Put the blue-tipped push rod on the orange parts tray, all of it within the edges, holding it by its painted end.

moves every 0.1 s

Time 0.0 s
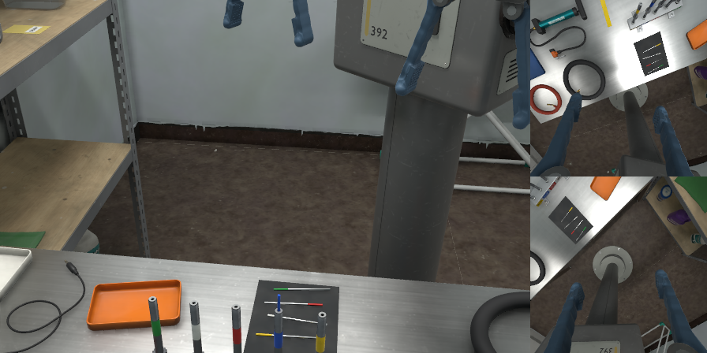C531 R498568467500600500423500564124e441521525 L553569404500600500423500564124e622532366

R500500500500500500460
R500502494499499500460
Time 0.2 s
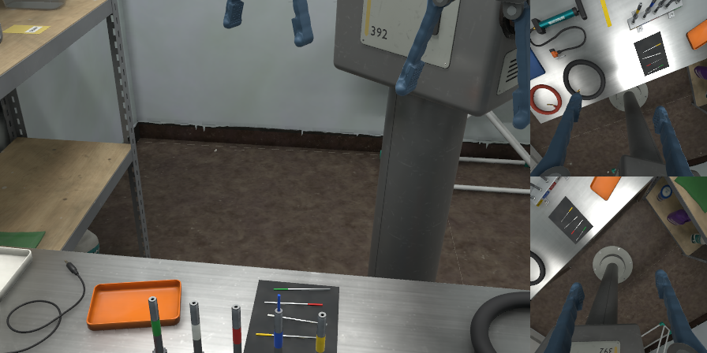C531 R498568467500600500423500564124e441521525 L553568404500600500423500564124e622532366

R499505485497498501460
R498510469493495501500
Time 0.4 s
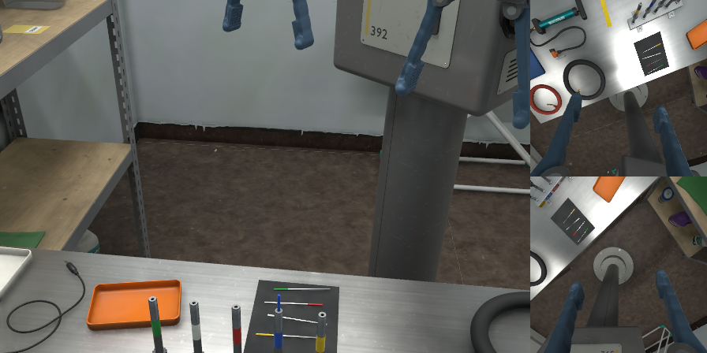C531 R498569464500600498422501562122e441522524 L553568404500600500423500564124e622532366

R497516453489492502500
R497520440486490503460
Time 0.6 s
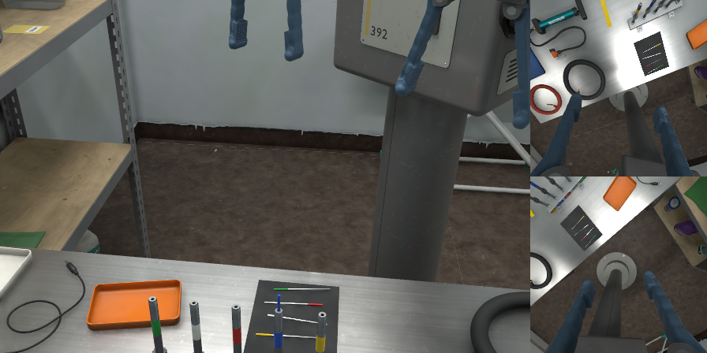C531 R497571456499600492419504558074e441523521 L553568404500600500423500564124e622532366

R498522434485489503460
R498522432483488504460
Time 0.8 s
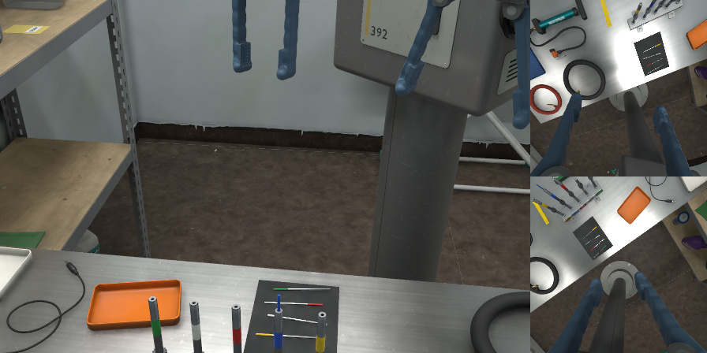C531 R497575444498599483415507552044e442526516 L553569404500600500423500564124e622532366

R498523431482487504465
R498522431481486504500e501530478
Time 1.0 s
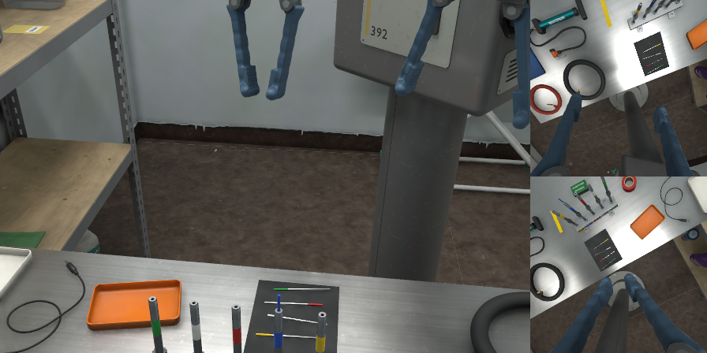C531 R497579432497596473411510544022e442529512 L553568404500600500423500564124e622532366

R499523432481486503500
R499522434480486503500
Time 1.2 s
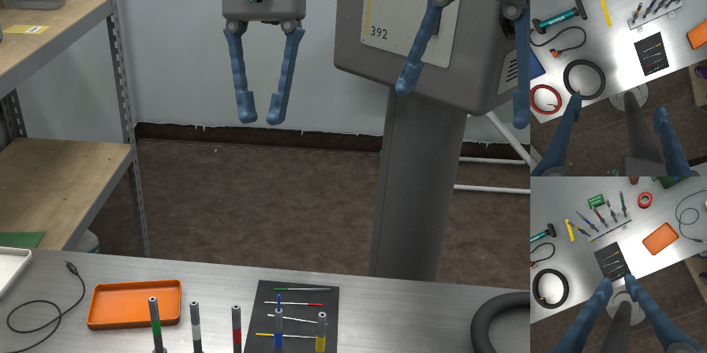C531 R497583421499593463407513536022e443534507 L553569404500600500423500564124e622532366

R499521436480486504500
R500520439479485504500
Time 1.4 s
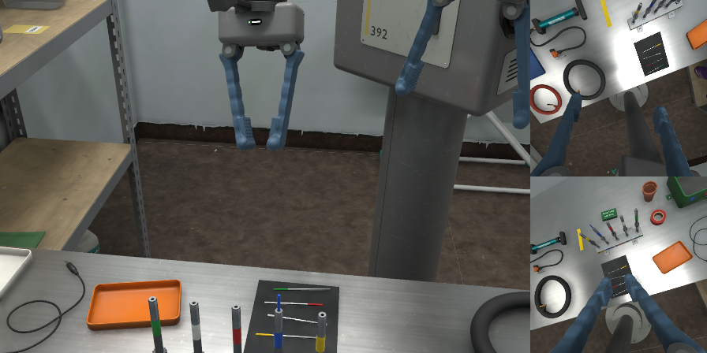C531 R496587410500588453405514526022e443540504 L553568404500600500423500564124e622532366

R501520442479485504500
R502519446479486504500
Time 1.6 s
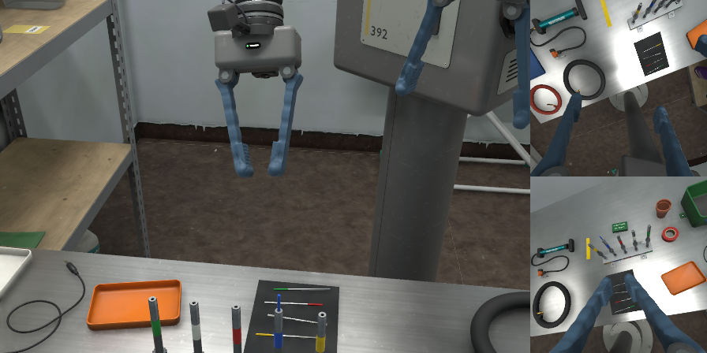C531 R497590400503582443402515516022e443546502 L553568404500600500423500564124e622532366

R503518449479486504500
R503517453480486504500
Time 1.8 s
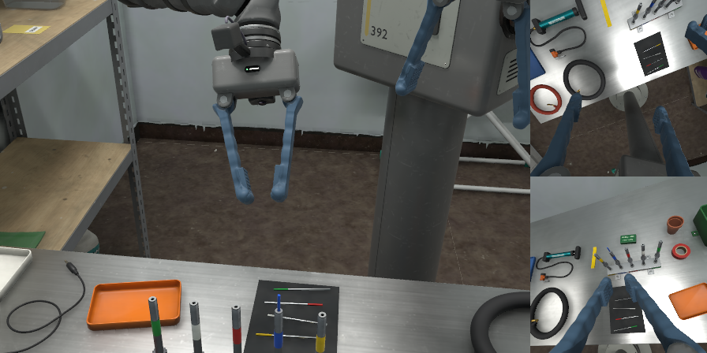C531 R497593391506575434401514506022e444553501 L553568404500600500423500564124e622532366

R502516456480485504500e502537499
R503515460480485504500e502532501
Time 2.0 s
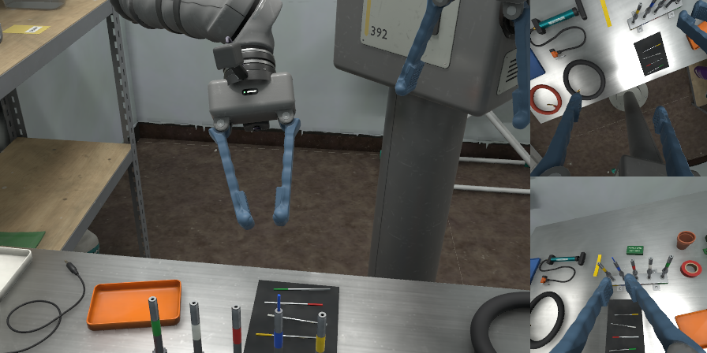C531 R498596383511567427401511496022e444559500 L553568404500600500423500564124e622532366

R504514463480485504500e502524502
R505513468480486503500e502522502
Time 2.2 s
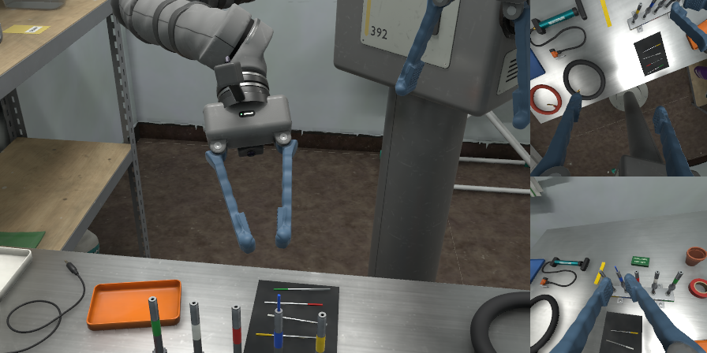C531 R498599377516559421401508486022e445563500 L553568404500600500423500564124e622532366

R505512471480486503500e502517501
R505510476483488503500e502514500
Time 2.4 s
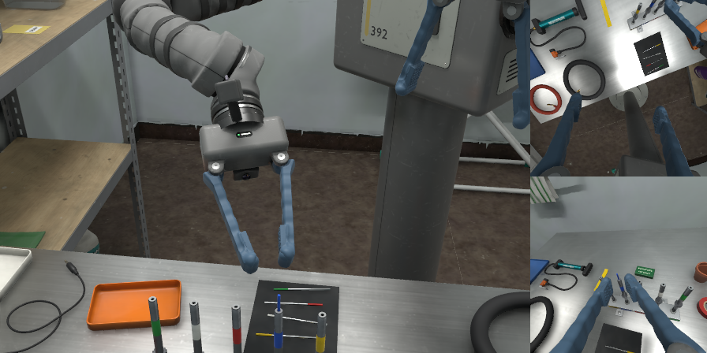C531 R499601372522550416403504477022e445566500 L553568404500600500423500564124e622532366

R505509482487491502500e503513498
R504506489492494501500
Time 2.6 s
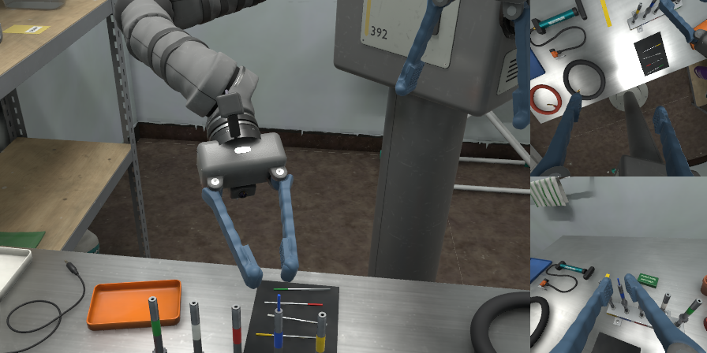C531 R500602369526544414404501472022e446568500 L553569404500600500423500564124e622532366

R501503494
hold
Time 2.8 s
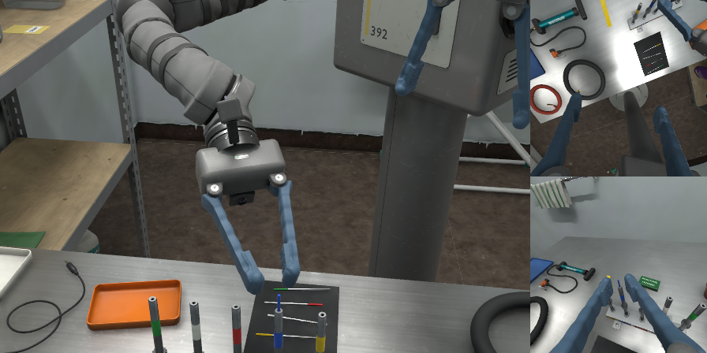C531 R500603368527543414405500470022e446569499 L553568404500600500423500564124e622532366

hold
R500500500
hold
R501502498
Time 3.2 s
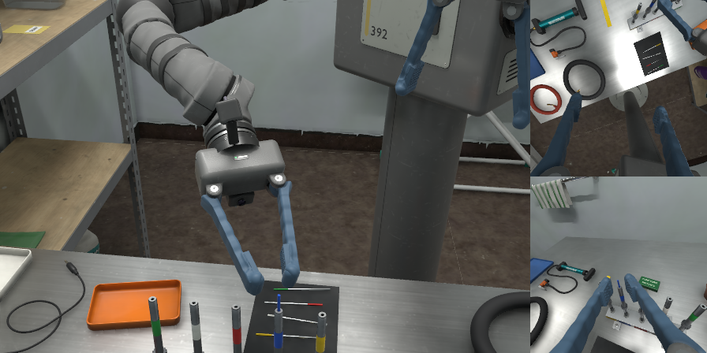C531 R500603368527542414405500470022e446569499 L553568404500600500423500564124e622532366

R503505494
R504507490
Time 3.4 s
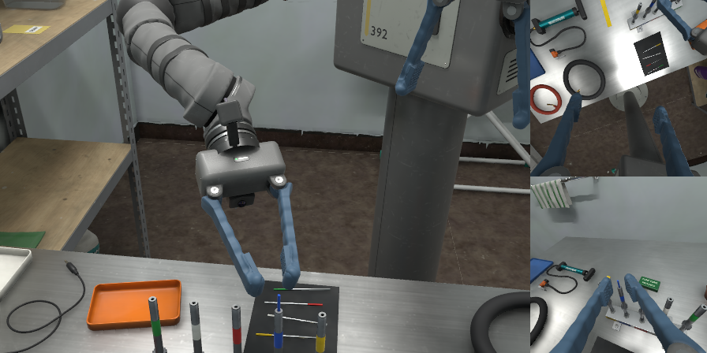C531 R501603367527542414405500470022e447570499 L553568404500600500423500564124e622532366

R505507489
R504505491
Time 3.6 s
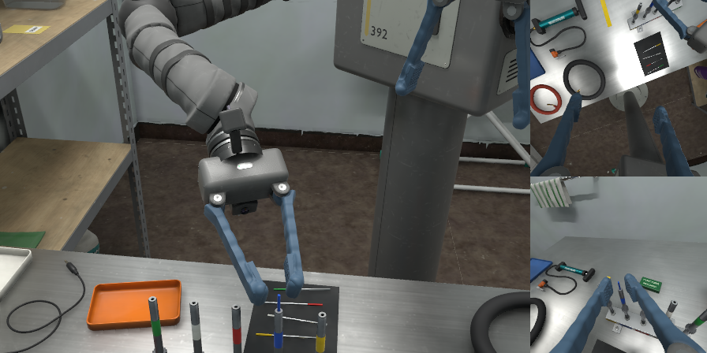C531 R502605365527542414405500470022e448570497 L553569404500600500423500564124e622532366

R502503494
hold
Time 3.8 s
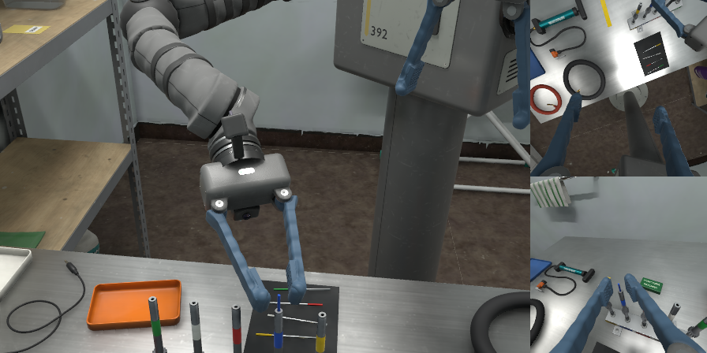C531 R502605364527542414405500470022e449571496 L553569404500600500423500564124e622532366

hold
hold
R500500500499500500478
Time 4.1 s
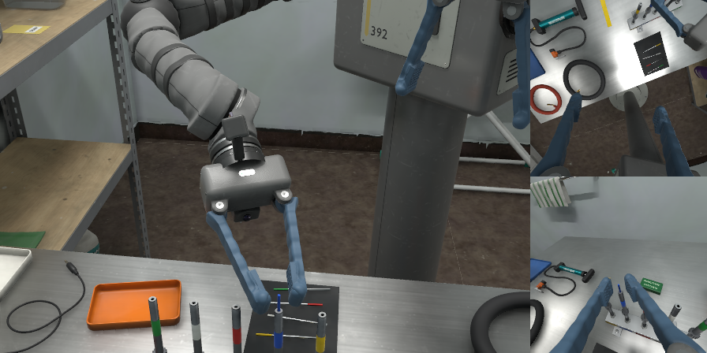C531 R502605364527542414405500470022e449571495 L553568404500600500423500564124e622532366

hold
hold
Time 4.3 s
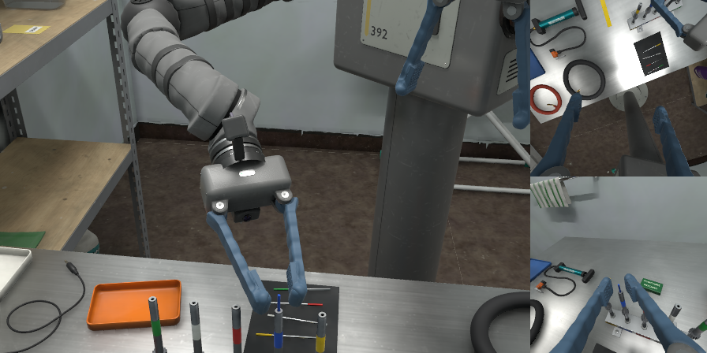C531 R502605364527542413405500470017e449571496 L553568404500600500423500564124e622532366

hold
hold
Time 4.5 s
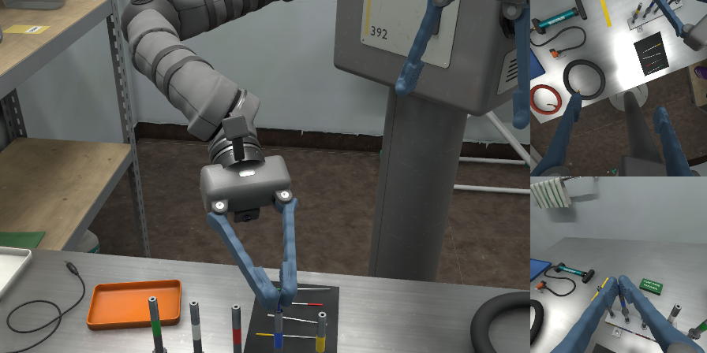C531 R502605364527542413405500470001e449572496 L553568404500600500423500564124e622532366

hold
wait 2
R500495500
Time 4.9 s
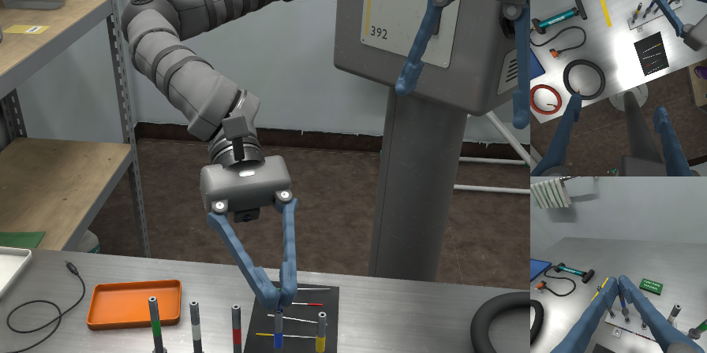C531 R502605364527542413405500470001e449572496 L553569404500600500423500564124e622532366

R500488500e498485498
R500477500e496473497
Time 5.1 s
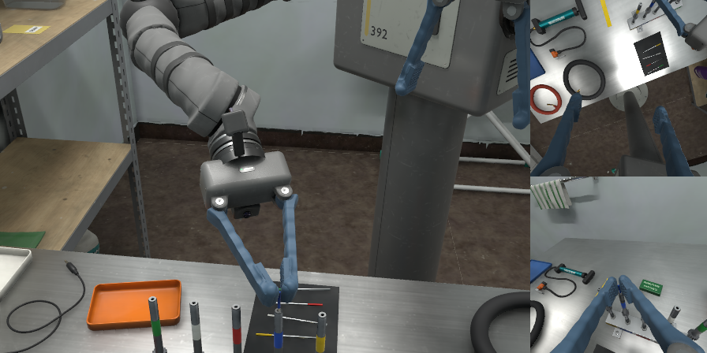C531 R502603364527542413405500470003e449570496 L553569404500600500423500564124e622532366

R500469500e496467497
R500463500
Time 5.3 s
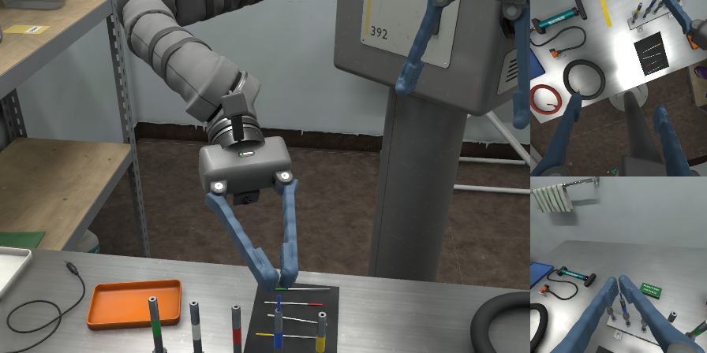C531 R502597364527541413404500470001e448565495 L553569404500600500423500564124e622532366

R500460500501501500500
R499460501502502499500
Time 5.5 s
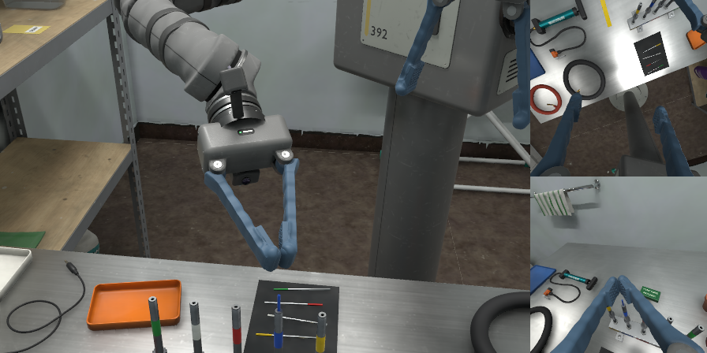C531 R502590364526542413404500471000e447559495 L553569404500600500423500564124e622532366

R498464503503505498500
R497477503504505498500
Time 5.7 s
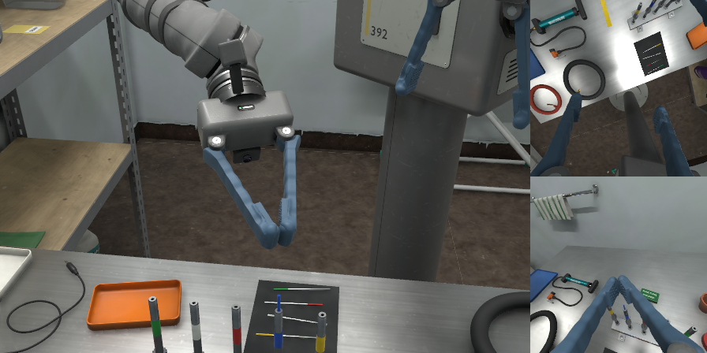C531 R502584364524543413404502474000e447554495 L553568404500600500423500564124e622532366

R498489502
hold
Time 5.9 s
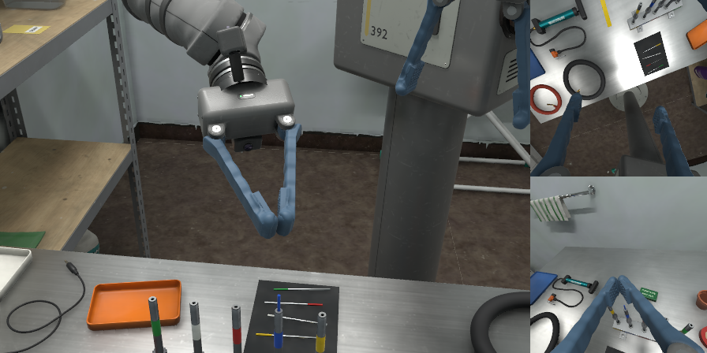C531 R501583365523545414403503476000e447551495 L553568404500600500423500564124e622532366

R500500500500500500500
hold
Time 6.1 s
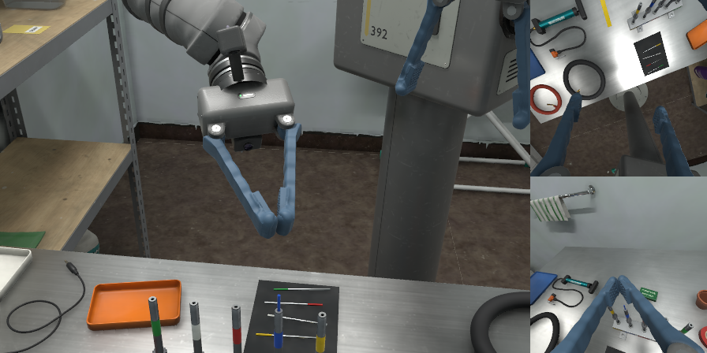C531 R501583365523545414403503476000e447551495 L553568404500600500423500564124e622532366

hold
R500507500500499500522
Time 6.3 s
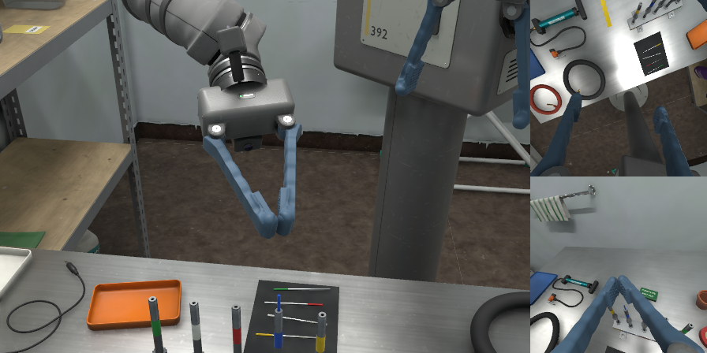C531 R501583365523545414403503475000e447551495 L553569404500600500423500564124e622532366

R501514499499499501500
R501526498499498501500
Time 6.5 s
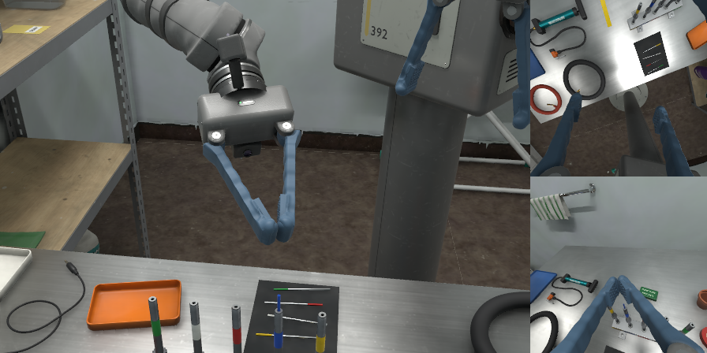C531 R501586364524544414403502475000e447552495 L553568404500600500423500564124e622532366

R502533498498497501500
R502538498498497501500
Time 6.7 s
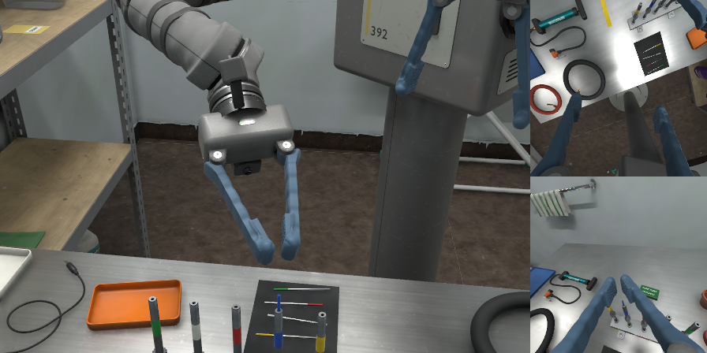C531 R502592364525544414404501473020e447556495 L553569404500600500423500564124e622532366

R502537498498497501500
R501532499
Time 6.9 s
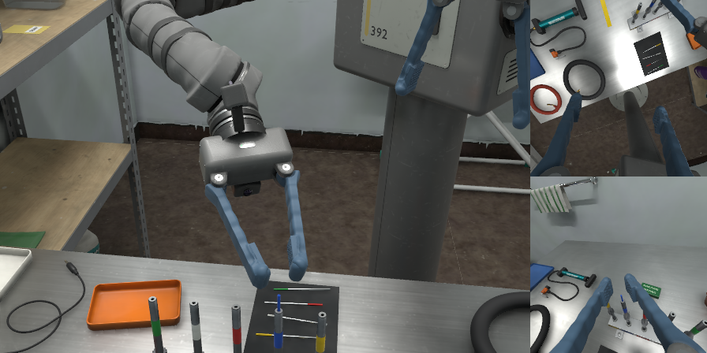C531 R502598364526543414404501471022e448561495 L553568404500600500423500564124e622532366

R500526499
R500519500499499500500
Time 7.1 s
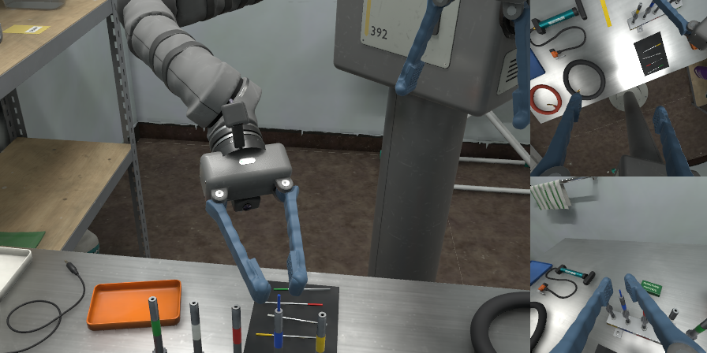C531 R502602364527543414404500471022e448565495 L553568404500600500423500564124e622532366

R500513500
R500508500
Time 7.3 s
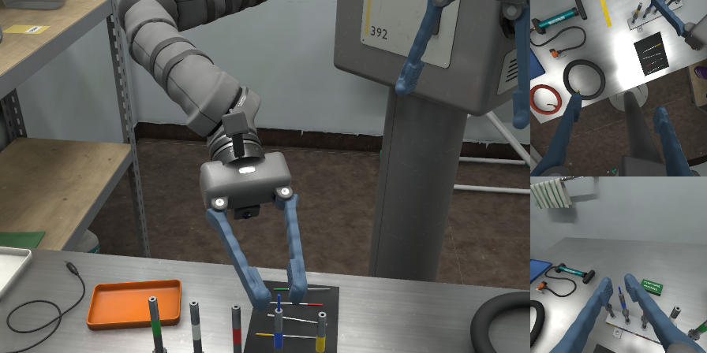C531 R502605364527542413405500470022e449567495 L553569404500600500423500564124e622532366

hold
R500502500
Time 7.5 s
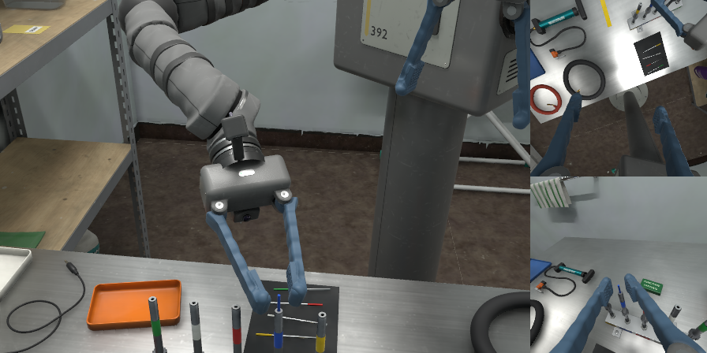C531 R502605364527542413405500470022e449567495 L553568404500600500423500564124e622532366

hold
R500500500500500500478
hold
R500500500
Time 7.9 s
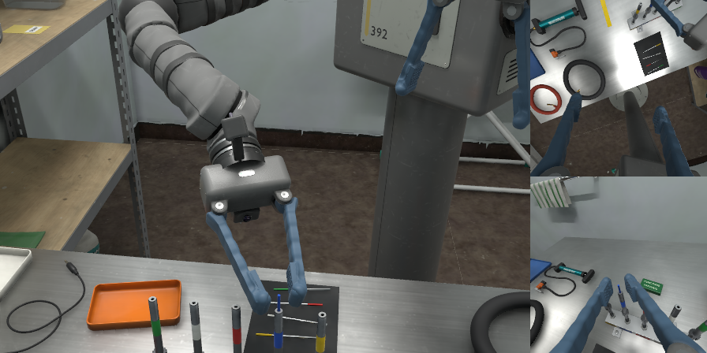C531 R502605364527542413405500470022e449568495 L553568404500600500423500564124e622532366

hold
hold
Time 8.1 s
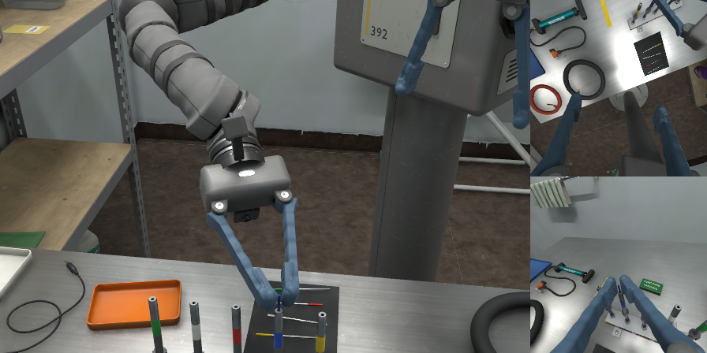C531 R502605364527542413405500470002e449568495 L553568404500600500423500564124e622532366

hold
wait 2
R500497500
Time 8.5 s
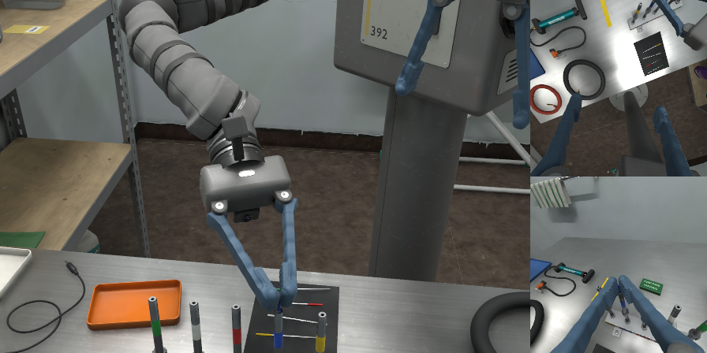C531 R502605364527542413405500470001e449568495 L553569404500600500423500564124e622532366

R500494500
R500489500
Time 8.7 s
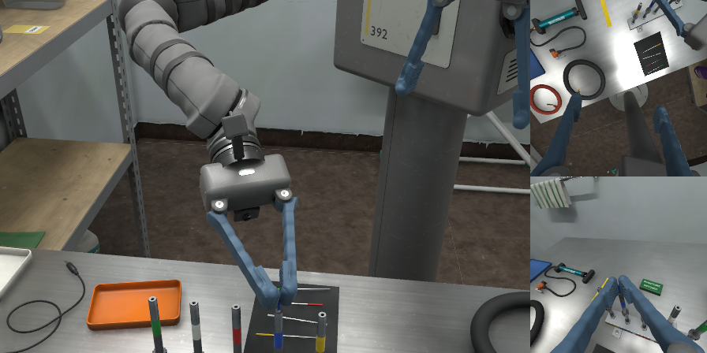C531 R502604364527542413405500470001e449567495 L553569404500600500423500564124e622532366

R500486500
R500483500
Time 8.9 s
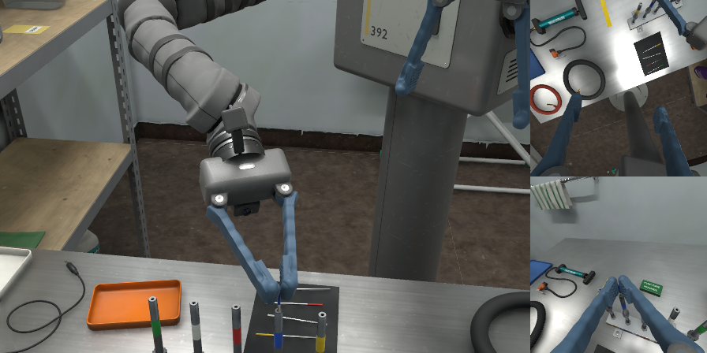C531 R502602364527542413405500470001e448565495 L553569404500600500423500564124e622532366

R500481500
R500479500
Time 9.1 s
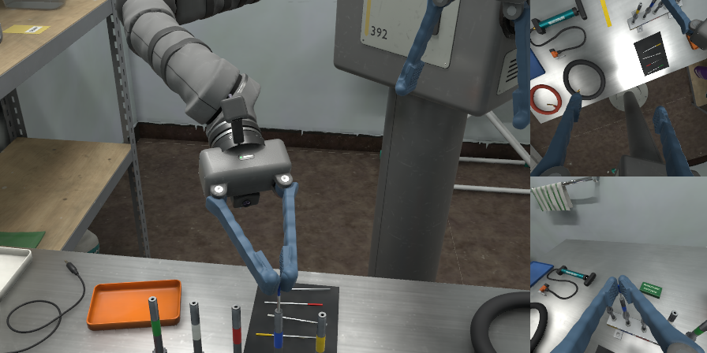C531 R502599364527542413405500470001e448563495 L553568404500600500423500564124e622532366

R500477500
R500476500
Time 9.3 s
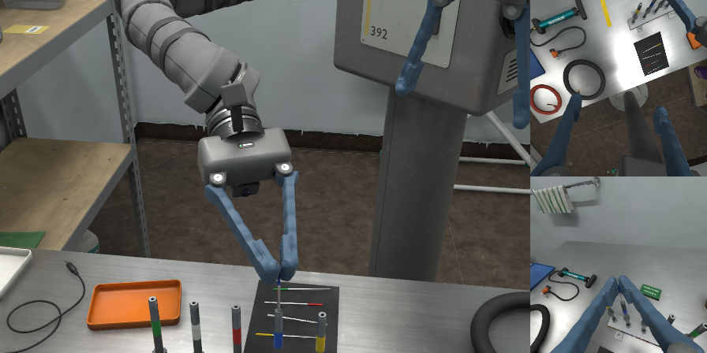C531 R502595364527542413405500470001e448560495 L553568404500600500423500564124e622532366

R500475500
R500472501501501500500
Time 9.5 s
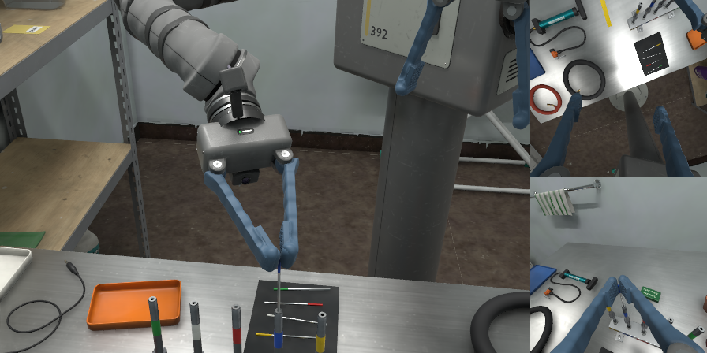C531 R502591364527542413405500470001e447557495 L553569404500600500423500564124e622532366

R498470501502502499500
R495475504505507497500
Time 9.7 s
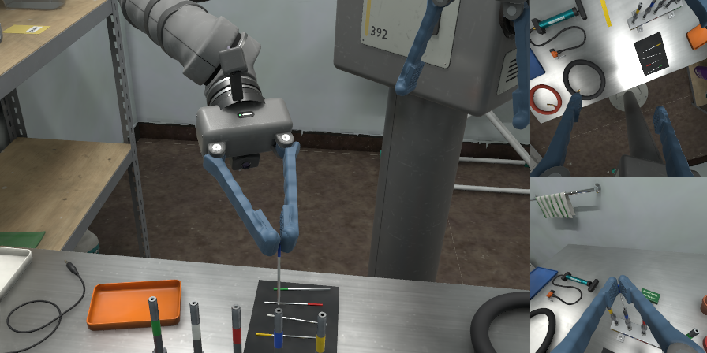C531 R502586364526543413404501471001e447552495 L553569404500600500423500564124e622532366

R492484507509513494500
R488492511511517493500
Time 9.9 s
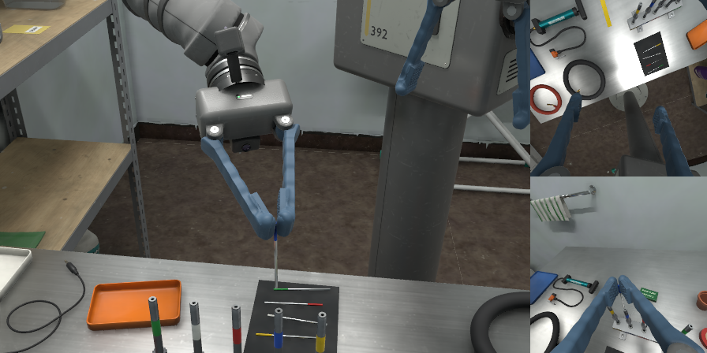C531 R501582365522546414403505477001e447549495 L553569404500600500423500564124e622532366

R486496513512518492500
R482499516512518492500
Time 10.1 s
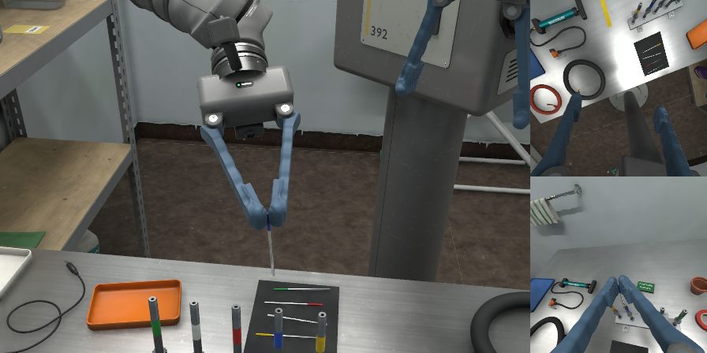C531 R498581367515551415401510488001e447546495 L553568404500600500423500564124e622532366

R480501518513518492500
R477503520513518492500
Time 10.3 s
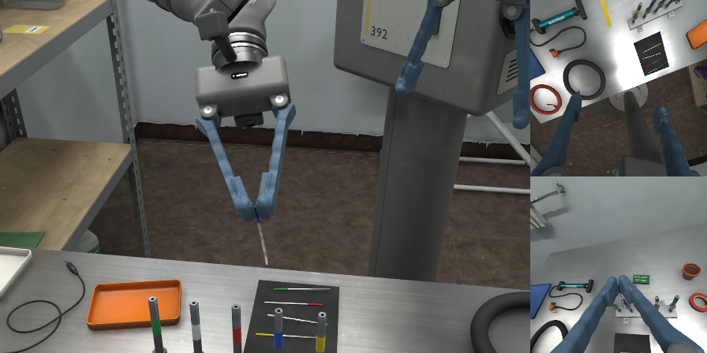C531 R495582370509556418401516500001e447544496 L553568404500600500423500564124e622532366

R475505522513518492500
R473508524513519492500
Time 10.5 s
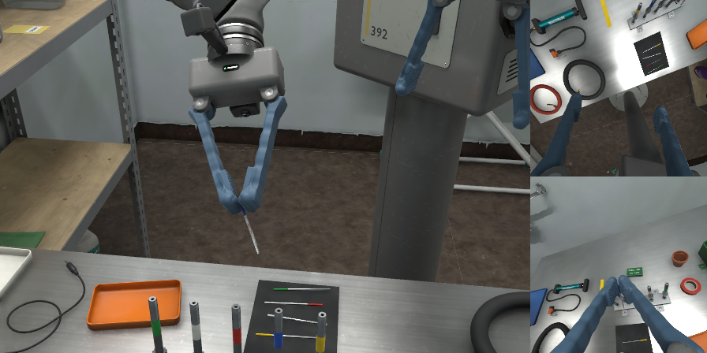C531 R491582374504562422403521512001e447541497 L553569404500600500423500564124e622532366

R472510526513519492500e497491509
R471512526513518492500
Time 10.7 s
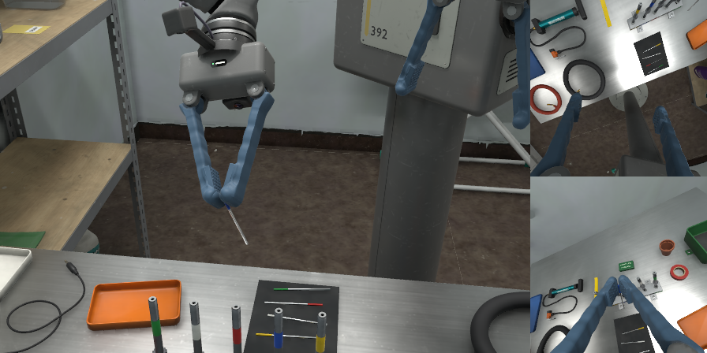C531 R486584378498568427406524525001e446539499 L553568404500600500423500564124e622532366

R470514527513518492500
R468516527513518492500
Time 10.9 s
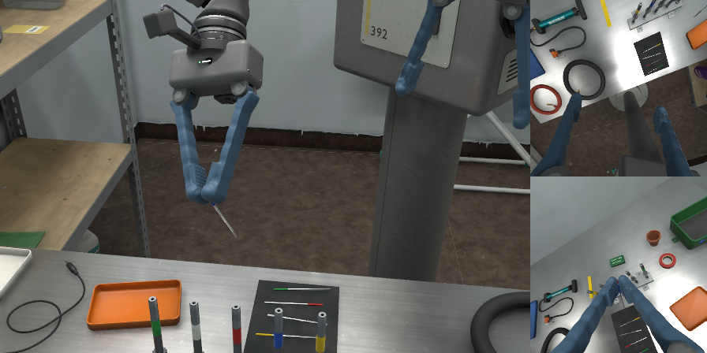C531 R481586383494573432411526536001e445538501 L553568404500600500423500564124e622532366

R469518527513518492500
R468520527513518492500
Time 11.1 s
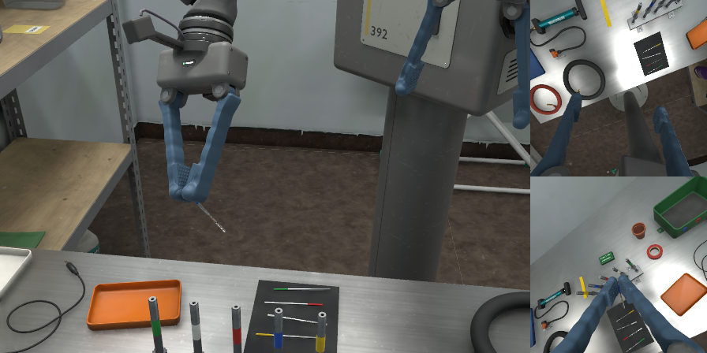C531 R475589387491579439417527548001e445537502 L553568404500600500423500564124e622532366

R468522527513519492500
R469524526513519492500
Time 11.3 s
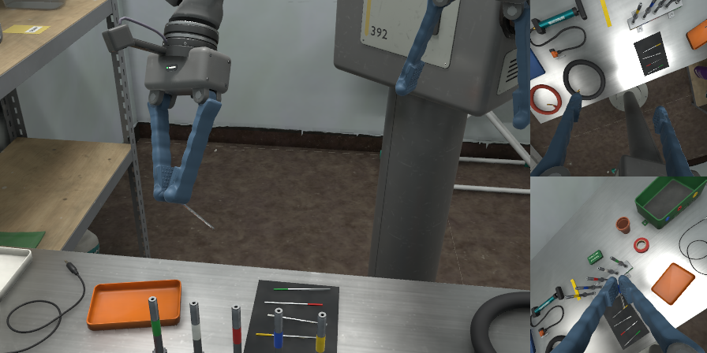C531 R470593392489584446424527559001e444537504 L553568404500600500423500564124e622532366

R470526525513518492500
R471528524513518492500
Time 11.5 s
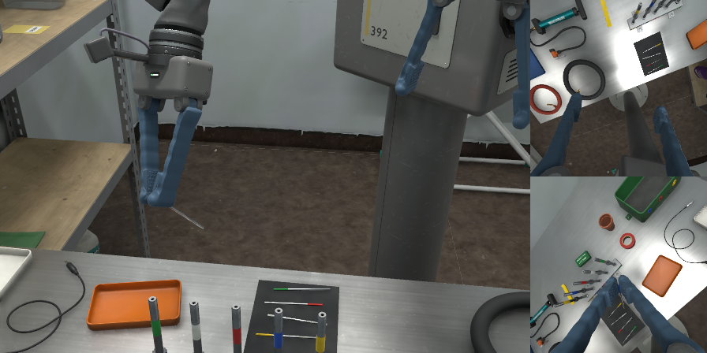C531 R464597396487588454432526569001e444537505 L553569404500600500423500564124e622532366

R471530523512518492500
R473530521512518492500
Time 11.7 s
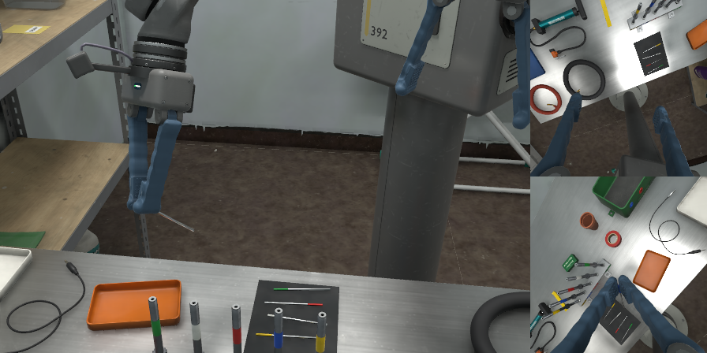C531 R459603401487592462442524578001e443538505 L553569404500600500423500564124e622532366

R474532520512518492500
R477533517513518492500
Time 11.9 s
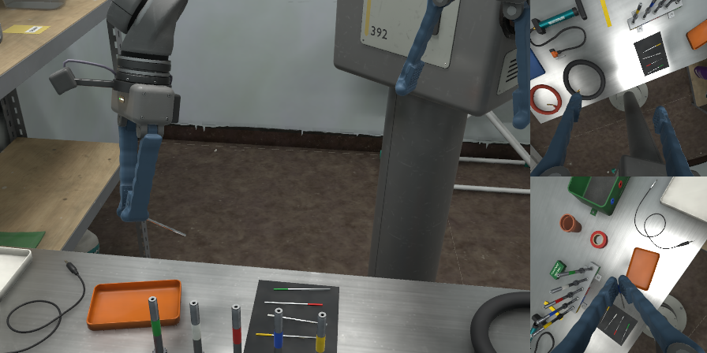C531 R455608404489595470451521585001e443540504 L553568404500600500423500564124e622532366

R479535515513519492500
R482536513513518492500
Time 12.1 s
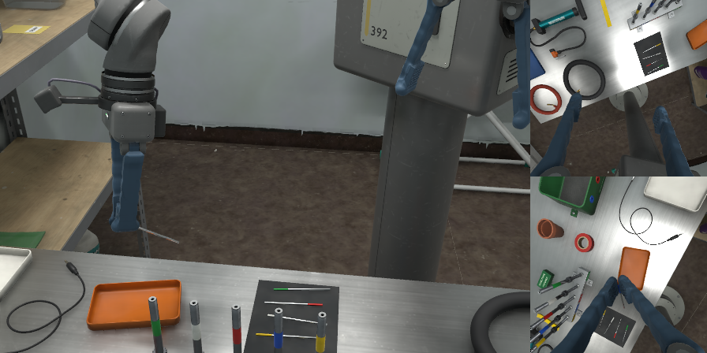C531 R451614407491597480462516591001e444542502 L553568404500600500423500564124e622532366

R484537510512518492500
R487538508512518492500
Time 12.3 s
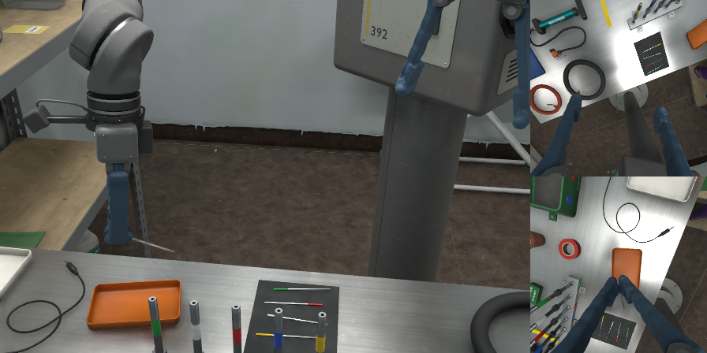C531 R448621409494599488473510596001e445545499 L553568404500600500423500564124e622532366

R491537505511517493500
R494533502509513495500
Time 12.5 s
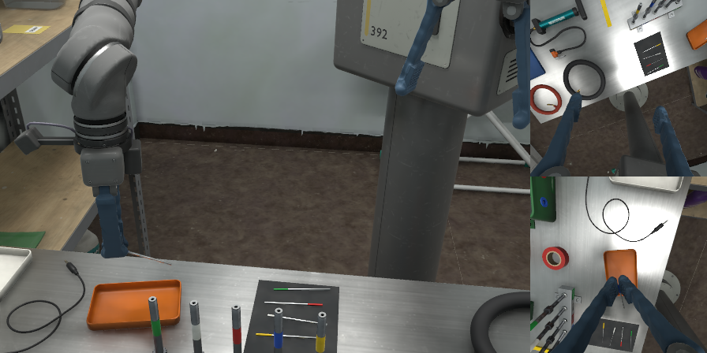C531 R446627410498600495484504599001e447549495 L553569404500600500423500564124e622532366

R496528500
R498517499
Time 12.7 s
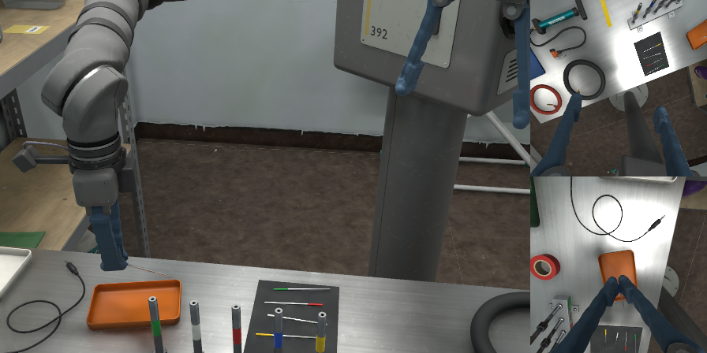C531 R445632410500600500490500599001e449552492 L553569404500600500423500564124e622532366

R499508499500501500500
hold
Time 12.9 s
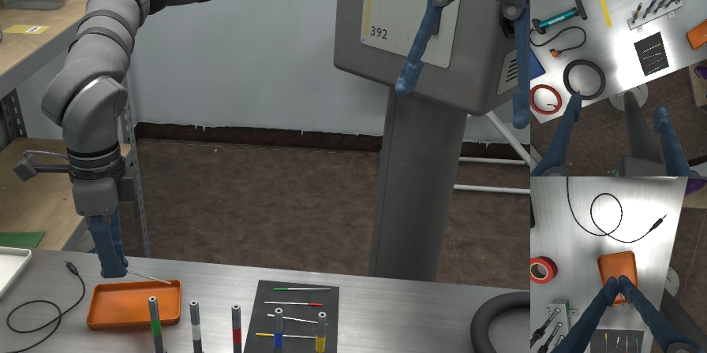C531 R445634410500600500490500600001e449553492 L553568404500600500423500564124e622532366

R500500500
hold
R500501500
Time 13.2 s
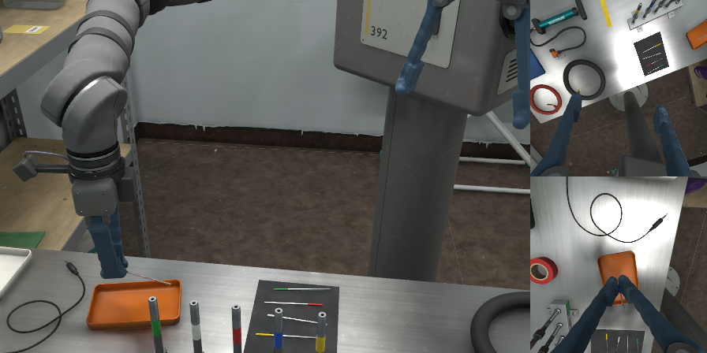C531 R445635410500600500491500600001e449553492 L553568404500600500423500564124e622532366

R499508500
R499517500
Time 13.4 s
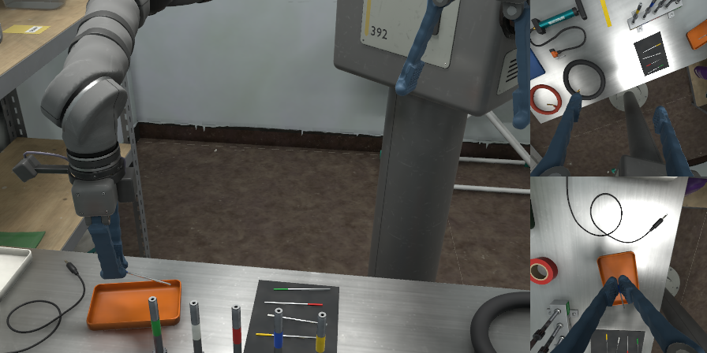C531 R445635410500600500491500600001e449553492 L553568404500600500423500564124e622532366

R499524500
R498526500500500501500
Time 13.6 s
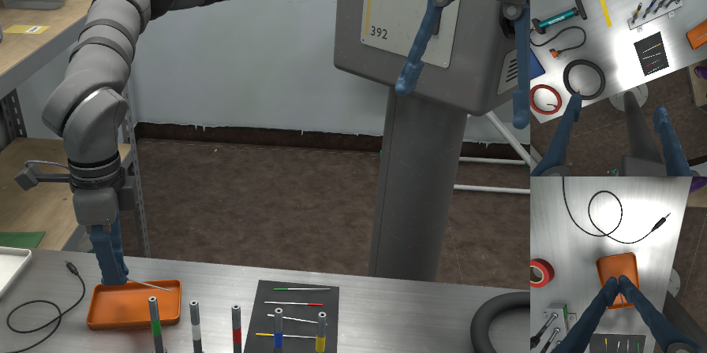C531 R445639410501600500491500600001e450556491 L553569404500600500423500564124e622532366

R496524499
R495520499
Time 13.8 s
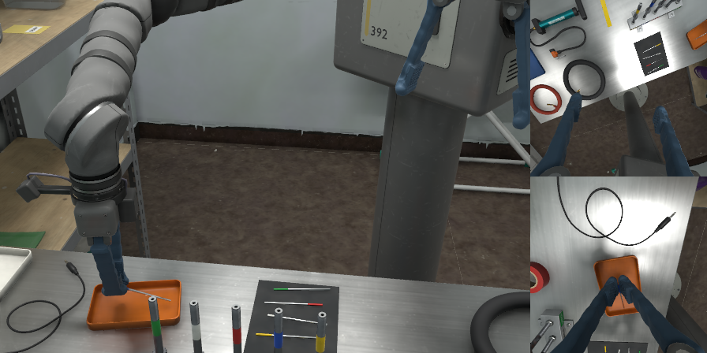C531 R444643410500600500491500600001e450558491 L553569404500600500423500564124e622532366

R495517499
R495515500
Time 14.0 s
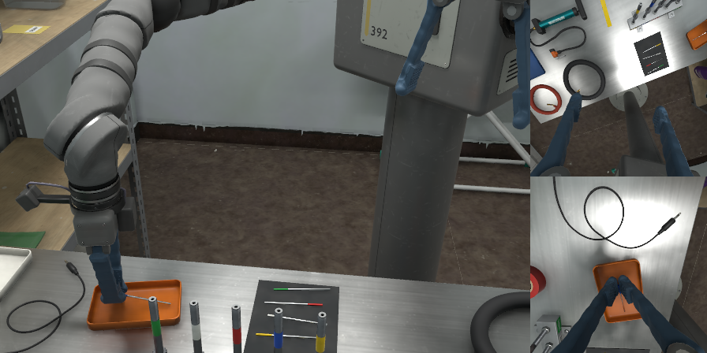C531 R443646410500600500491500600001e451560490 L553569404500600500423500564124e622532366

R497513500
R498509500
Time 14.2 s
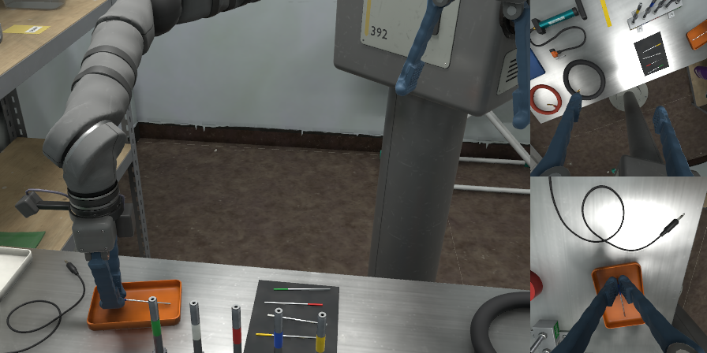C531 R443649410500600500491500600001e451562490 L553568404500600500423500564124e622532366

hold
R500502500
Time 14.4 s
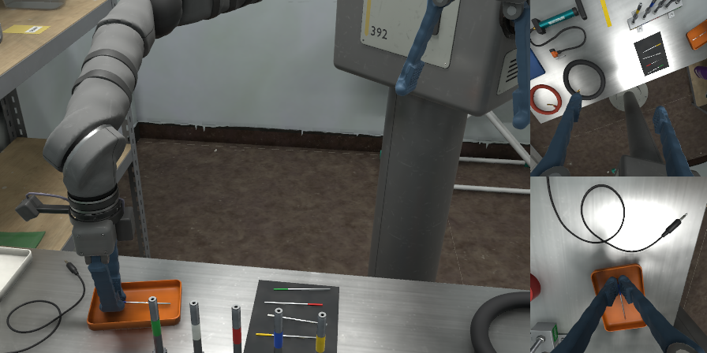C531 R442650410500600500491500600001e451562489 L553568404500600500423500564124e622532366

hold
hold
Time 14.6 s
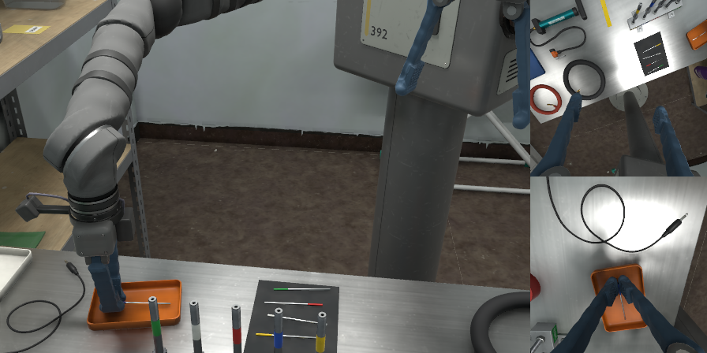C531 R442650410500600500491500600001e451562490 L553568404500600500423500564124e622532366

hold
R500500500500500500510
R500500500500500500509
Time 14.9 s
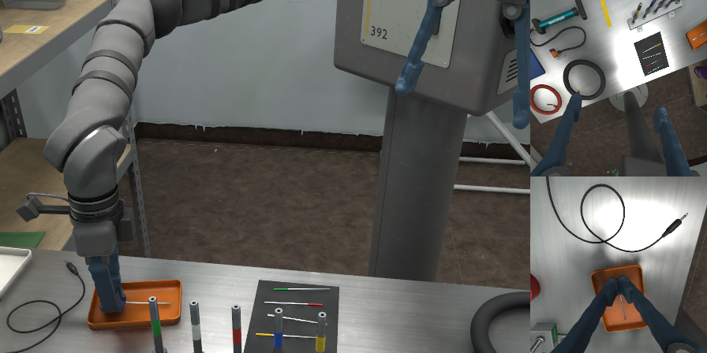C531 R442650410500600500491500600001e451562490 L553568404500600500423500564124e622532366

hold
hold
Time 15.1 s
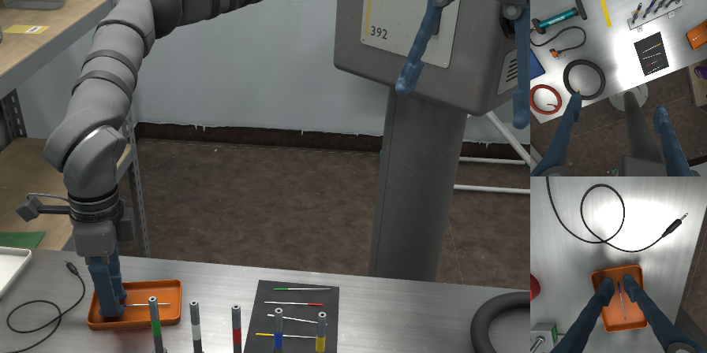C531 R442650410500600500491500600016e451562490 L553569404500600500423500564124e622532366

hold
hold
R500497500
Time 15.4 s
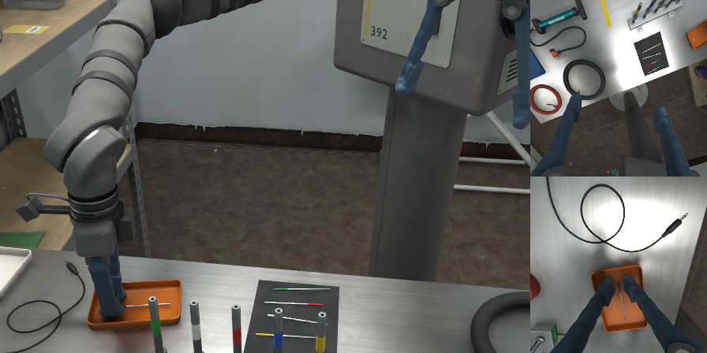C531 R442650410500600500491500600015e451562490 L553569404500600500423500564124e622532366

R500491500
R500481502
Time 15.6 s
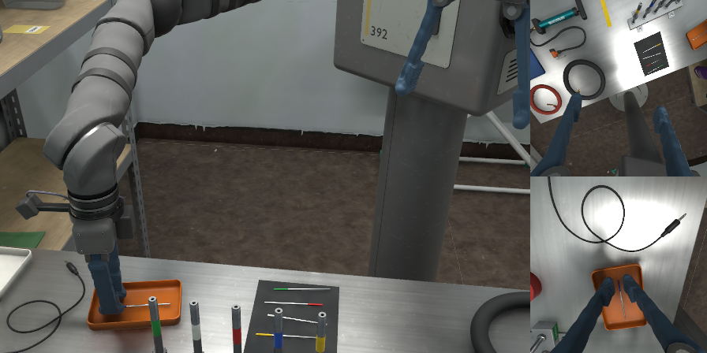C531 R442649410500600500491500600015e451562490 L553569404500600500423500564124e622532366

R500469504e493484509
R501459509500500500540
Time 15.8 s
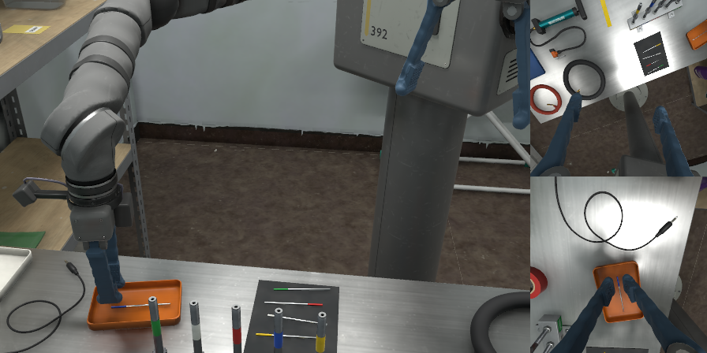C531 R442643410500600500491500600015e450559491 L553569404500600500423500564124e622532366

R503452515500500500540
R503449522500500500540
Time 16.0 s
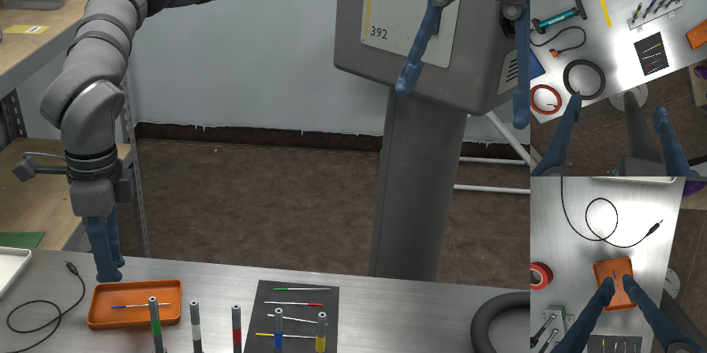C531 R443634413499600499491501600015e448555494 L553569404500600500423500564124e622532366

R504450529500500499540
R504458531501500499540
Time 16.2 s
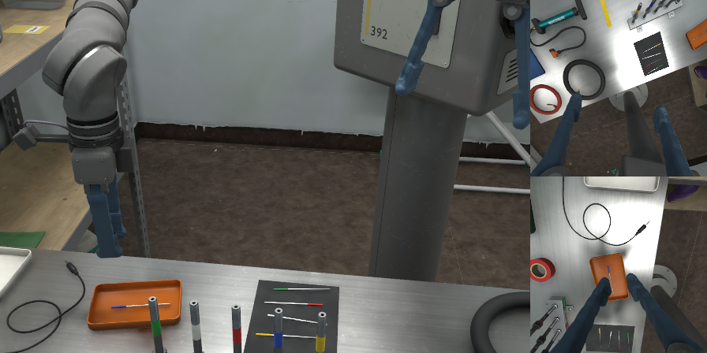C531 R444626418499600499491501600041e445549500 L553569404500600500423500564124e622532366

R504469527501500499540
R503481519501500499540
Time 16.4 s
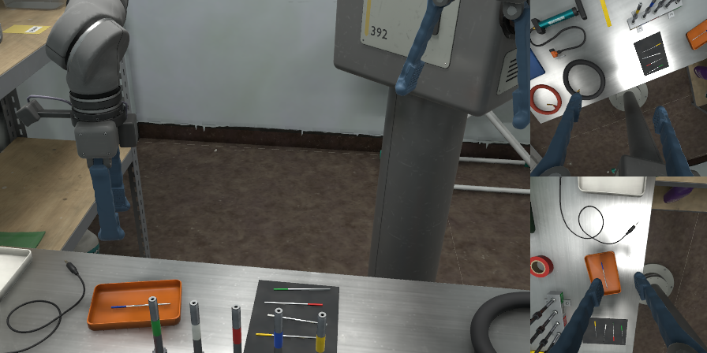C531 R444620423499600499491501600055e442544505 L553568404500600500423500564124e622532366

R502491510501500499540
R501497504501500500540
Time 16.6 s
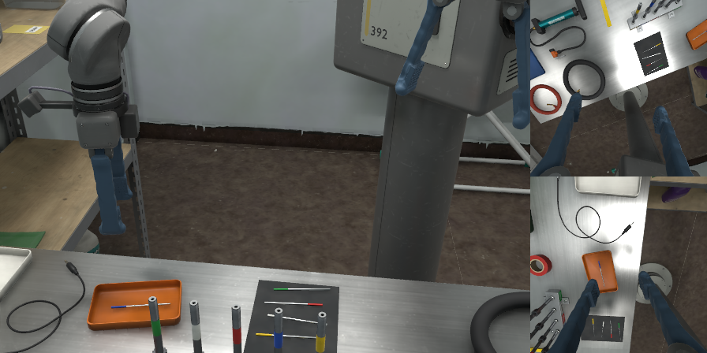C531 R445619424500600499491501600084e441543507 L553568404500600500423500564124e622532366

R500500501501500500540
R500500500500500500529
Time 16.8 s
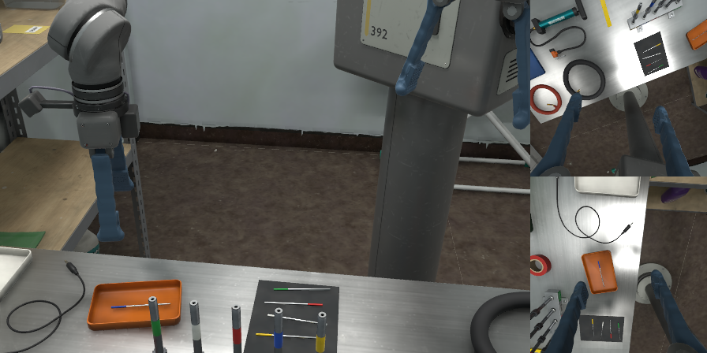C531 R445619424500600500491500600118e441543507 L553569404500600500423500564124e622532366

hold
hold
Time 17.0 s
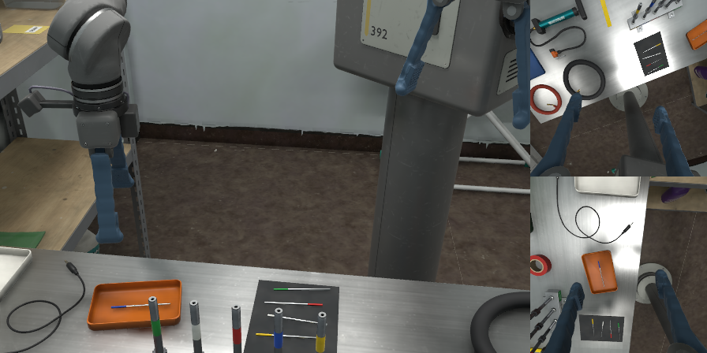C531 R444619424500600500491500600124e441543507 L553569404500600500423500564124e622532366

hold
hold
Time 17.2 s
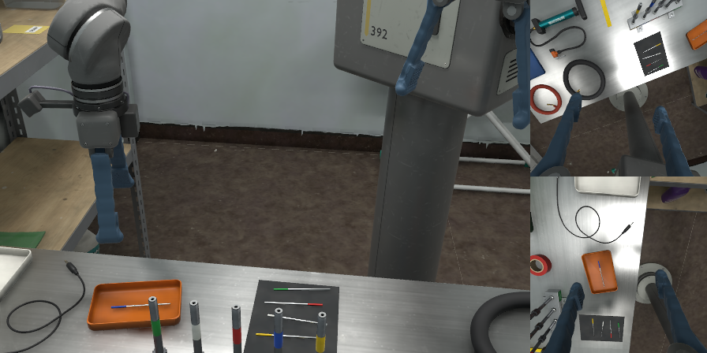C531 R445619424500600500491500600124e441543507 L553569404500600500423500564124e622532366

hold
hold
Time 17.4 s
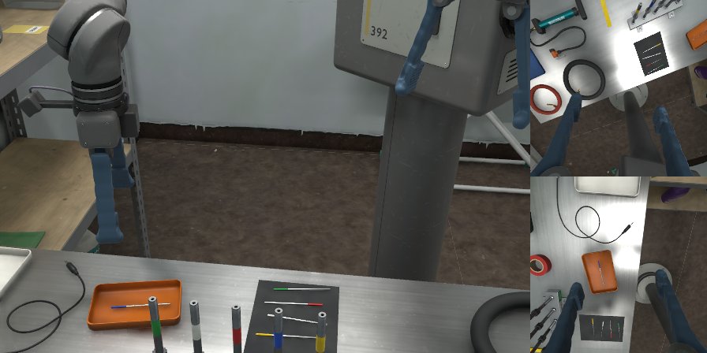C531 R445619424500600500491500600124e441543507 L553568404500600500423500564124e622532366

hold
hold
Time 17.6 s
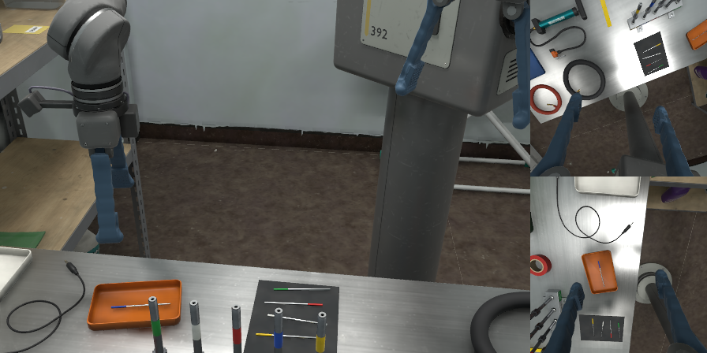C531 R445619424500600500491500600124e441543507 L553568404500600500423500564124e622532366

done
